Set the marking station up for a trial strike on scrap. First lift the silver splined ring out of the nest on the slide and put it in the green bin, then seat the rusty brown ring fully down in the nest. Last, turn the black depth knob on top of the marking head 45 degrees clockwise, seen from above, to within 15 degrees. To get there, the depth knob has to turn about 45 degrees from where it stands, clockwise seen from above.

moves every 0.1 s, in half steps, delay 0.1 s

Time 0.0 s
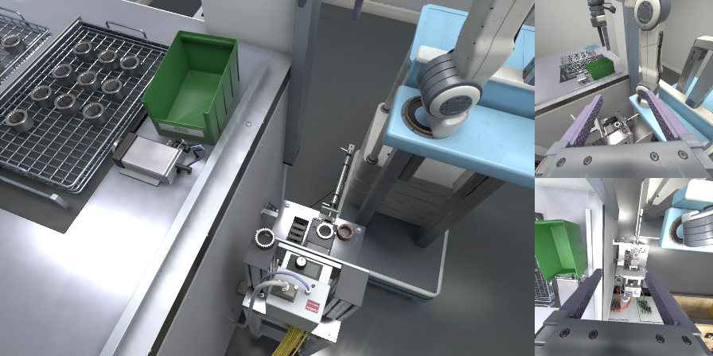C561 R524594381500600500593500464080e592557383 L617582317436538567573502569080e679557344

hold
R491510495499502504500
R478528485498506510500
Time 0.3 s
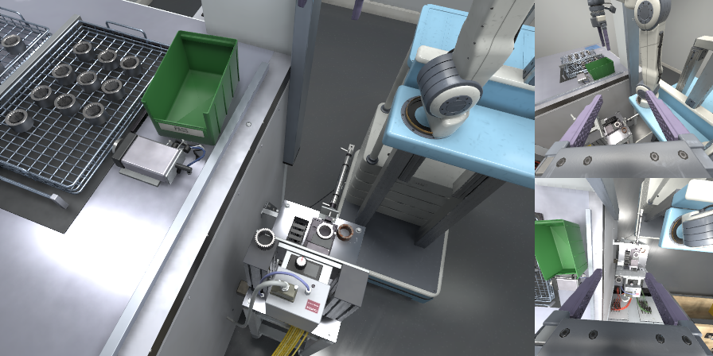C561 R523594381500600500593500464080e592557383 L617582317436538567573502569080e679557344

R461554472495510518500
R445576458493516523500
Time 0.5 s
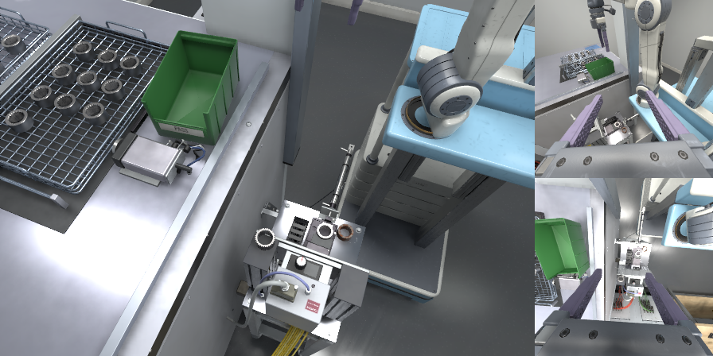C561 R521598379495600499592504462080e593557383 L617582317436538567573502569080e679557344

R438594449489520530500
R437604442485524533500
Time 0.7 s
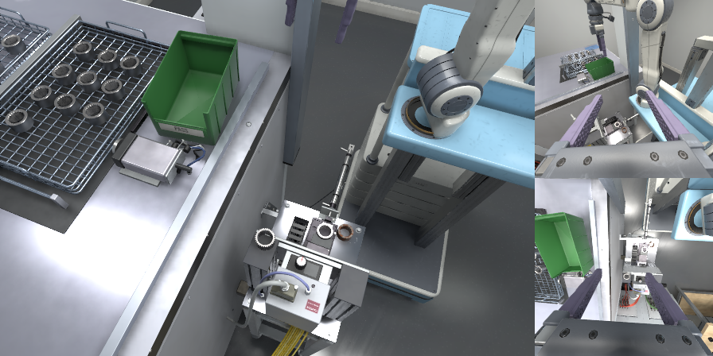C561 R515605375488599497590510457080e595557383 L617582317436538567573502569080e679557344

R442610439483526534500
R449614438480528535500
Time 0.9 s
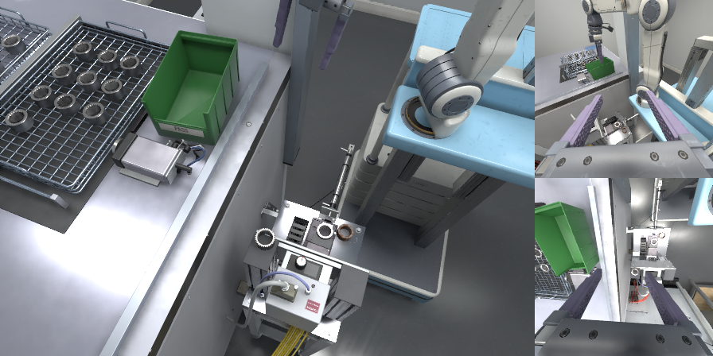C561 R510615370478597494585516450080e597557383 L617582317436538567573502569080e679557344

R457618439478528535500
R466620442478528535490
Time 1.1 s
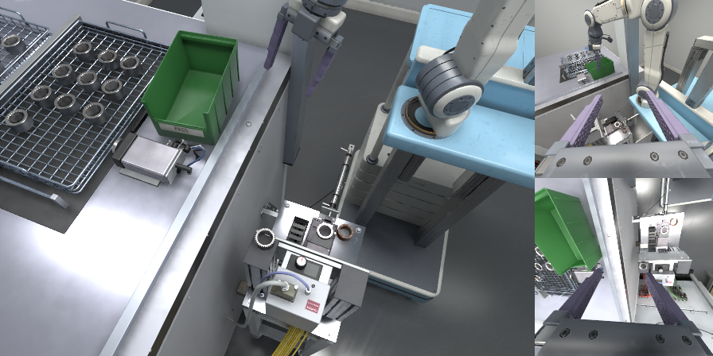C561 R506625365468594491579521442080e598557384 L617582317436538567573502569080e679557344

R476622446477528532500
R485624449476526529500
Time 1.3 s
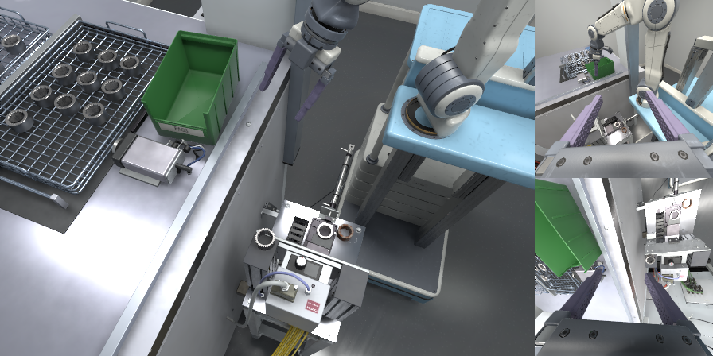C561 R504635360458590488571524434070e599557384 L617582317436538567573502569080e679557344

R496628454476522525500
R504630456478518519500
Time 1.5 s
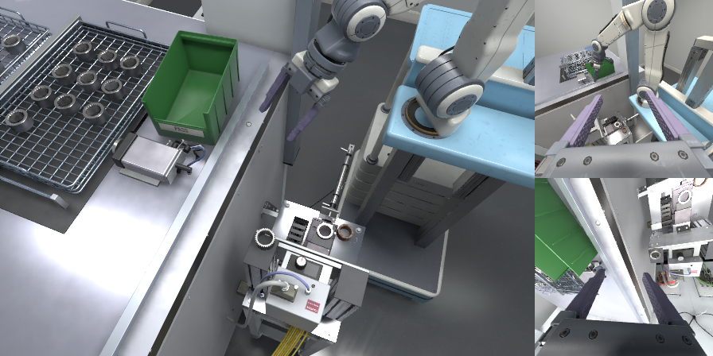C561 R503646356450586485564525428070e596557384 L617582317436538567573502569080e679557344

R509630459481510512500
R510632457486502503500
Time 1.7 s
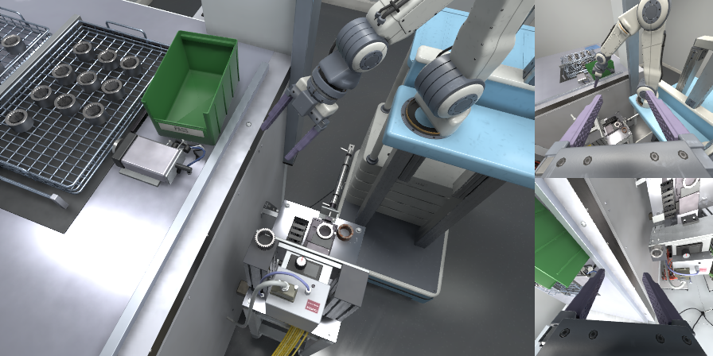C561 R503657353446582483560523424070e591557382 L617582317436538567573502569080e679557344

R511634459489492494500
R512638462494486487500
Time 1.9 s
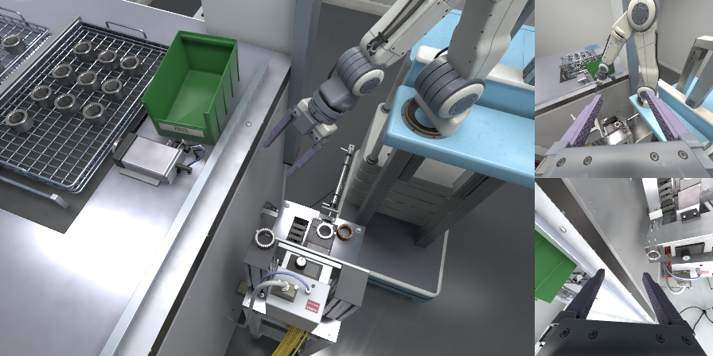C561 R504668349447582480561521423070e581558378 L617582317436538567573502569080e679557344

R518638464496482483500
R523638468497480484500
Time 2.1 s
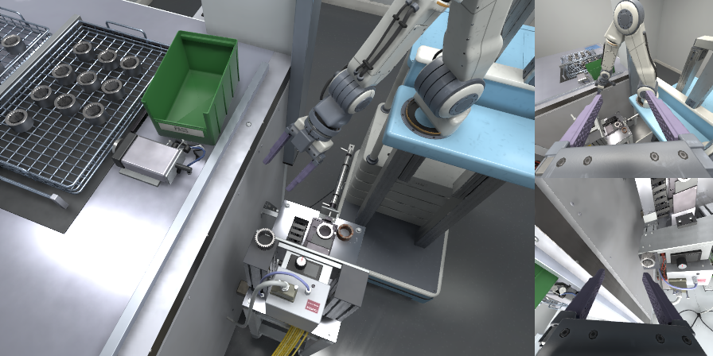C561 R505679346452584476565517426070e569561373 L617582317436538567573502569080e679557344

R529636475497478486500
R535636481496476488500
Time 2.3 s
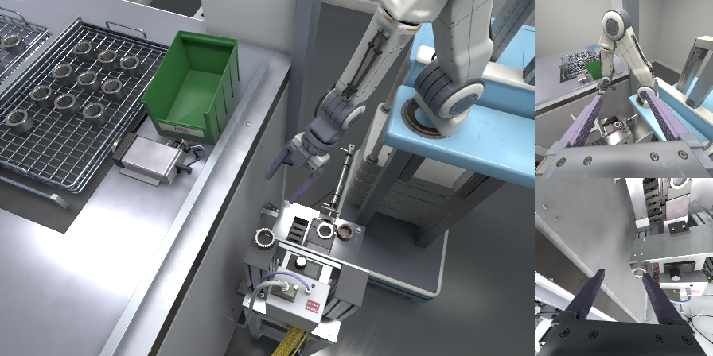C561 R507691344457586473571513430070e557567369 L617582317436538567573502569080e679557344

R544634487493476489500
R552630492491478490500
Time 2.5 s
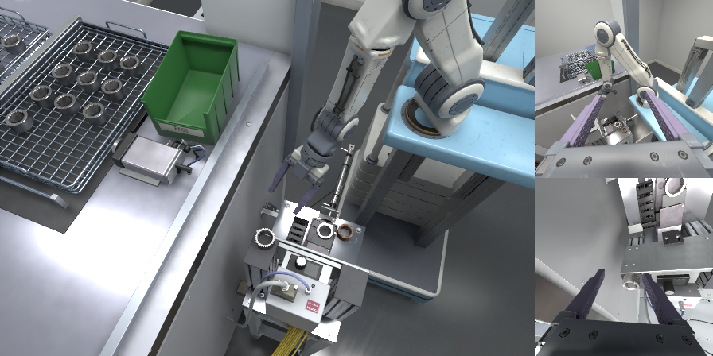C561 R510703342462587469576510436070e546575366 L617582317436538567573502569080e679557344

R560626495490480492500
R566622499492480493500
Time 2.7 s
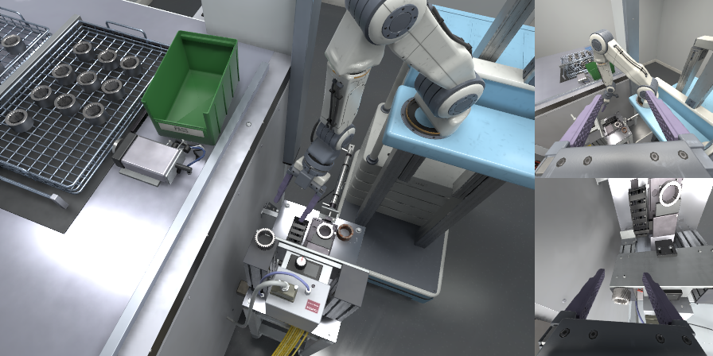C561 R515714342466587464580506440070e535585364 L617582317436538567573502569080e679557344

R573618504491482495500
R580612509491484496500
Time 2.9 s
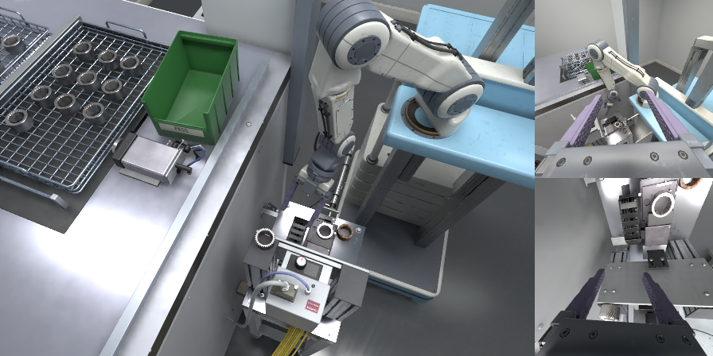C561 R521724342470587460583503445070e527596363 L617582317436538567573502569080e679557344

R585604513490486498500
R589592514491488501500
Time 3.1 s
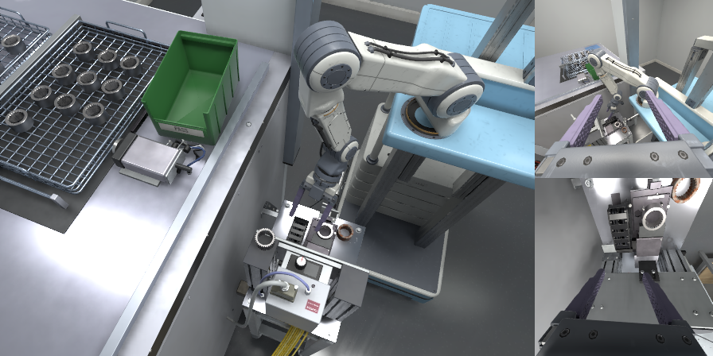C561 R528733343473586456585501448070e520610364 L617582317436538567573502569080e679557344

R579574513493492502500
R564552511495494502500
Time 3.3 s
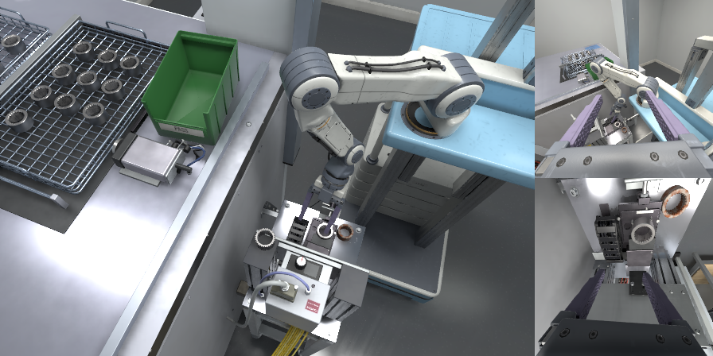C561 R535740344474585454587500451070e515623365 L617582317436538567573502569080e679557344

R540530509
R519514505
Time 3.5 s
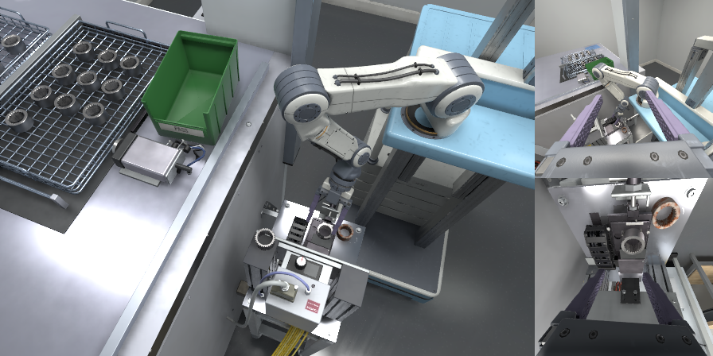C561 R539744345474584452588500452070e514631366 L617582317436538567573502569080e679557344

hold
R502502501
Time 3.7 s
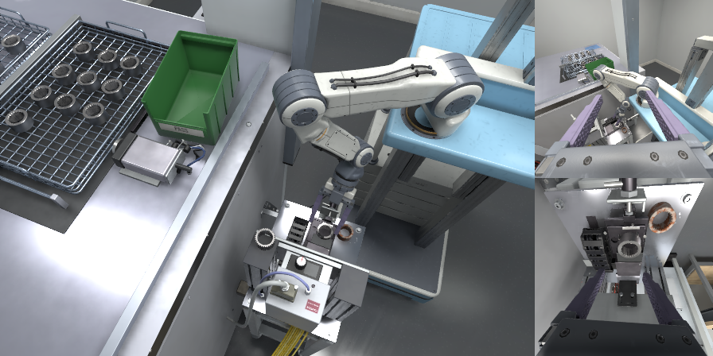C561 R540744345474584452588500452070e514632367 L617582317436538567573502569080e679557344

hold
hold
R507520503497502501500
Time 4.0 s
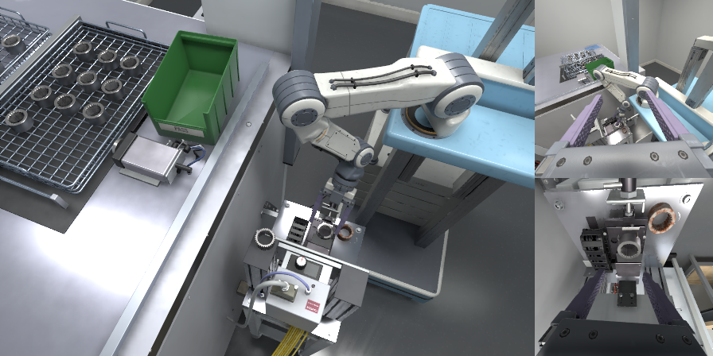C561 R540744345474584452588500452070e514632367 L617582317436538567573502569080e679557344

R513540505495504502500
R517562506
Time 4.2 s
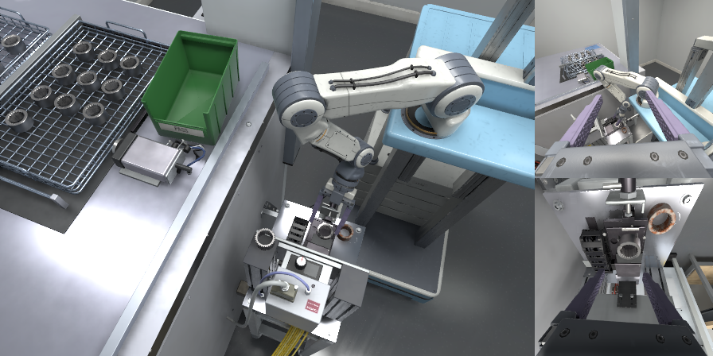C561 R541747345473583451587500451070e513637368 L617582317436538567573502569080e679557344

R514568508497502503500
R511564506497502501500
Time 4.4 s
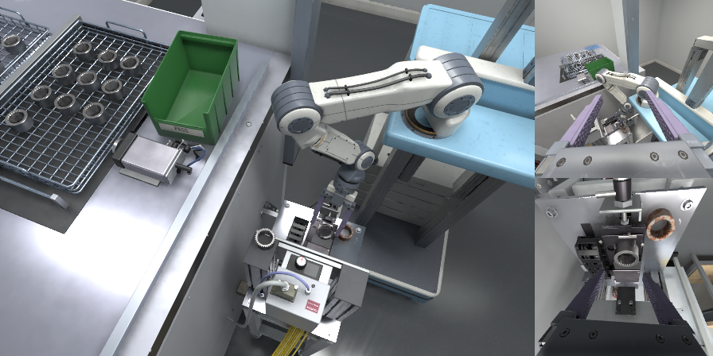C561 R542753346472582451587500451070e513644369 L617582317436538567573502569080e679557344

R505552504
R502532501
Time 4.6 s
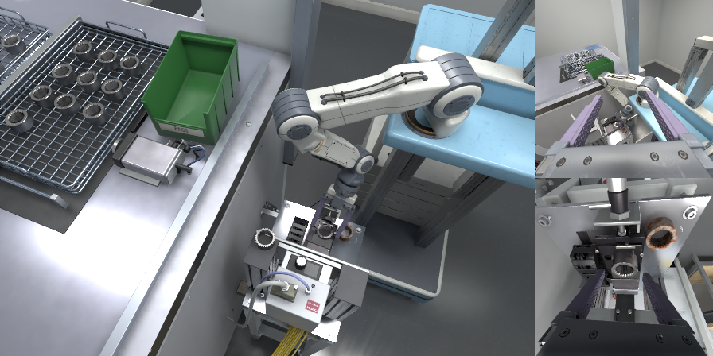C561 R543758346471582450587500450070e514650371 L617582317436538567573502569080e679557344

hold
hold
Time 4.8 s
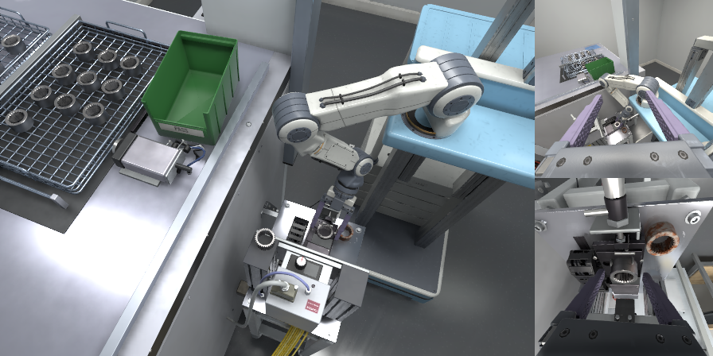C561 R543759346471582450587500450070e514652371 L617582317436538567573502569080e679557344

R500500500500500500468
hold
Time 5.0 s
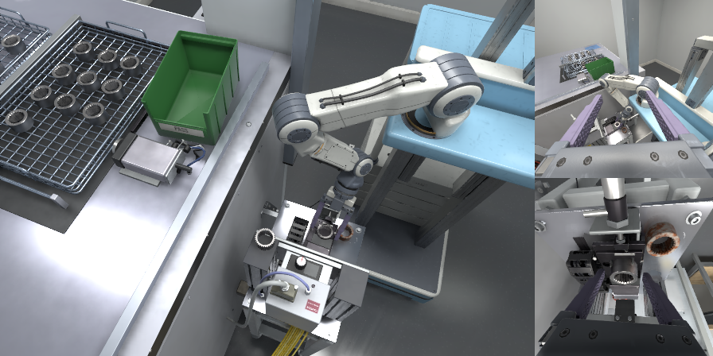C561 R543760346471582450587500450068e514652371 L617582317436538567573502569080e679557344

hold
hold
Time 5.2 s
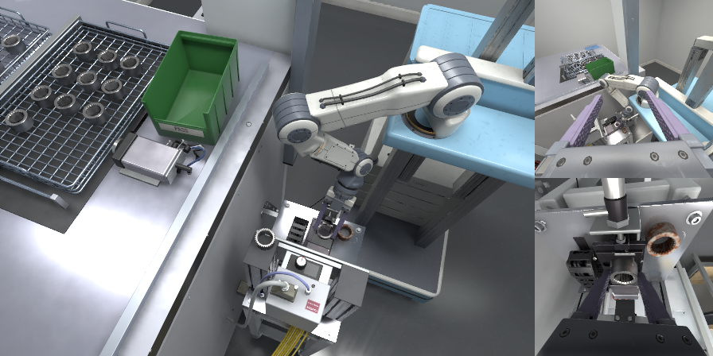C561 R543760346471582450587500450050e514652371 L617582317436538567573502569080e679557344

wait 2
R500470500
R498442499
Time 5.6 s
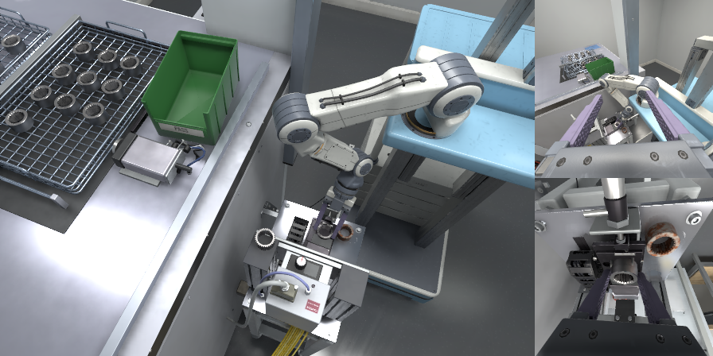C561 R543760346471582450587500450050e514651371 L617582317436538567573502569080e679557344

R487414501503502499500
R470406501503506497500
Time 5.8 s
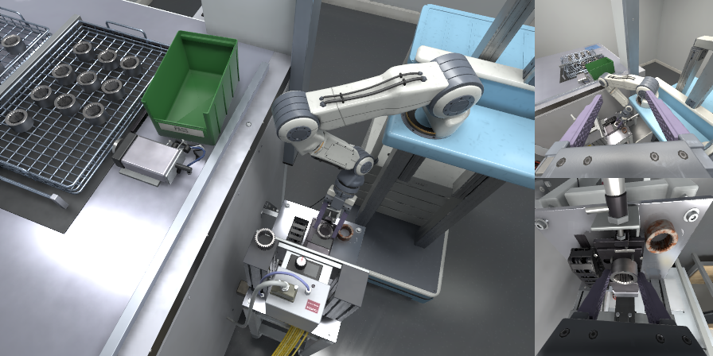C561 R543754346471582450586500450050e513644370 L617582317436538567573502569080e679557344

R439408503507516494500
R414412502510524491500
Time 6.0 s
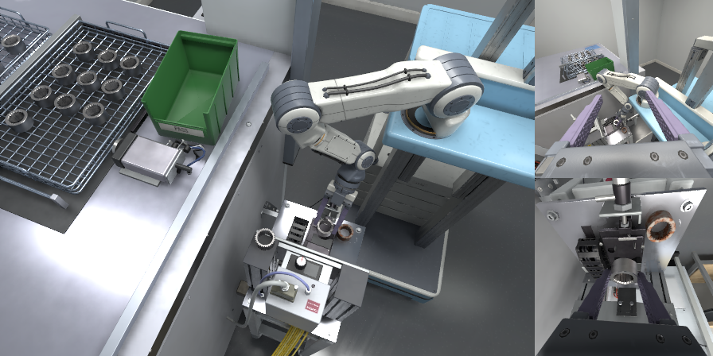C561 R540746346471583452586499448050e513633369 L617582317436538567573502569080e679557344

R401412501511532489500
R400406499510538491500
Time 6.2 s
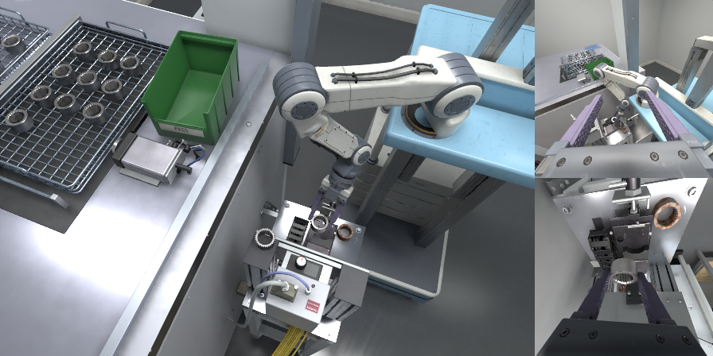C561 R532739347470585457581499442050e517617366 L617582317436538567573502569080e679557344

R407396497507542492500
R417388494505544493500
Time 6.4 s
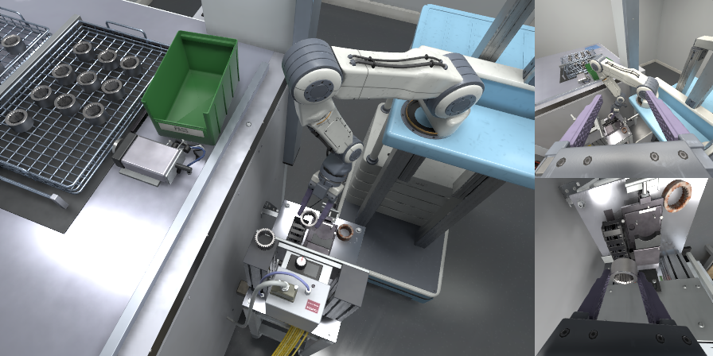C561 R524731346469587463574498433050e523603364 L617582317436538567573502569080e679557344

R426382493501546496500
R434376492499544497500
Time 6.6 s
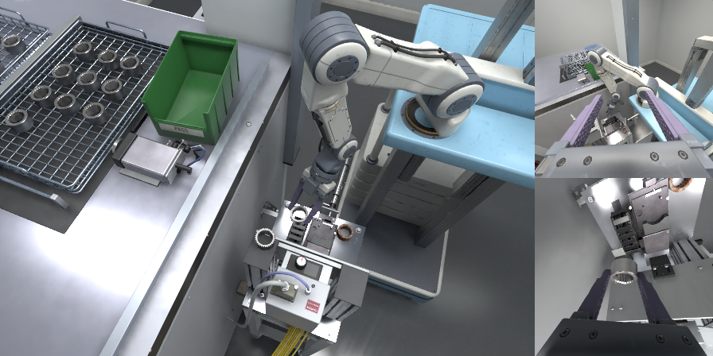C561 R517722346466588468565498424050e531590363 L617582317436538567573502568080e679557344

R443372491496542499500
R450368492496538499500
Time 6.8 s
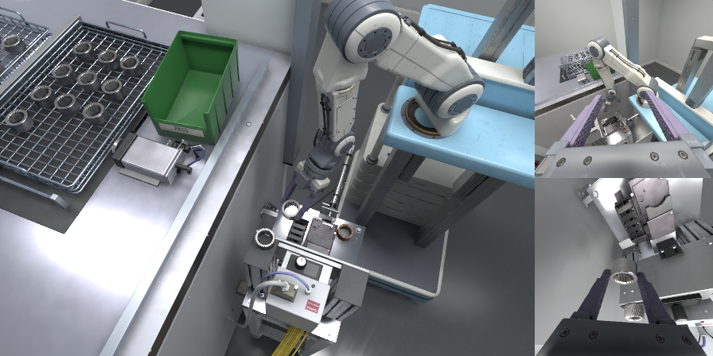C561 R512711345463589473554497416050e541579364 L617582317436538567573502568080e679557344

R455368496497532501500
R460366500499528504500
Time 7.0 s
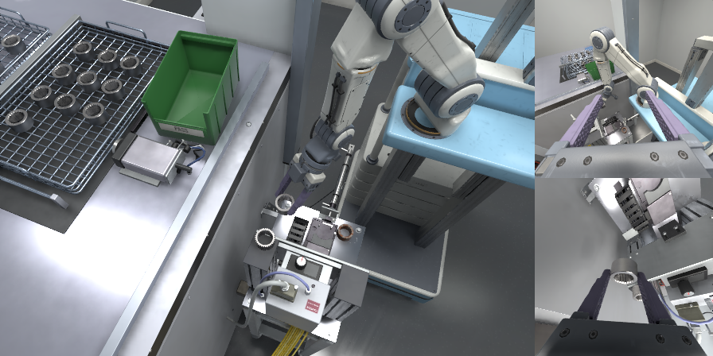C561 R507700345460589476545496411050e551571367 L617582317436538567573502568080e679557344

R462364505500522506500
R466364511502518507500
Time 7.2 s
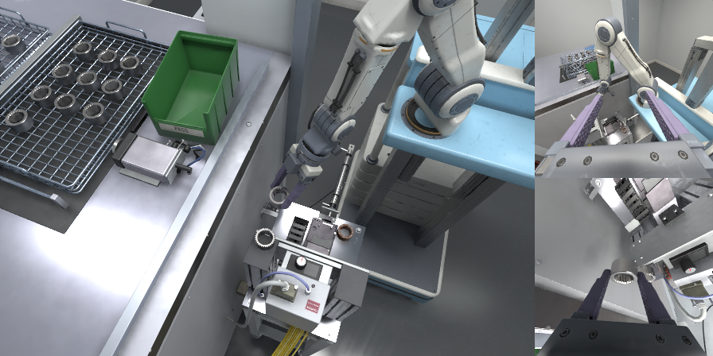C561 R504689345458588479538496407050e561565370 L617582317436538567573502568080e679557344

R465366519505512508500
R466368528509508510500
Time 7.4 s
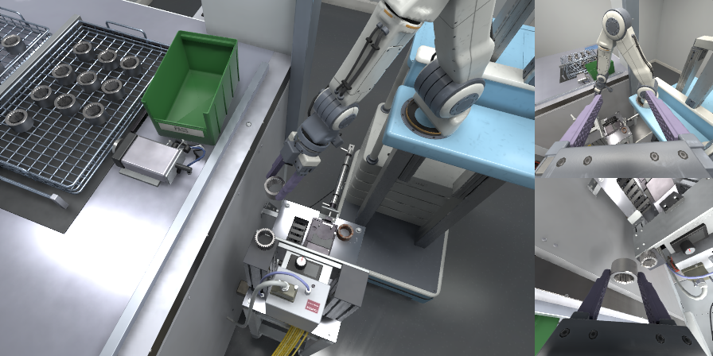C561 R501678346455587482533497406050e571561373 L617582317436538567573502568080e679557344

R463370542515504512500
R461372552518502513500
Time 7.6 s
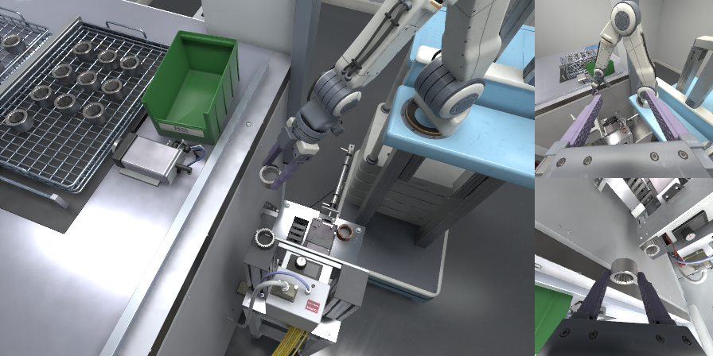C561 R498667348452587485531501405050e578558377 L617582317436538567573502568080e679557344

R458376561521502512500
R452382565520504510500
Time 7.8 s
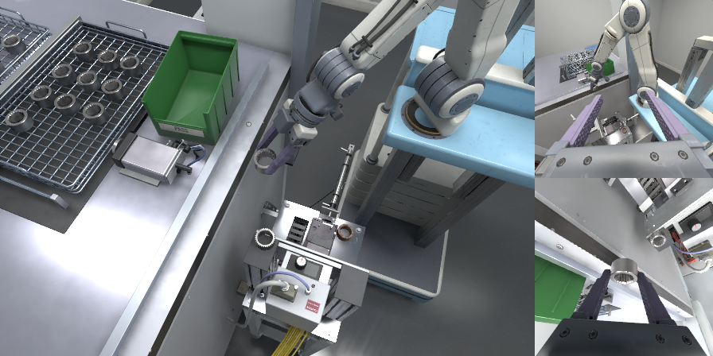C561 R495656352449585490531507405050e584557379 L617582317436538567573502568080e679557344

R445390573519510505500
R437400577515516501500
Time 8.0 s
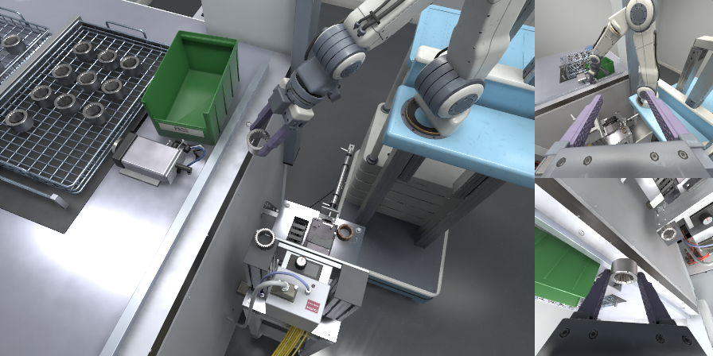C561 R491646358447585495529513405050e587557380 L617582317436538567573502568080e679557344

R428412582510524497500
R419428585504528495500
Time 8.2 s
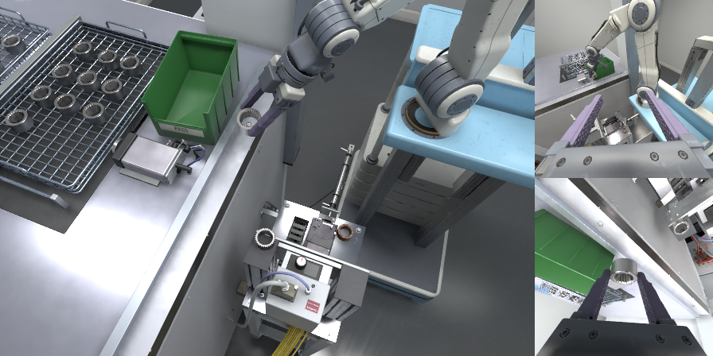C561 R486638364447585502525517405050e585557381 L617582317436538567573502569080e679557344

R409448588499532491500
R403470587493532489500
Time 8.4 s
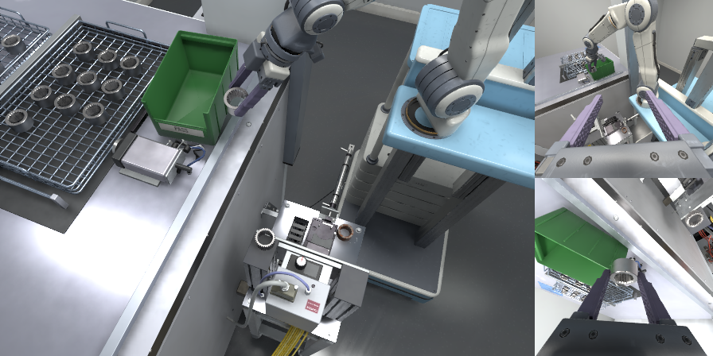C561 R479632372449586507517518403050e579558380 L617582317436538567573502569080e679557344

R400492588488532487500
R401508587483532487500
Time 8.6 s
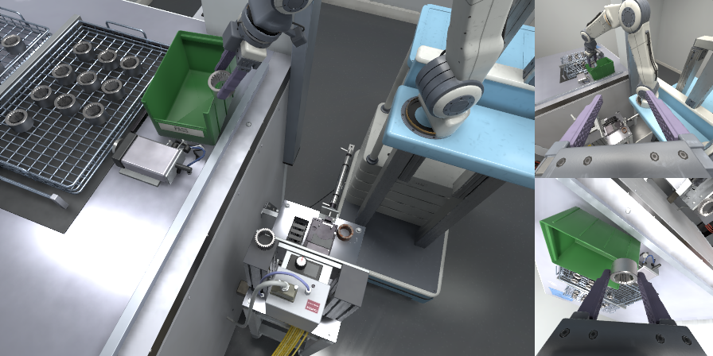C561 R471630379453588509508515401050e570560381 L617582317436538567573502569080e679557344

R408518585482530487500
R418524580481526488500
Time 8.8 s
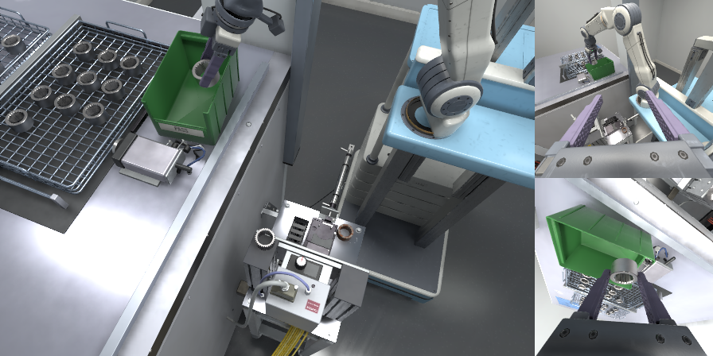C561 R462631386458590509499510400050e559564383 L617582317436538567573502569080e679557344

R438522568484518492500
R457518550487514495500
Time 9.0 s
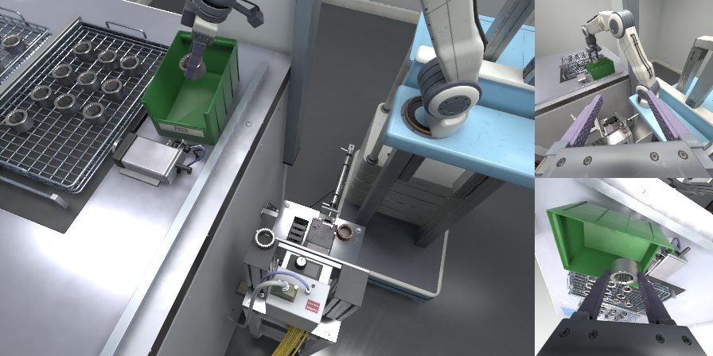C561 R455633393462592507492504400050e551569386 L617582317436538567573502569080e679557344

R476508529
hold
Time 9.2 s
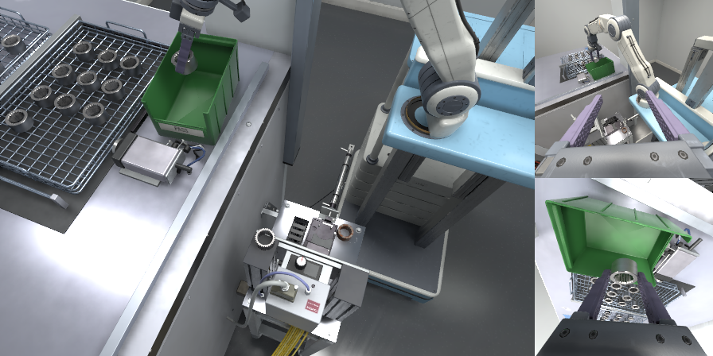C561 R452634397464593505488501401050e548571388 L617582317436538567573502569080e679557344

hold
hold
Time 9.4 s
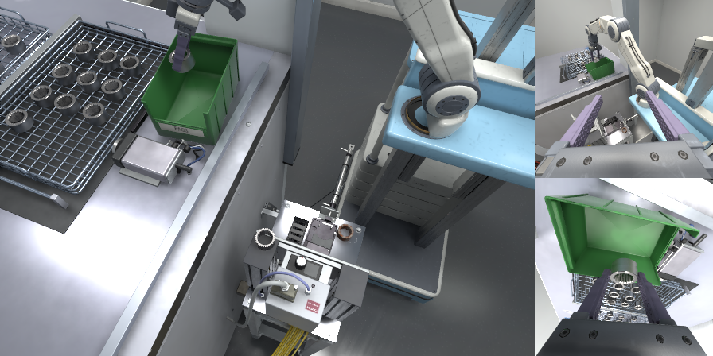C561 R451635398464593504488500401050e547572388 L617582317436538567573502569080e679557344

hold
R501520498501498498500
R499544497500496496500
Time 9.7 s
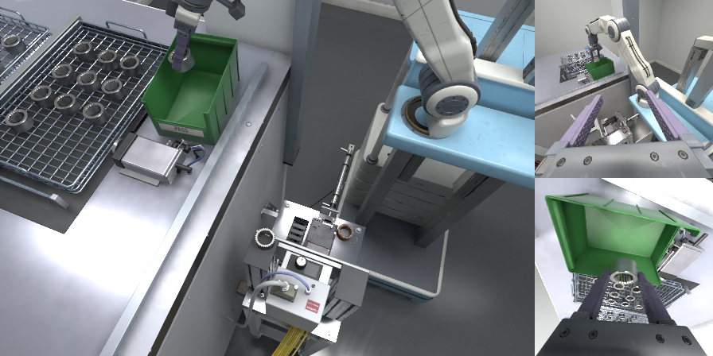C561 R451635398464593505488500401050e547572388 L617582317436538567573502569080e679557344

R499578497498494493500
R496600499498494493500
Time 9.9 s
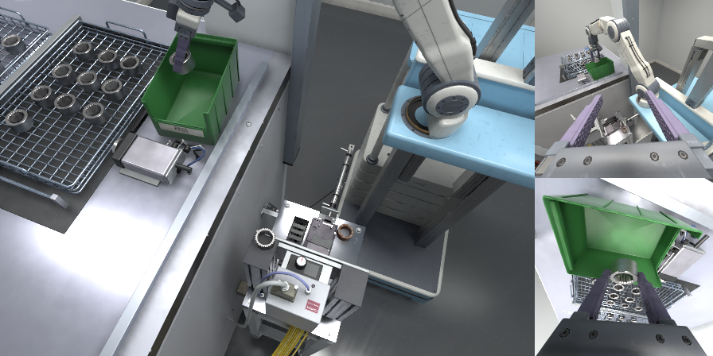C561 R451639398465594504489500401050e545573388 L617582317436538567573502569080e679557344

R499612497498494493500
R501610498
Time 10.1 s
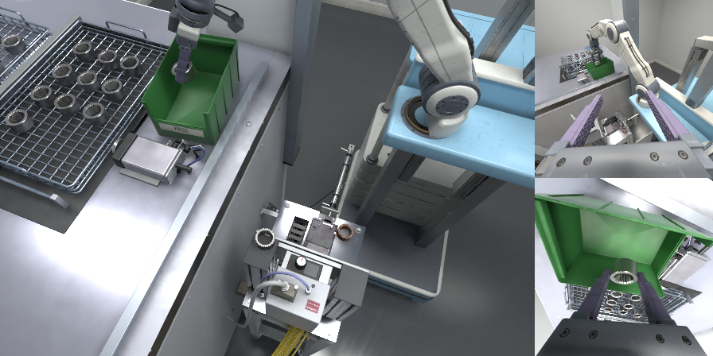C561 R451648398467594503491500400050e543575388 L617582317436538567573502569080e679557344

R501594498
R502572501
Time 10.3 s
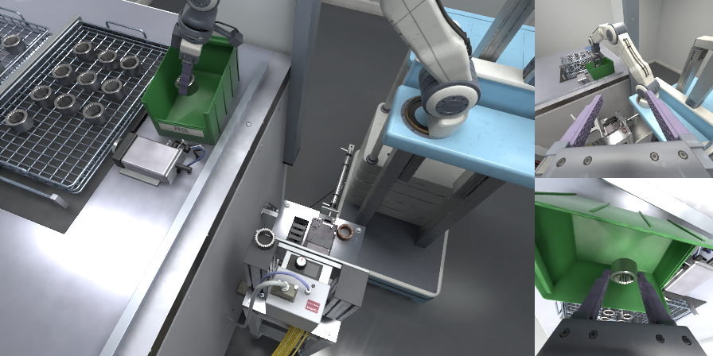C561 R451657398469595502492500400050e540577389 L617582317436538567573502569080e679557344

R502552501
R500538500501500498519
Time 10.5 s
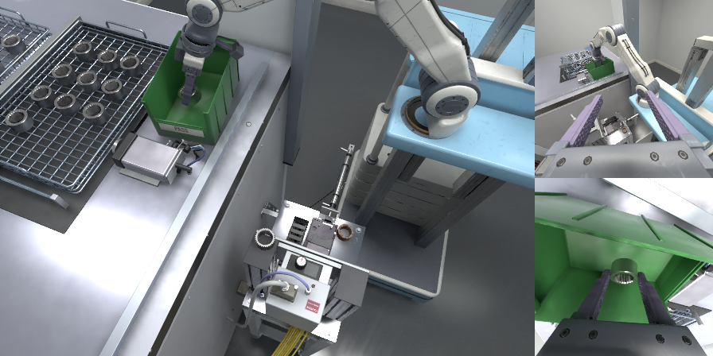C561 R451664398469595502492500400050e539578389 L617582317436538567573502569080e679557344

R500524500
hold
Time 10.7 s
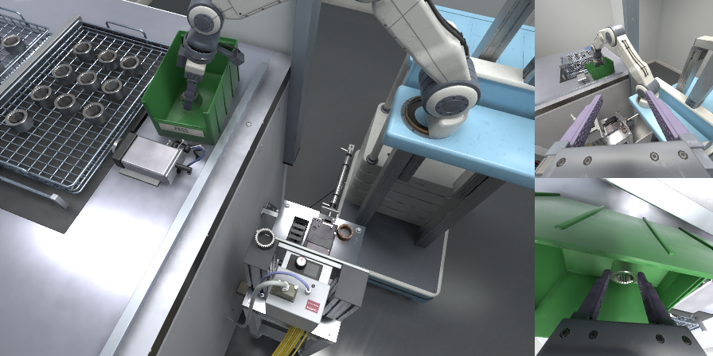C561 R451667398469595502492500400068e538579389 L617582317436538567573502569080e679557344

R500504500500500500500
hold
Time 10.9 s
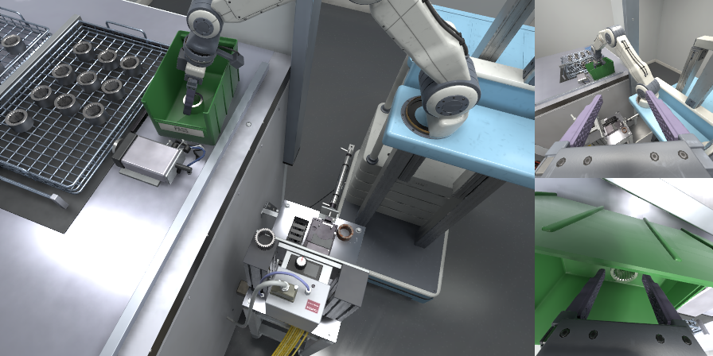C561 R451668398469595503492500400069e538579389 L617582317436538567573502569080e679557344

hold
hold
R502476501
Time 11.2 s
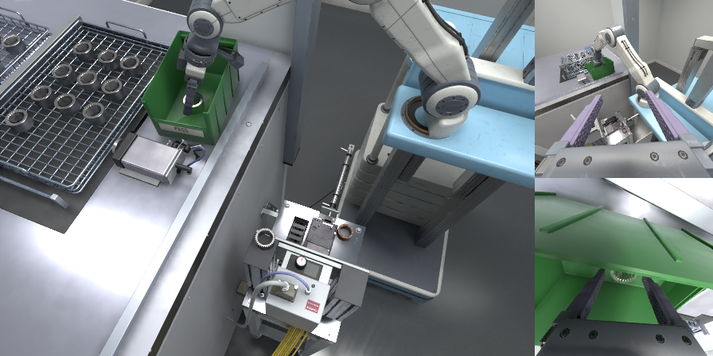C561 R451668398469595502492500400069e538579389 L617582317436538567573502569080e679557344

R502450501
R500412500
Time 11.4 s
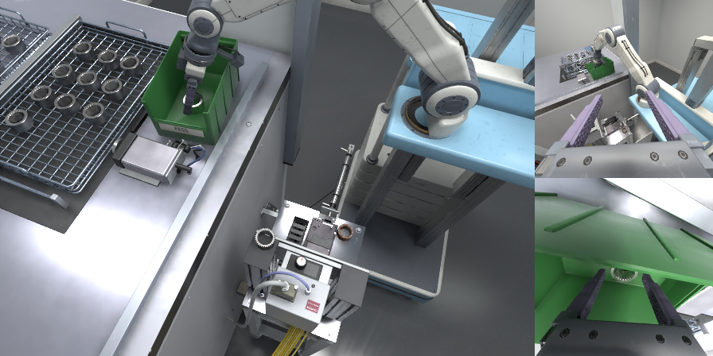C561 R451664398469595502492500400069e539578389 L617582317436538567573502569080e679557344

R502390501499500502500
R506370500500500506500
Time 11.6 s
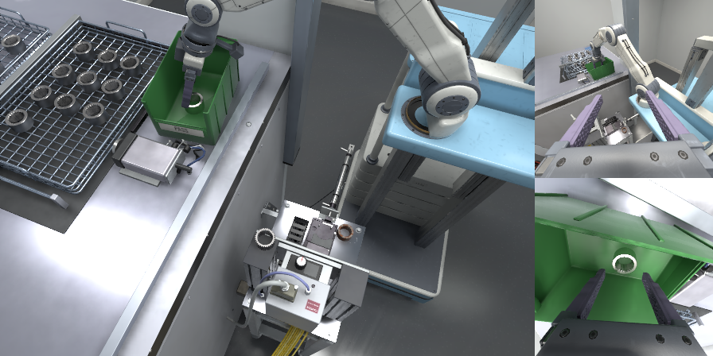C561 R451656398469595502492500400069e541576389 L617582317436538567573502569080e679557344

R517368496501500509500
R541382477502500511500
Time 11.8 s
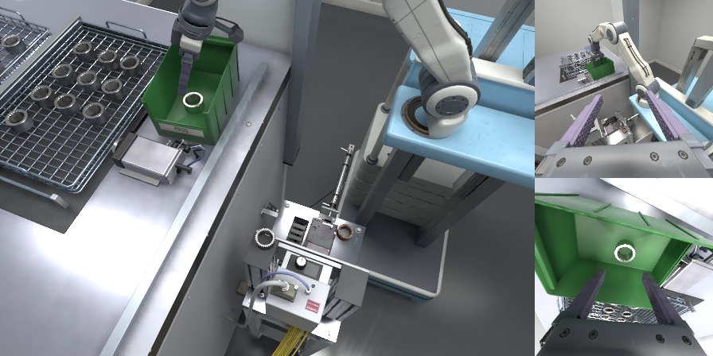C561 R452645398466594502492500400069e545573388 L617582317436538567573502569080e679557344

R568408455501500513500
R594440437501500513500
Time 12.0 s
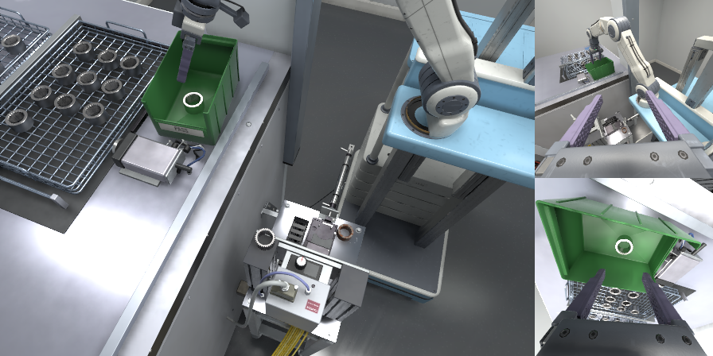C561 R456636395463593503492500400069e553568386 L616582317436538567573502569080e679557344

R610468430499500513500
R614496430498498510500
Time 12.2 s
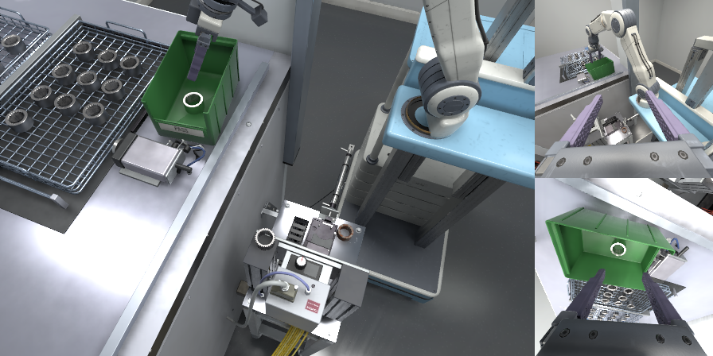C561 R465632389459591503492500400069e564562384 L617582317436538567573502568080e679557344

R616518431497496507500
R610540430495494507500
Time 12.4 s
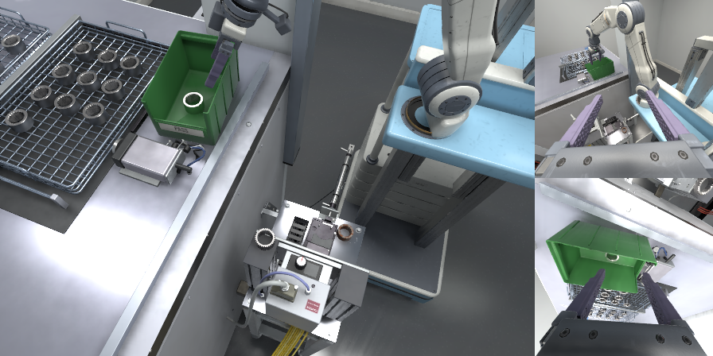C561 R475633383456590502493499400069e574559383 L617582317436538567573502568080e679557344

R603560430492492505500
R590582431490490503500
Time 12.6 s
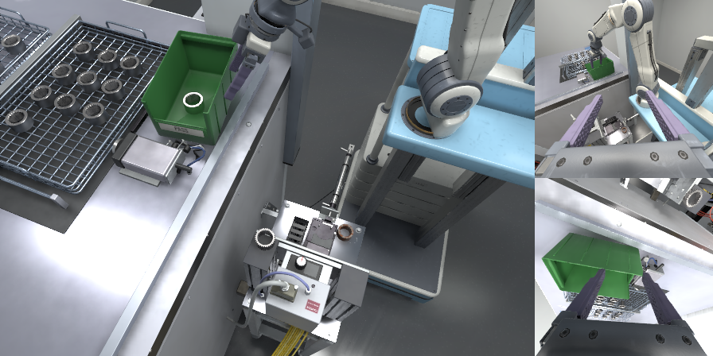C561 R484637377454589500495497400069e582557382 L617582317436538567573502568080e679557344

R579596434489490500500
R566608437490490498500
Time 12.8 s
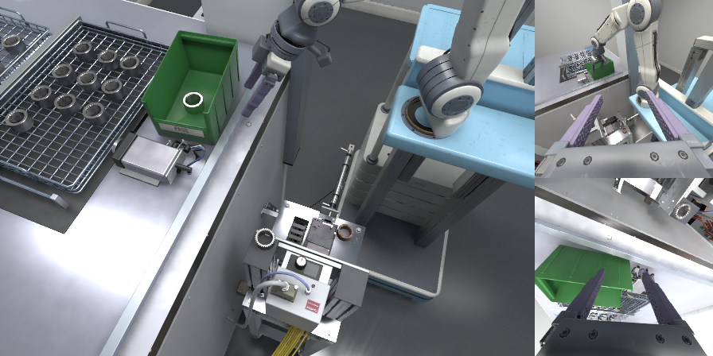C561 R491645371454589496498495400069e586557382 L617582317436538567573502568080e679557344

R558614438490490498500
R550620442491492496500
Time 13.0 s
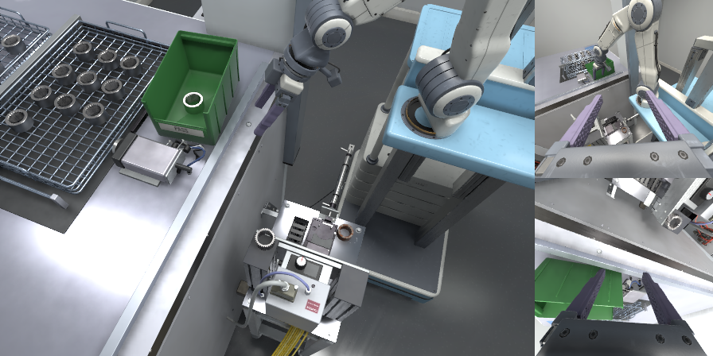C561 R496654366454589492500492400069e585557381 L617582317436538567573502569080e679557344

R545622444493492497500
R541624447493494495500
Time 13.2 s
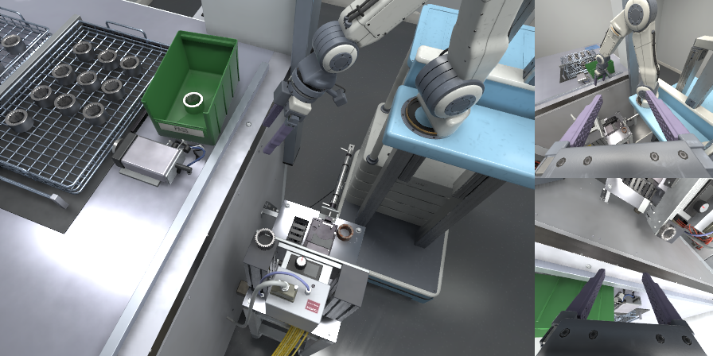C561 R500665361455589489503489401069e580558380 L617582317436538567573502569080e679557344

R541626447
R538626450
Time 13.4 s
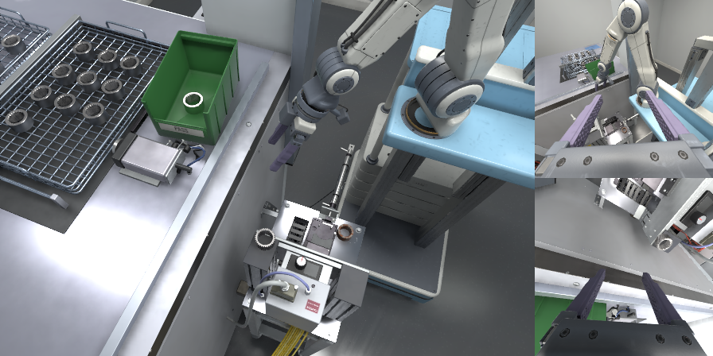C561 R503675357456589487504488401069e573560377 L617582317436538567573502569080e679557344

R535628453502500501500
R533628459506502502500
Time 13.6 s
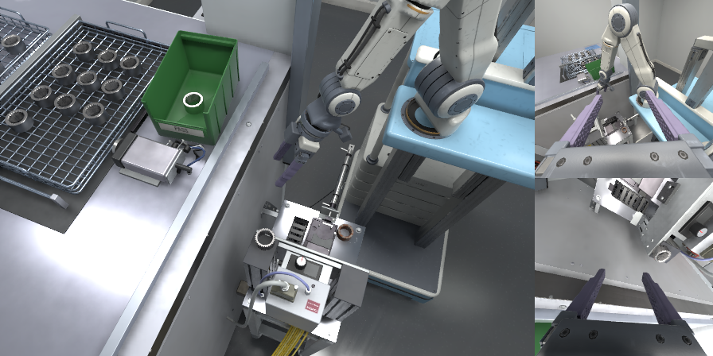C561 R506686353456589487504488401069e564563372 L617582317436538567573502569080e679557344

R531630463510502502500
R540628468512502502500
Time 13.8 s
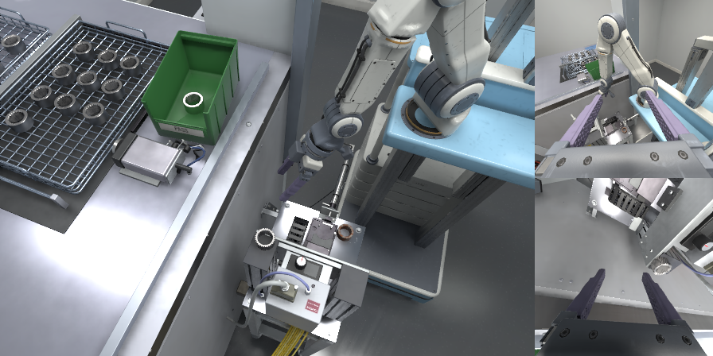C561 R509697350456589490503490401069e554570364 L617582317436538567573502569080e679557344

R549626472512500502500
R564618473512500502500
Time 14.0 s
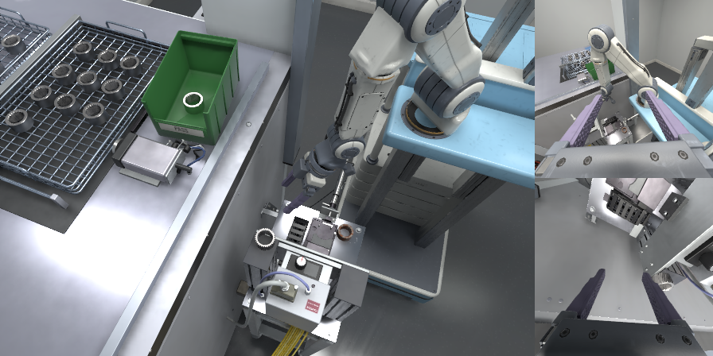C561 R512708347455589494503494400069e546578354 L617582317436538567573502569080e679557344

R576612473510500502500
R588604476510500502500
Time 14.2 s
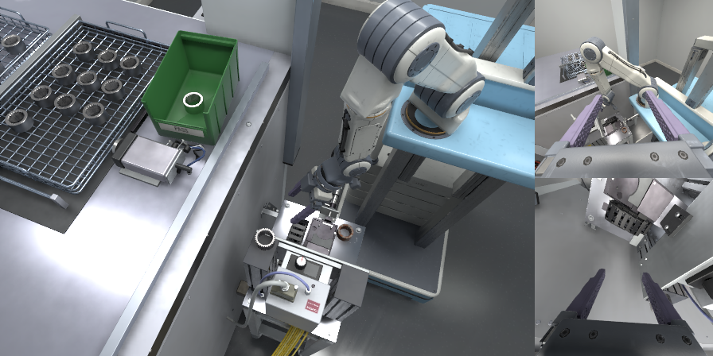C561 R518718345455589497503498400069e543588344 L617582317436538567573502569080e679557344

R598598479508498501500
R604590484
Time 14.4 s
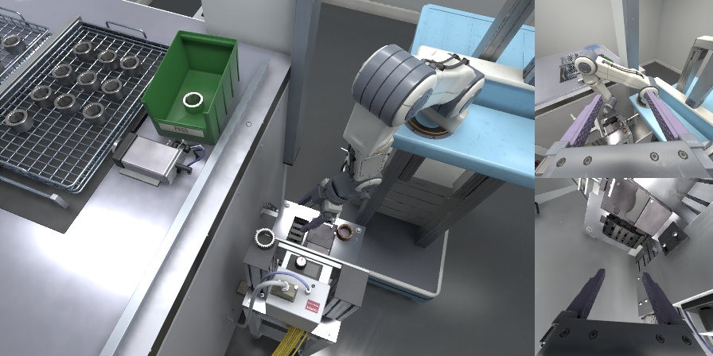C561 R526727343454589499503501400069e544598332 L617582317436538567573502569080e679557344

R611584491502498501500
R615580501
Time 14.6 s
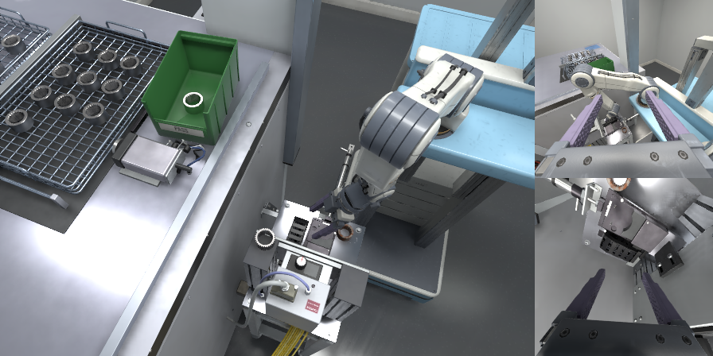C561 R535734342454589500503502400069e549609321 L617582317436538567573502569080e679557344

R615576512499498502500
R610570527499496504500
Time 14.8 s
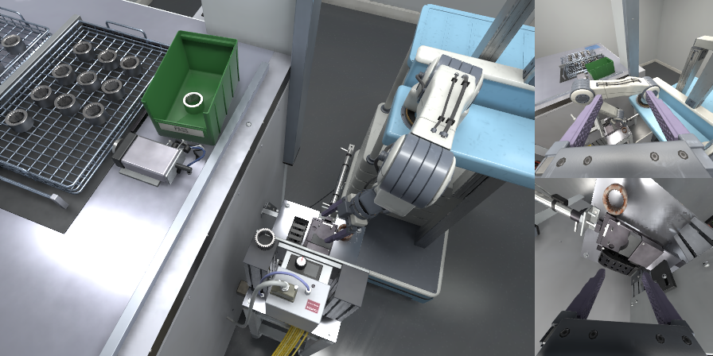C561 R545741342454589500504502400069e559620311 L617582317436538567573502569080e679557344

R597560537498496506500
R574546541497496507500
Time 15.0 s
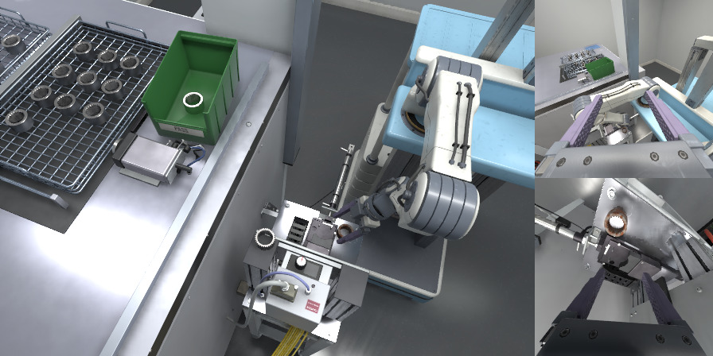C561 R554746345452588499505501400069e573631304 L617582317436538567573502569080e679557344

R550532536498496506500
R527518525
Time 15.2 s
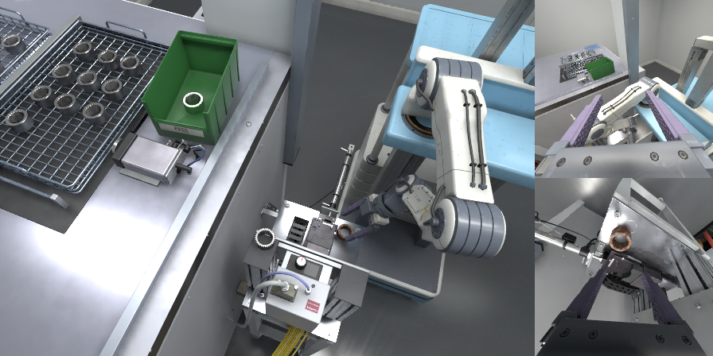C561 R559750348450587497506500400069e585640301 L617582317436538567573502568080e679557344

hold
hold
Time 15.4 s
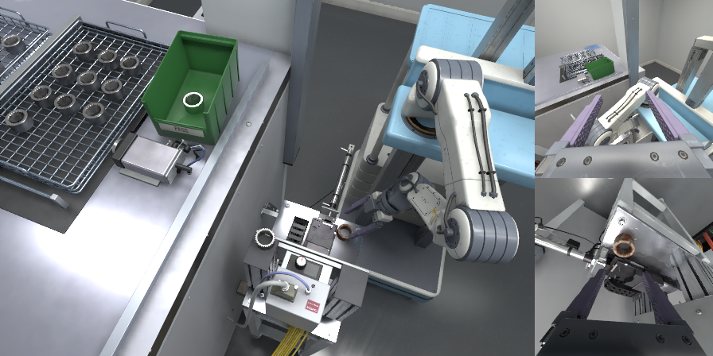C561 R560751350450587497507500400069e589643301 L617582317436538567573502568080e679557344

hold
hold
R500516500
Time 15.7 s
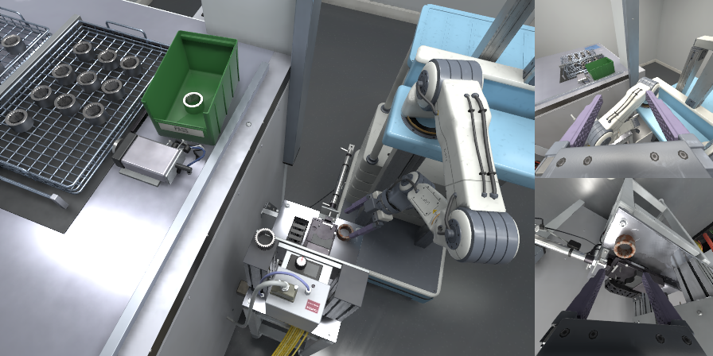C561 R560751350450587497507500400069e589643301 L617582317436538567573502569080e679557344

R501536503
R501558503
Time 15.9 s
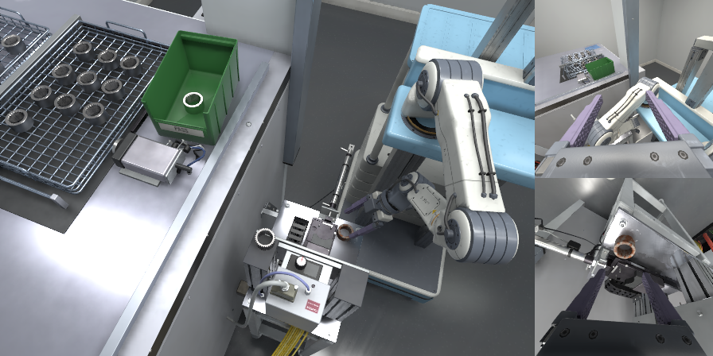C561 R560753350450587497507500400069e589645301 L617582317436538567573502569080e679557344

R501570503497500501500
R501572503
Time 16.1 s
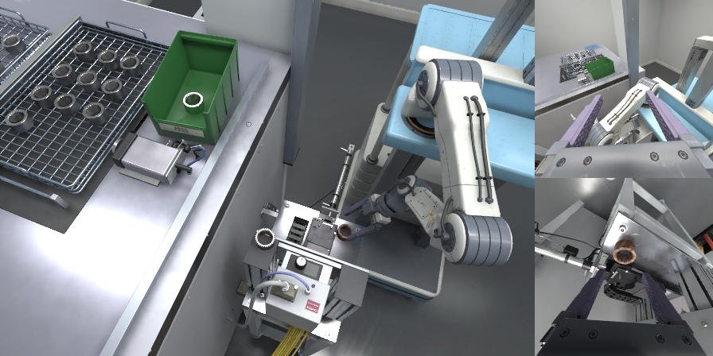C561 R561758350450587497507500400069e589650301 L617582317436538567573502569080e679557344

R501566503
R502554501
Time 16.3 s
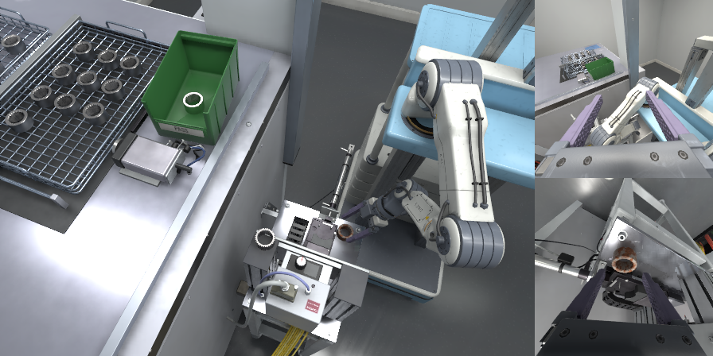C561 R561765350450586496507499400069e590656302 L617582317436538567573502569080e679557344

R502542501
R502526501
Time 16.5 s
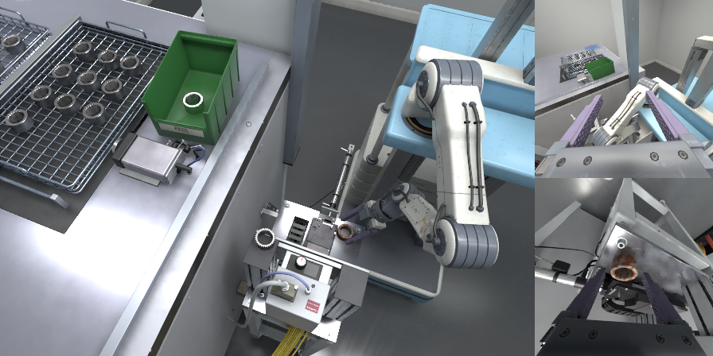C561 R561769350450586496507499400069e590660303 L617582317436538567573502569080e679557344

hold
hold
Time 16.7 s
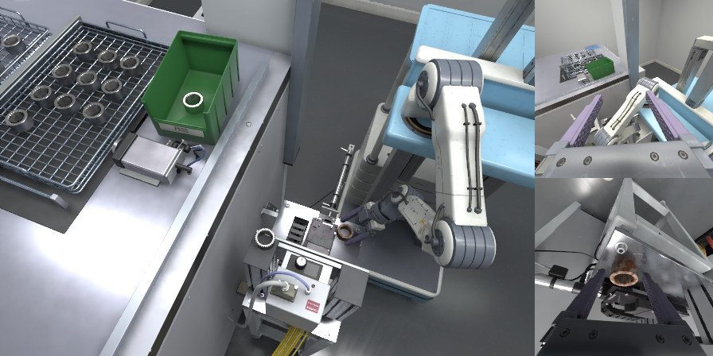C561 R561770350450586496507499400069e590661303 L617582317436538567573502569080e679557344

R500500500501500498469
hold
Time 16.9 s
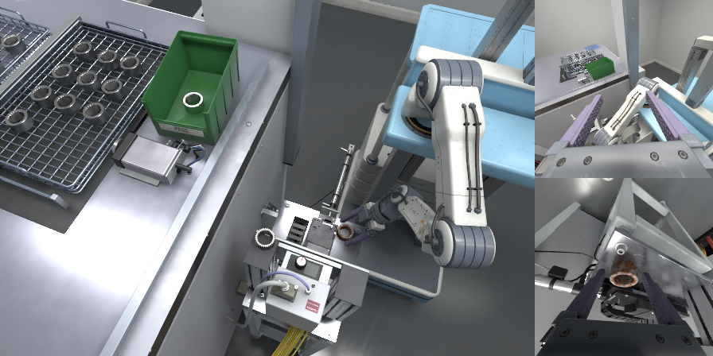C561 R561770350450586496507499400064e590661303 L617582317436538567573502569080e679557344

hold
hold
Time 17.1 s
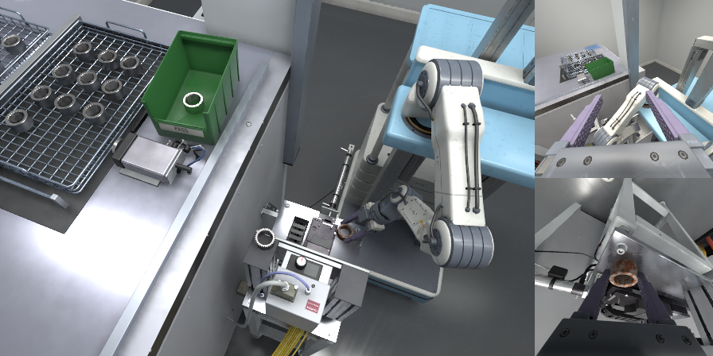C561 R561770350450587496507500400050e589661303 L617582317436538567573502569080e679557344

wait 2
R503476499500496500500
R503452499500492500500
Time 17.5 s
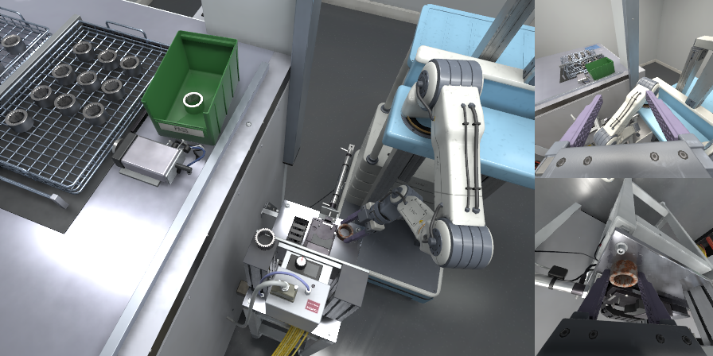C561 R561770350450587496507500400050e589660303 L617582317436538567573502569080e679557344

R501424496500482500500
R497414497499474502500
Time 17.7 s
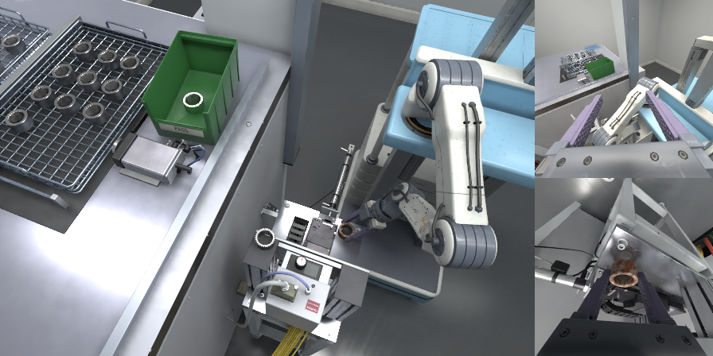C561 R561764350451587494511500401050e589656302 L617582317436538567573502569080e679557344

R487428495499464502500
R476450495499458502500
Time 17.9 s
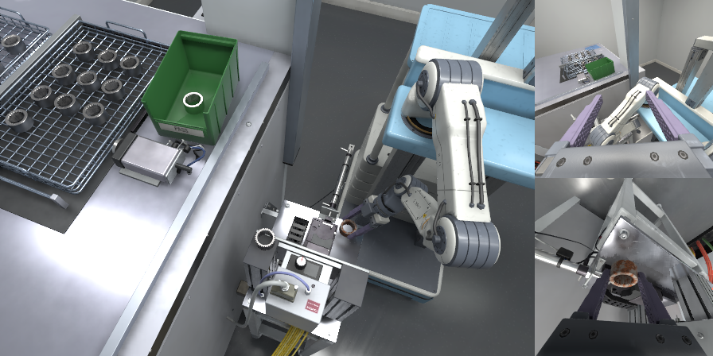C561 R561757350451587489521500402050e586653302 L617582317436538567573502569080e679557344

R468476494500454500500
R465490495501452498500
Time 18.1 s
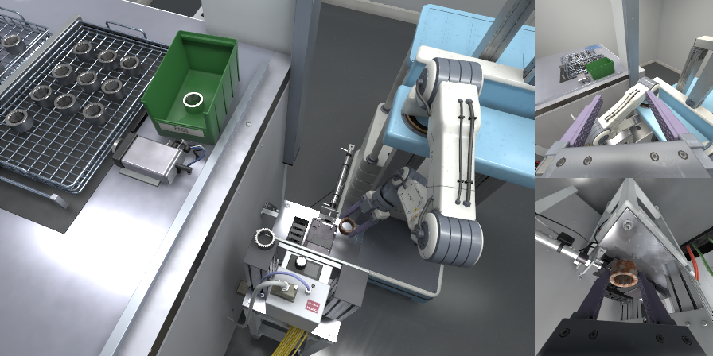C561 R558754349453587483533500406050e572653305 L617582317436538567573502569080e679557344

R467496496501452498500
R467496496501450498500
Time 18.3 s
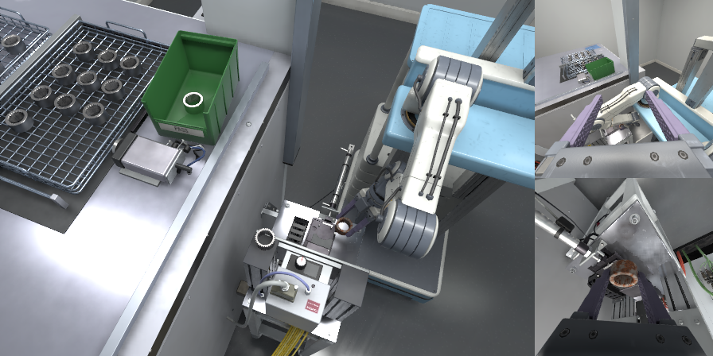C561 R555754349457587477546500411050e553654313 L617582317436538567573502569080e679557344

R467494498500450500500
R465492497497450501500
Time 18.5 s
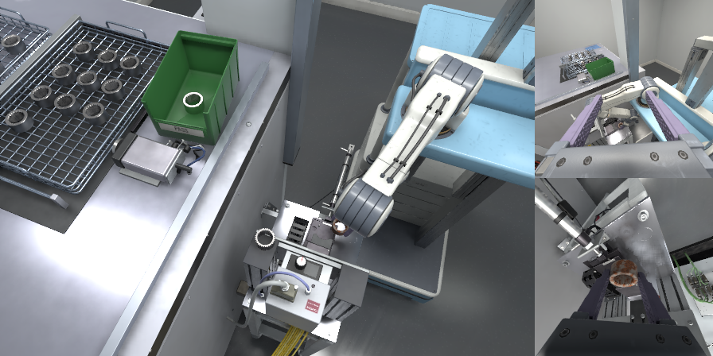C561 R553754349461588472558500419050e536653326 L617582317436538567573502569080e679557344

R465492497497450503500
R468494499497450503500
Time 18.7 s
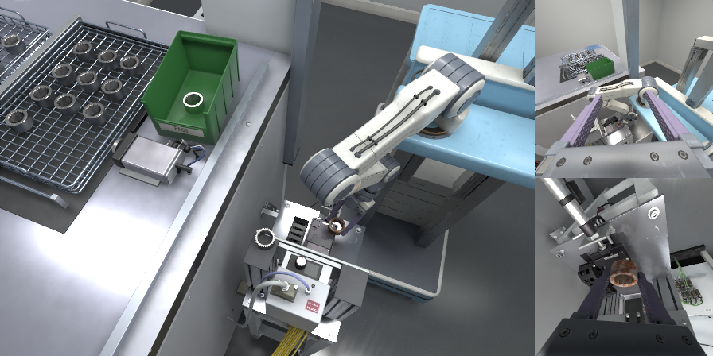C561 R550753348465587466569499428050e523650343 L617582317436538567573502569080e679557344

R470498499497452501500
R474500501499456502500
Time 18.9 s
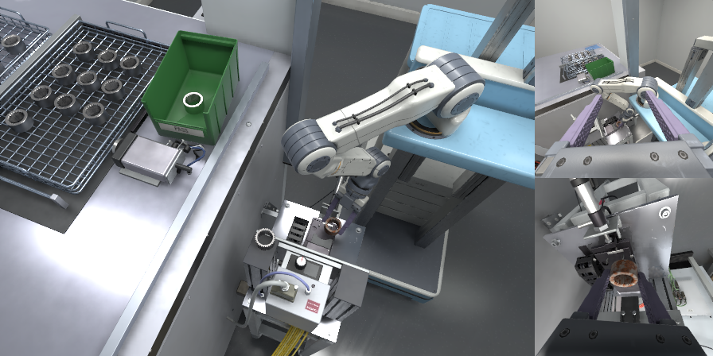C561 R547753348470587460579500439050e517647357 L617582317436538567573502569080e679557344

R478504500500466500500
R485508501500476500500
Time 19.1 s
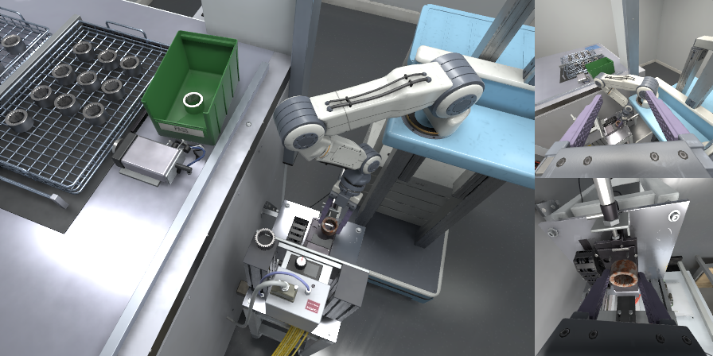C561 R545753348474586457585500448050e514643365 L617582317436538567573502569080e679557344

R491508501500486500500
R496504500
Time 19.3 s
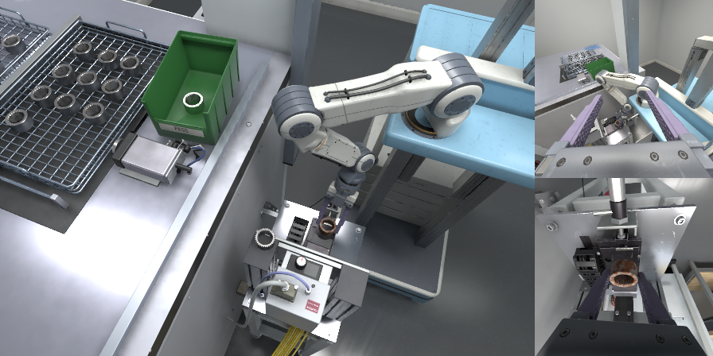C561 R544754348477586456588500453050e513642368 L617582317436538567573502569080e679557344

hold
hold
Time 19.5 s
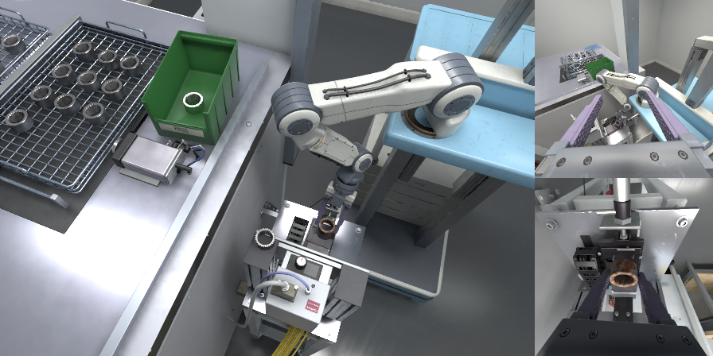C561 R544754348477586455589500453050e513642369 L617582317436538567573502569080e679557344

R500504496
R499510491
R496514488
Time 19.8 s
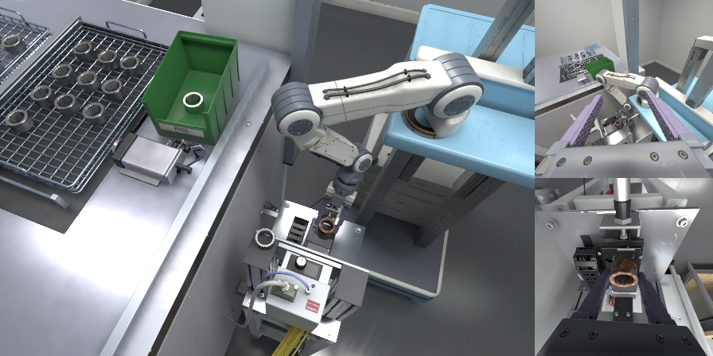C561 R544755348477586455588500453050e513643367 L617582317436538567573502569080e679557344

R496512488
R497510492
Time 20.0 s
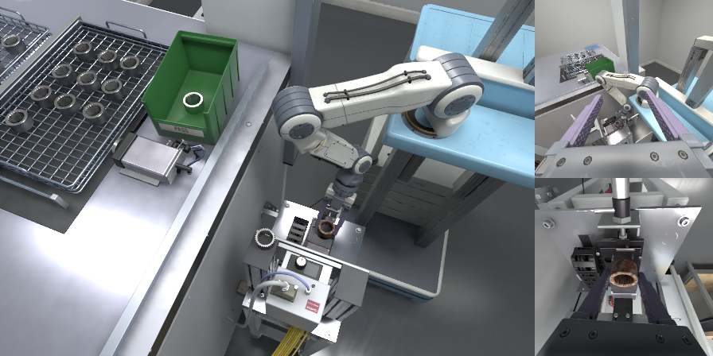C561 R543756347477586455588500453050e514643365 L617582317436538567573502569080e679557344

R500510496
R500512500
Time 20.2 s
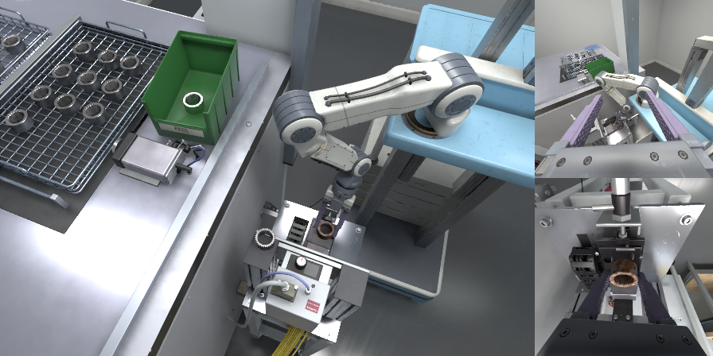C561 R543757346477586455588500453050e514644364 L617582317436538567573502569080e679557344

R502516501
R501518503
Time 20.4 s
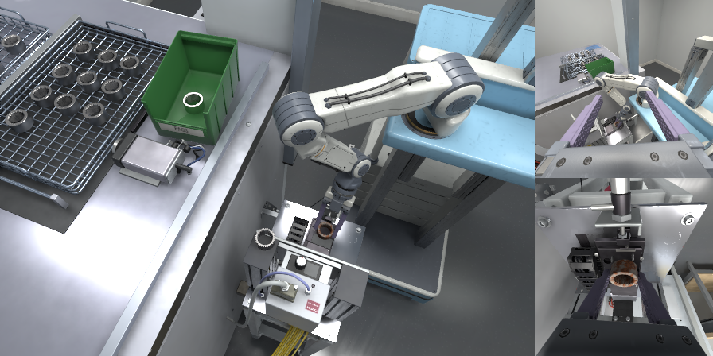C561 R543758346477586455588500453050e514645364 L617582317436538567573502569080e679557344

R501516503
R499510502
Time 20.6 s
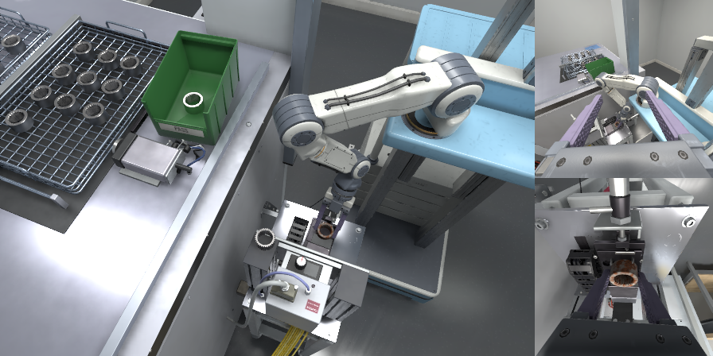C561 R543760346477586455588500453050e514647365 L617582317436538567573502569080e679557344

R502504501
hold
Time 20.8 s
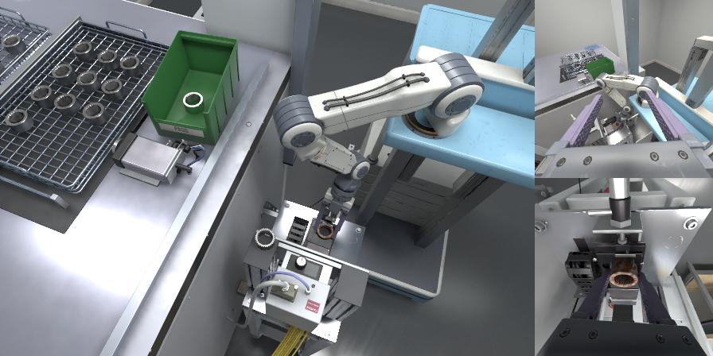C561 R543761346477586455588500453050e514647365 L617582317436538567573502569080e679557344

hold
R500502500500500500516
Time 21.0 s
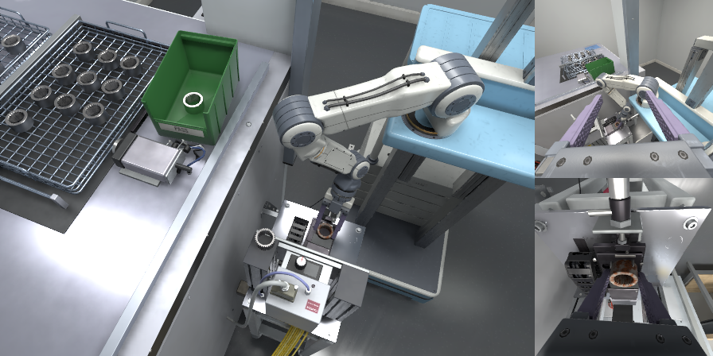C561 R543761346477586455588500453050e514647365 L617582317436538567573502569080e679557344

hold
hold
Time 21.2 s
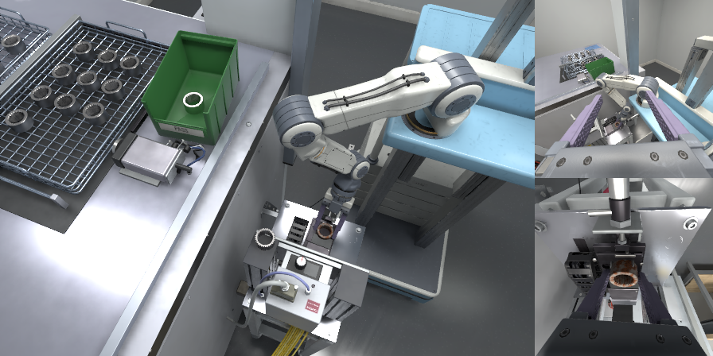C561 R543761346477586455588500453066e514648365 L617582317436538567573502569080e679557344

hold
R500488500
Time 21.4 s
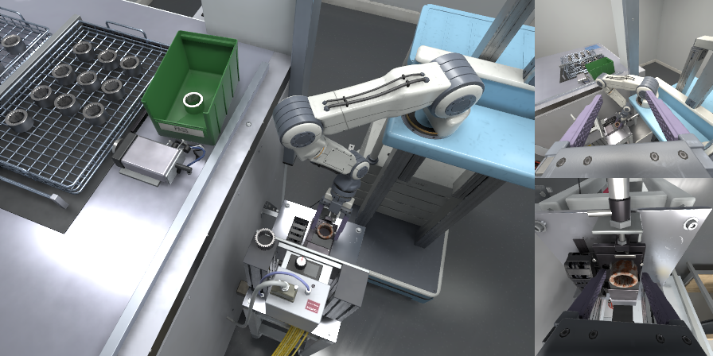C561 R543761346477586455588500453066e514648365 L617582317436538567573502569080e679557344

R500468500
R496438494
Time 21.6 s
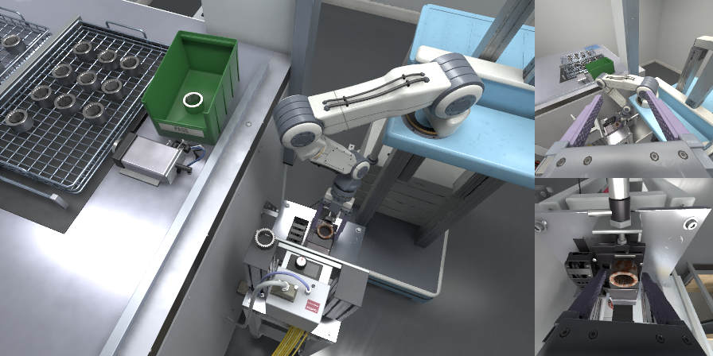C561 R543759346477586455588500453066e514646365 L617582317436538567573502569080e679557344

R487412484496500499500
R472396468490498498486
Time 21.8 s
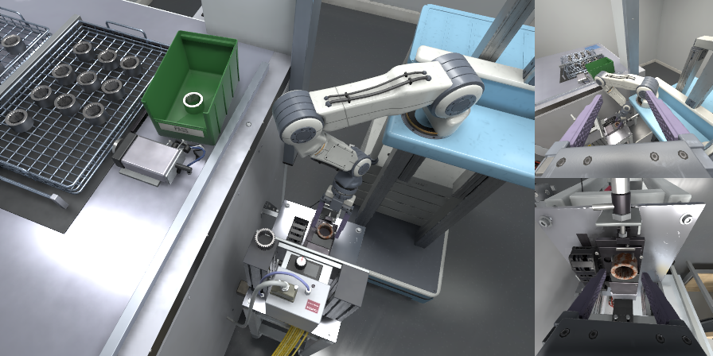C561 R542753345477586455588500453066e514639364 L617582317436538567573502569080e679557344

R456390453484498496500
R447390443481496495500
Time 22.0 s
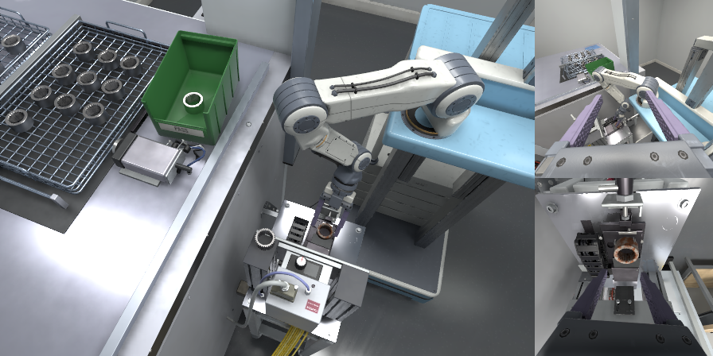C561 R539743342478585452589497454052e515628363 L617582317436538567573502569080e679557344

R443388442482492495500
R447386448485490494500
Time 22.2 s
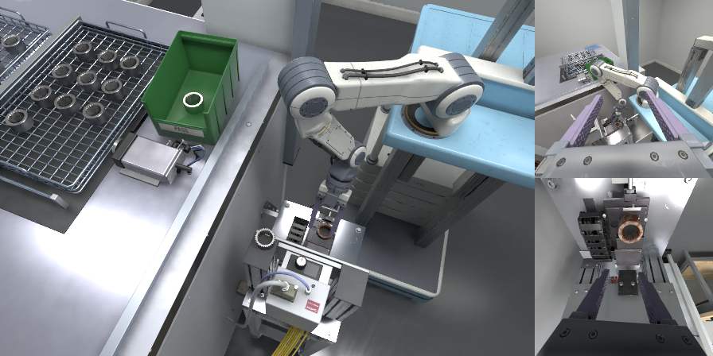C561 R534734337480582447589493456052e518615363 L617582317436538567573502569080e679557344

R451380456490488498500
R455378466496488500500
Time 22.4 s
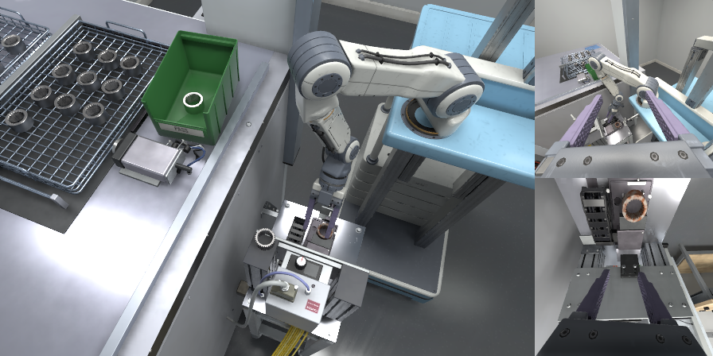C561 R530724333483580443591490459052e523602364 L617582317436538567573502569080e679557344

R457374477500490504500
R458374482508492507500
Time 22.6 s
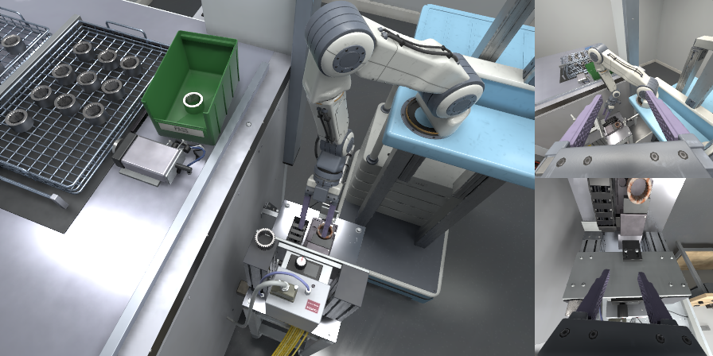C561 R526714330484580442592491462052e531589366 L617582317436538567573502568080e679557344

R458376480512496513500
R466396459512498513500
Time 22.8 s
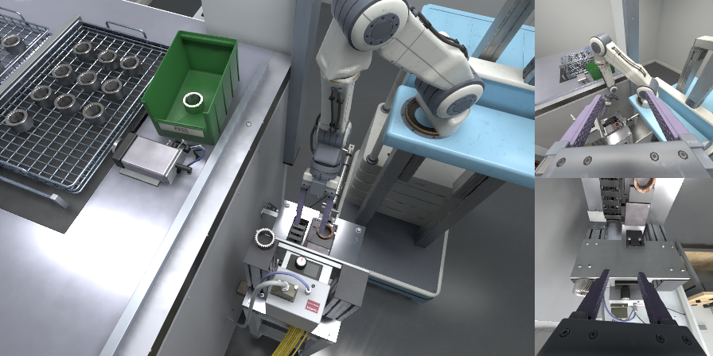C561 R523703329482581445593495463052e541578367 L617582317436538567573502568080e679557344

R481430431507502511500
R496466419
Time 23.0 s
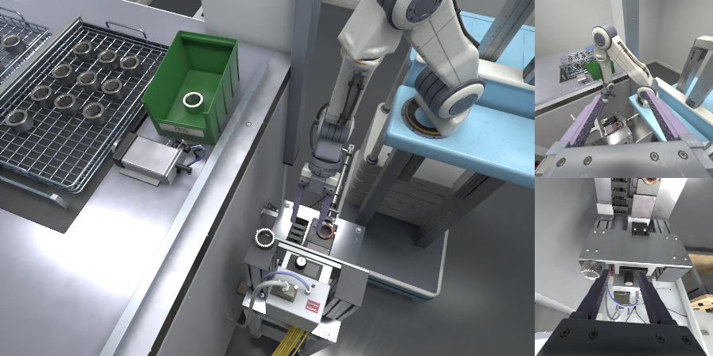C561 R521695325479582447593500463052e550572365 L617582317436538567573502568080e679557344

R506494427499504502500
R508504452498502499500
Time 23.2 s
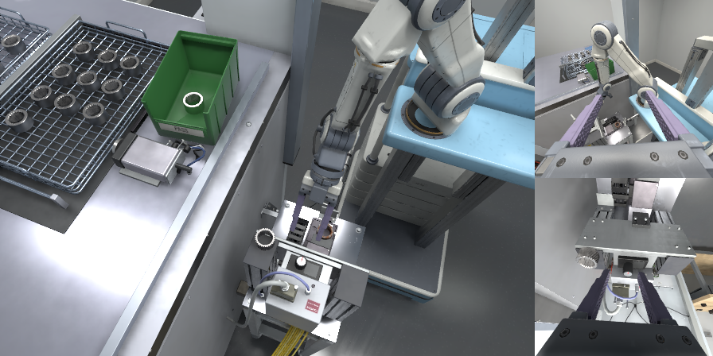C561 R521694318478582448593501462052e553571361 L617582317436538567573502569080e679557344

R505506474
hold
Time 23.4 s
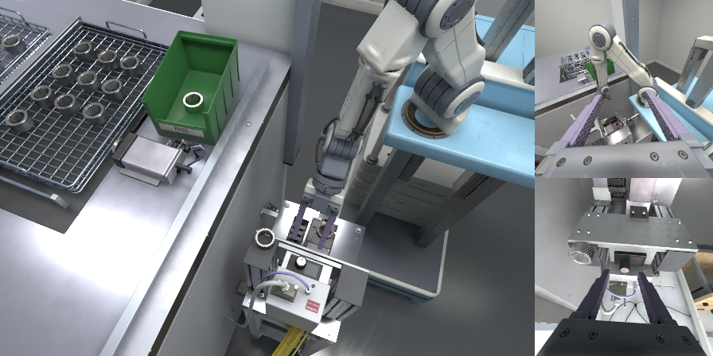C561 R521695315478582447592500462052e553572359 L617582317436538567573502569080e679557344

hold
hold
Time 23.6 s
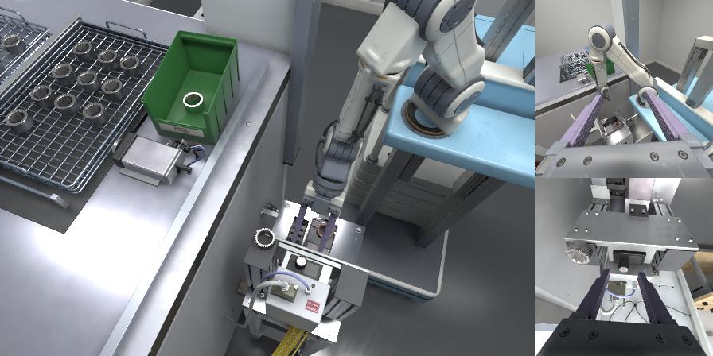C561 R521695314478582447592500462052e553572358 L617582317436538567573502569080e679557344

R495514490
R491530479
R487548467
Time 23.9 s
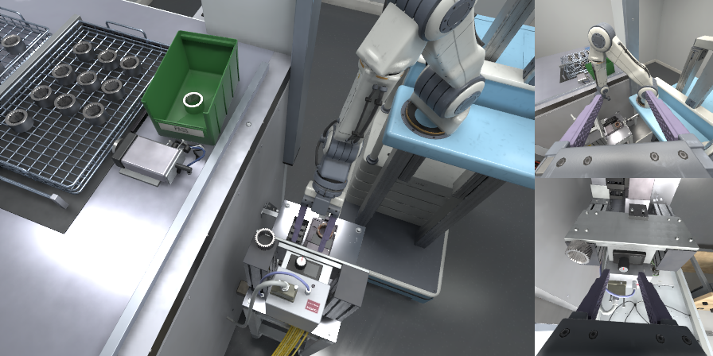C561 R521696314478582447592500462052e551574357 L617582317436538567573502569080e679557344

R484558462
R487554467
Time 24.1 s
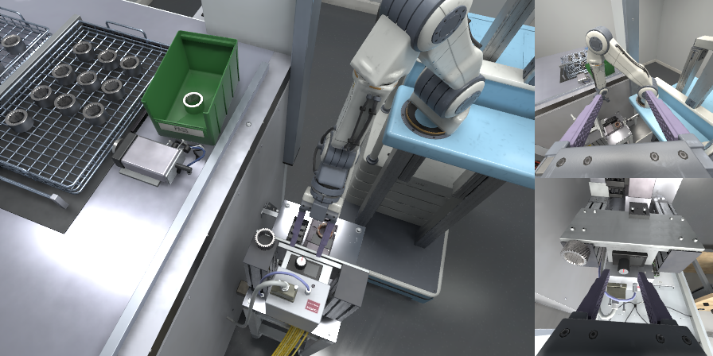C561 R520700311478582447592500462052e548578353 L617582317436538567573502569080e679557344

R490544475
R495526485
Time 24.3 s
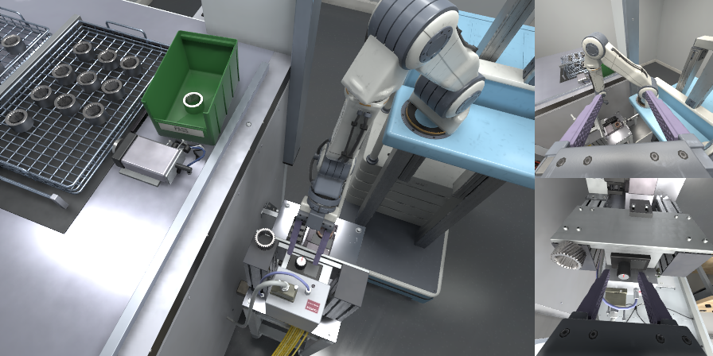C561 R519705308478582447592500462052e545582350 L617582317436538567573502569080e679557344

R498512495
hold
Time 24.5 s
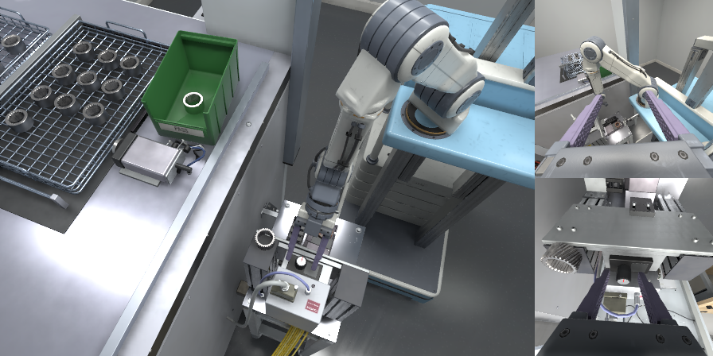C561 R518707307478582447592500462052e544583349 L617582317436538567573502569080e679557344

R500498500500502500462
R500498500
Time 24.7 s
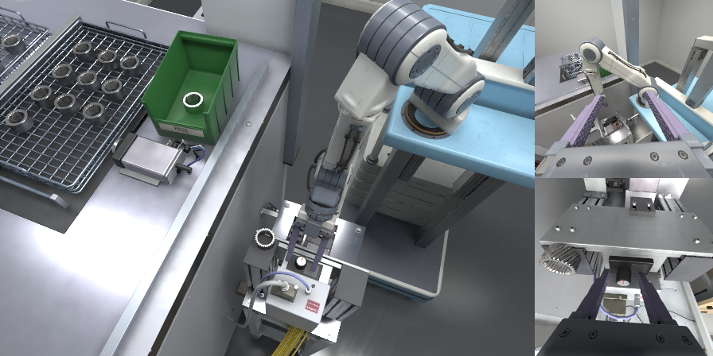C561 R518708307478582447592500462052e544583349 L617582317436538567573502569080e679557344

hold
hold
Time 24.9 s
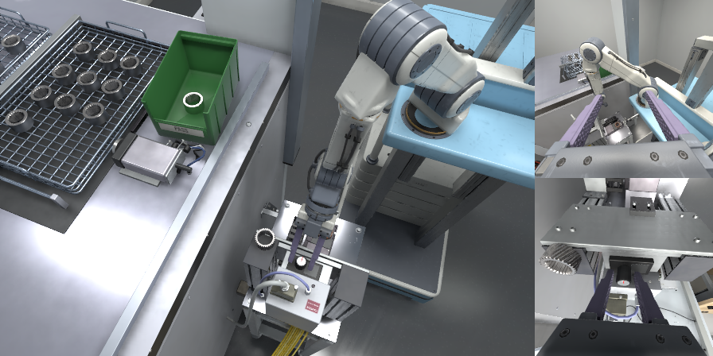C561 R518707307478582447592500461027e545583348 L617582317436538567573502569080e679557344

R500500500500502500500
R500500500500514500500
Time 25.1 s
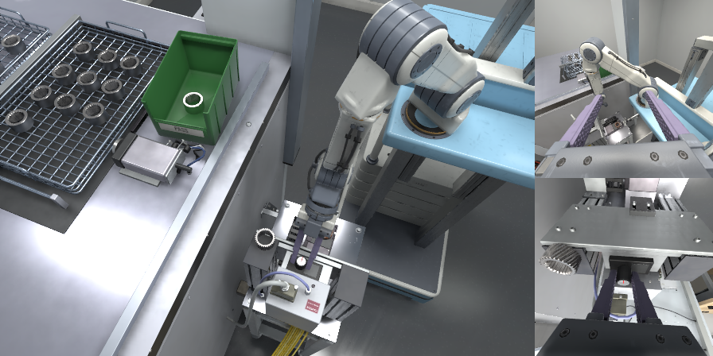C561 R518707307478582447592500461027e545583348 L617582317436538567573502569080e679557344

R500500500500528500500
R498500499500538500500
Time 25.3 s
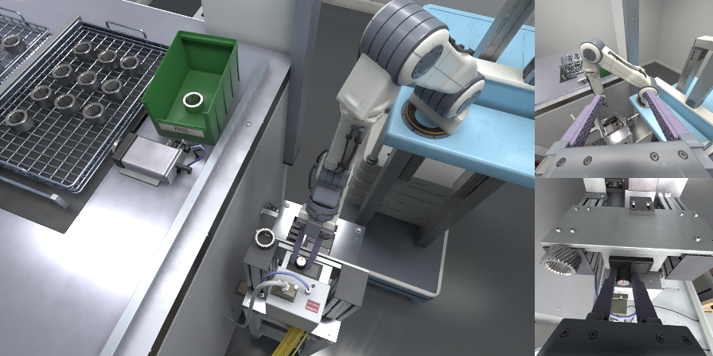C561 R518707307474582449589500455027e546583347 L617582317436538567573502569080e679557344

R498500499500542500500
R498500499500544500500
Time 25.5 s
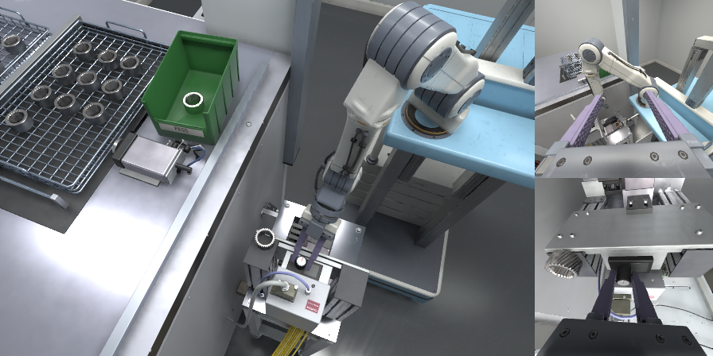C561 R518707307468582452583500444027e548583345 L617582317436538567573502569080e679557344

R498500499500544500500
R497500501500546500500
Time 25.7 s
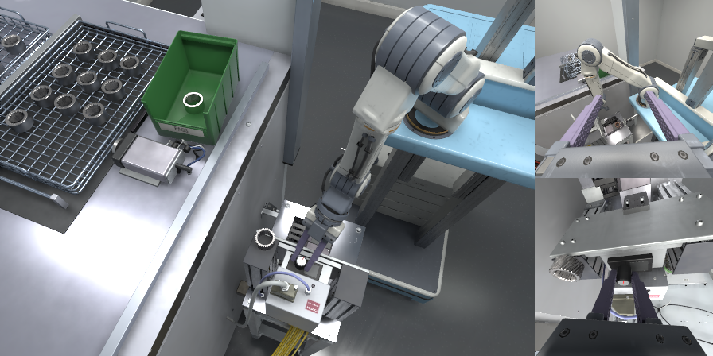C561 R518707307462582457575500434027e550583342 L617582317436538567573502569080e679557344

R497500501500544500500
R497500501500544500500
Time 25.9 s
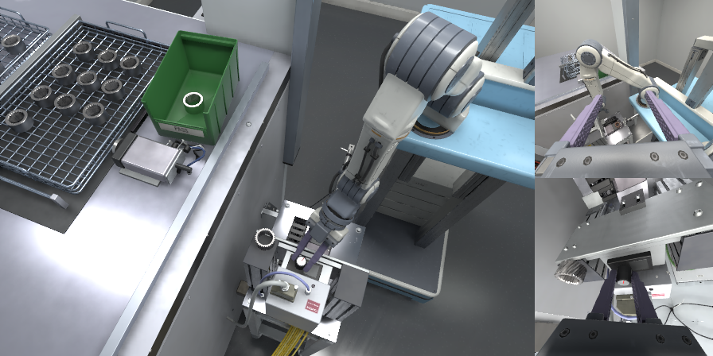C561 R518707307457582462566500425027e553583339 L617582317436538567573502569080e679557344

R497500501500544500500
R497500501500546500500
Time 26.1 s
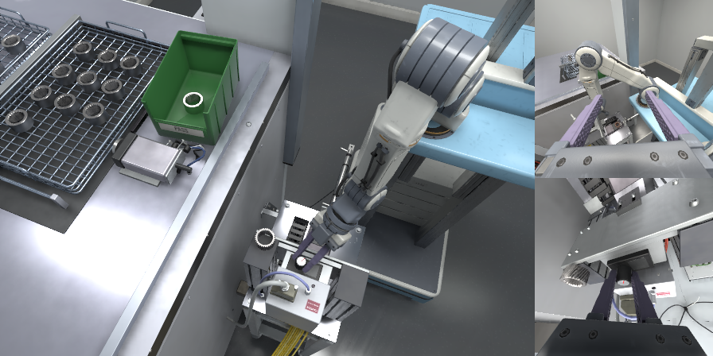C561 R518707307452582468556500417027e556583337 L617582317436538567573502569080e679557344

R499500502500544500500
R499500502500530500500
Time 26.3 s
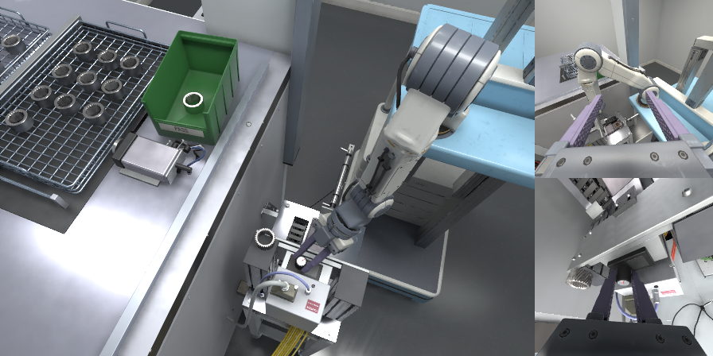C561 R518707307449582475544500410027e559583334 L617582317436538567573502569080e679557344

hold
hold
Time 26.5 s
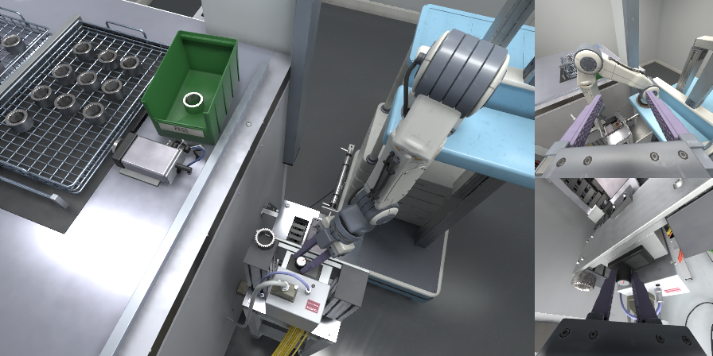C561 R518707307447582478538500408027e560583333 L617582317436538567573502569080e679557344

hold
hold
R499500502499500502529
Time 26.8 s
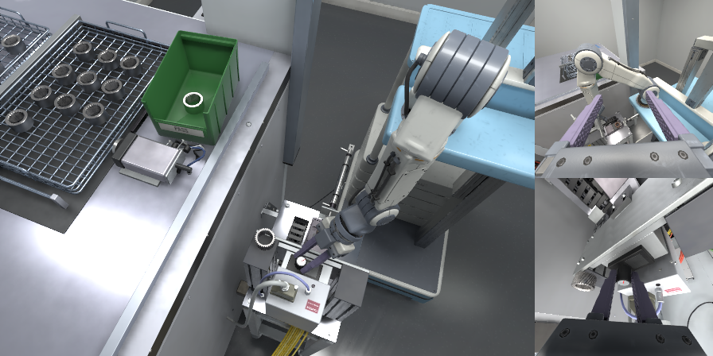C561 R518707307447582478538500408027e560583333 L617582317436538567573502569080e679557344

hold
R500500500500500500500
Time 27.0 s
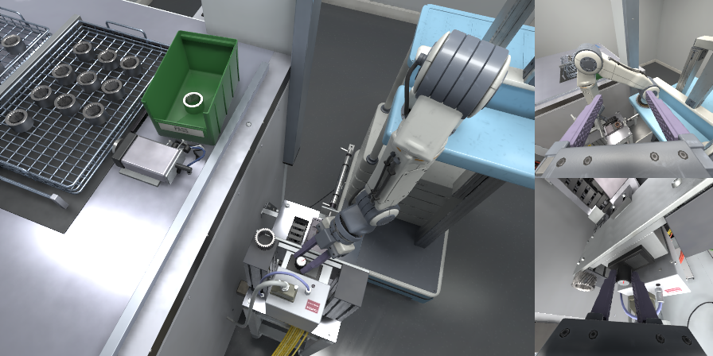C561 R518707308447582479537500407051e560583333 L617582317436538567573502568080e679557344

hold
R504490491
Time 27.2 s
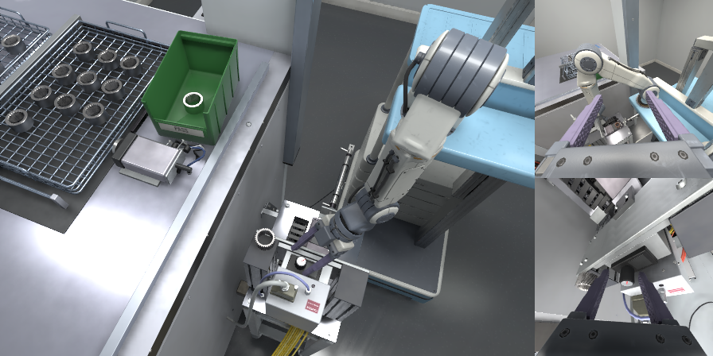C561 R518707308447582479537500407053e560583333 L617582317436538567573502568080e679557344

R508474495
R520448497497498501526
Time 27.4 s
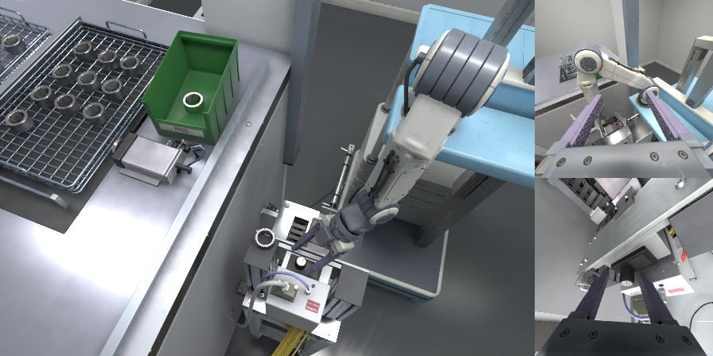C561 R518707309447582480537501407054e561582334 L616582317436538567573502569080e679557344

R531420503
R541406511
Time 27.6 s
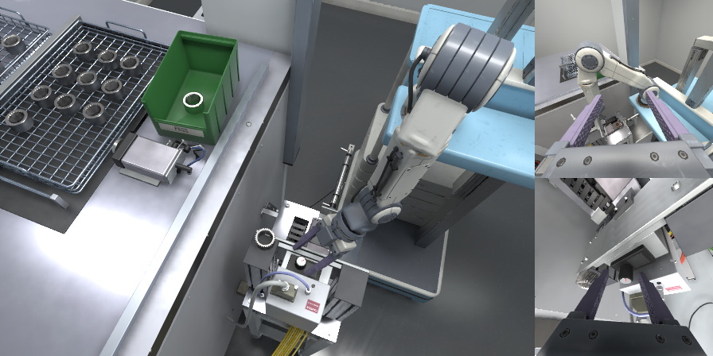C561 R520703308447582479537501407073e564577337 L617582317436538567573502569080e679557344

R547410518
R544422519
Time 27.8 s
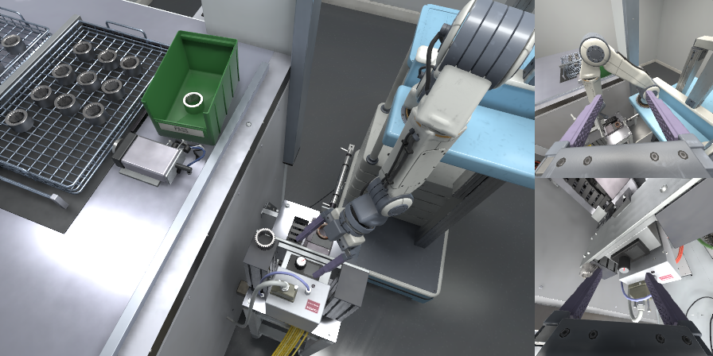C561 R523695309447582478537500407080e570571343 L617582317436538567573502569080e679557344

R536442513
R522462508
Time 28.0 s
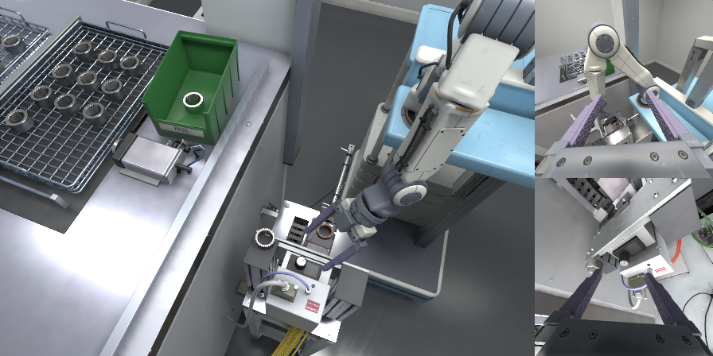C561 R527688311446582478538500407080e575567349 L617582317436538567573502568080e679557344

R511482504
R504492501
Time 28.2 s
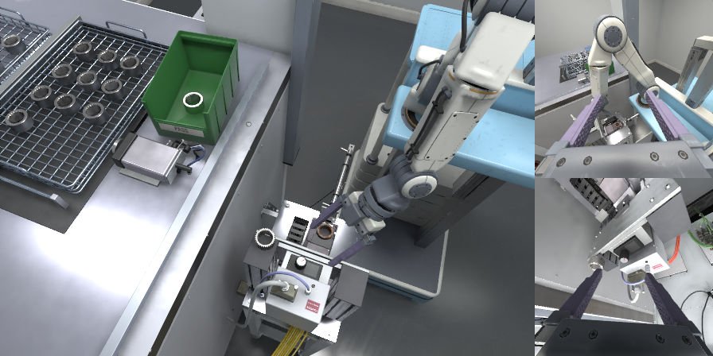C561 R529685311447582478538500407080e577565351 L617582317436538567573502568080e679557344

hold
hold
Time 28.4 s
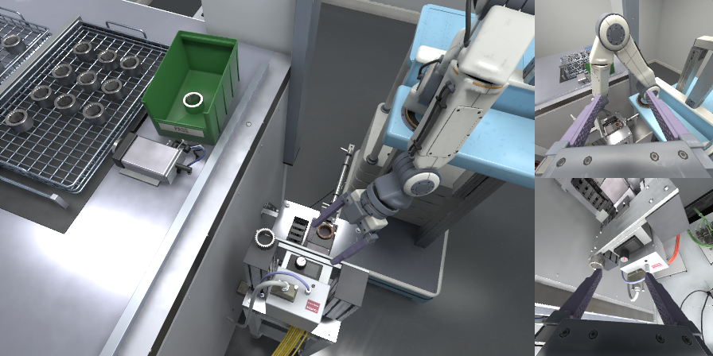C561 R529685312447582478538500407080e577565351 L617582317436538567573502568080e679557344

R500500500
hold
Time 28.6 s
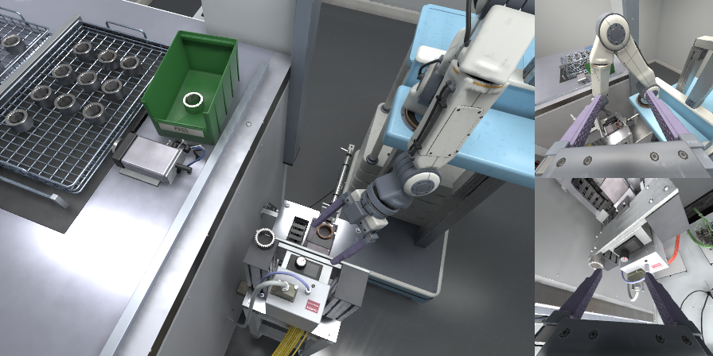C561 R529684312447582478538500407080e577565351 L617582317436538567573502569080e679557344

hold
hold
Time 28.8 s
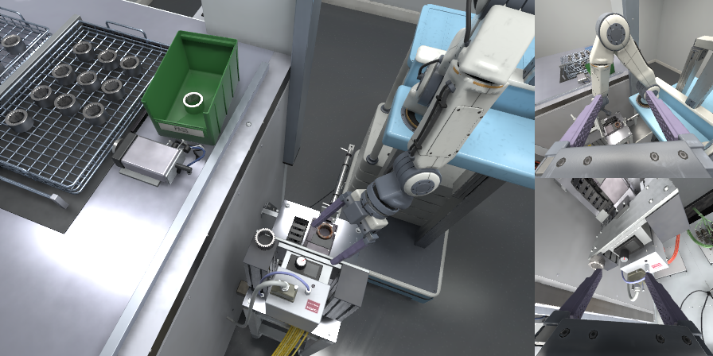C561 R529684312447582478538500407080e577565351 L617582317436538567573502569080e679557344

hold
hold
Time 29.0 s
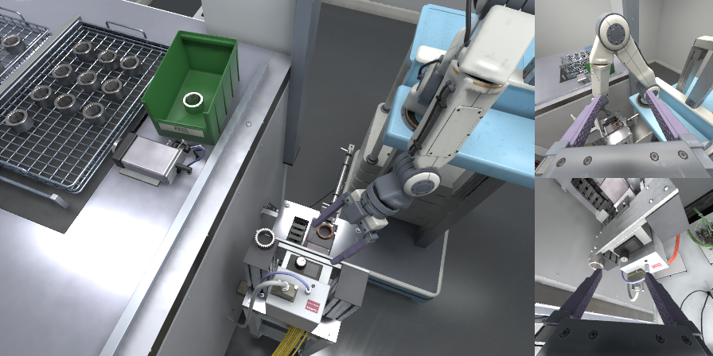C561 R529685312447582478538500407080e577565351 L617582317436538567573502569080e679557344

hold
hold
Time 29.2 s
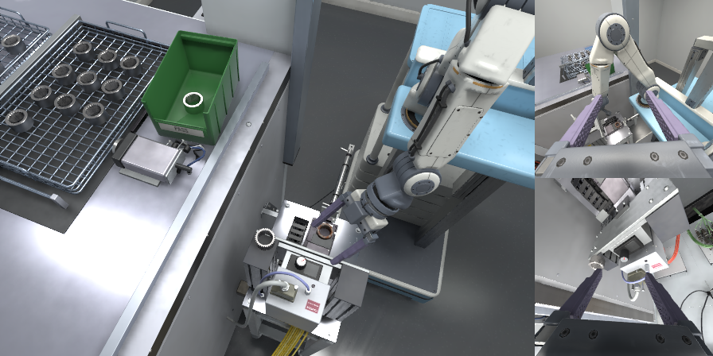C561 R529685312447582478538500407080e577565351 L617582317436538567573502569080e679557344

done
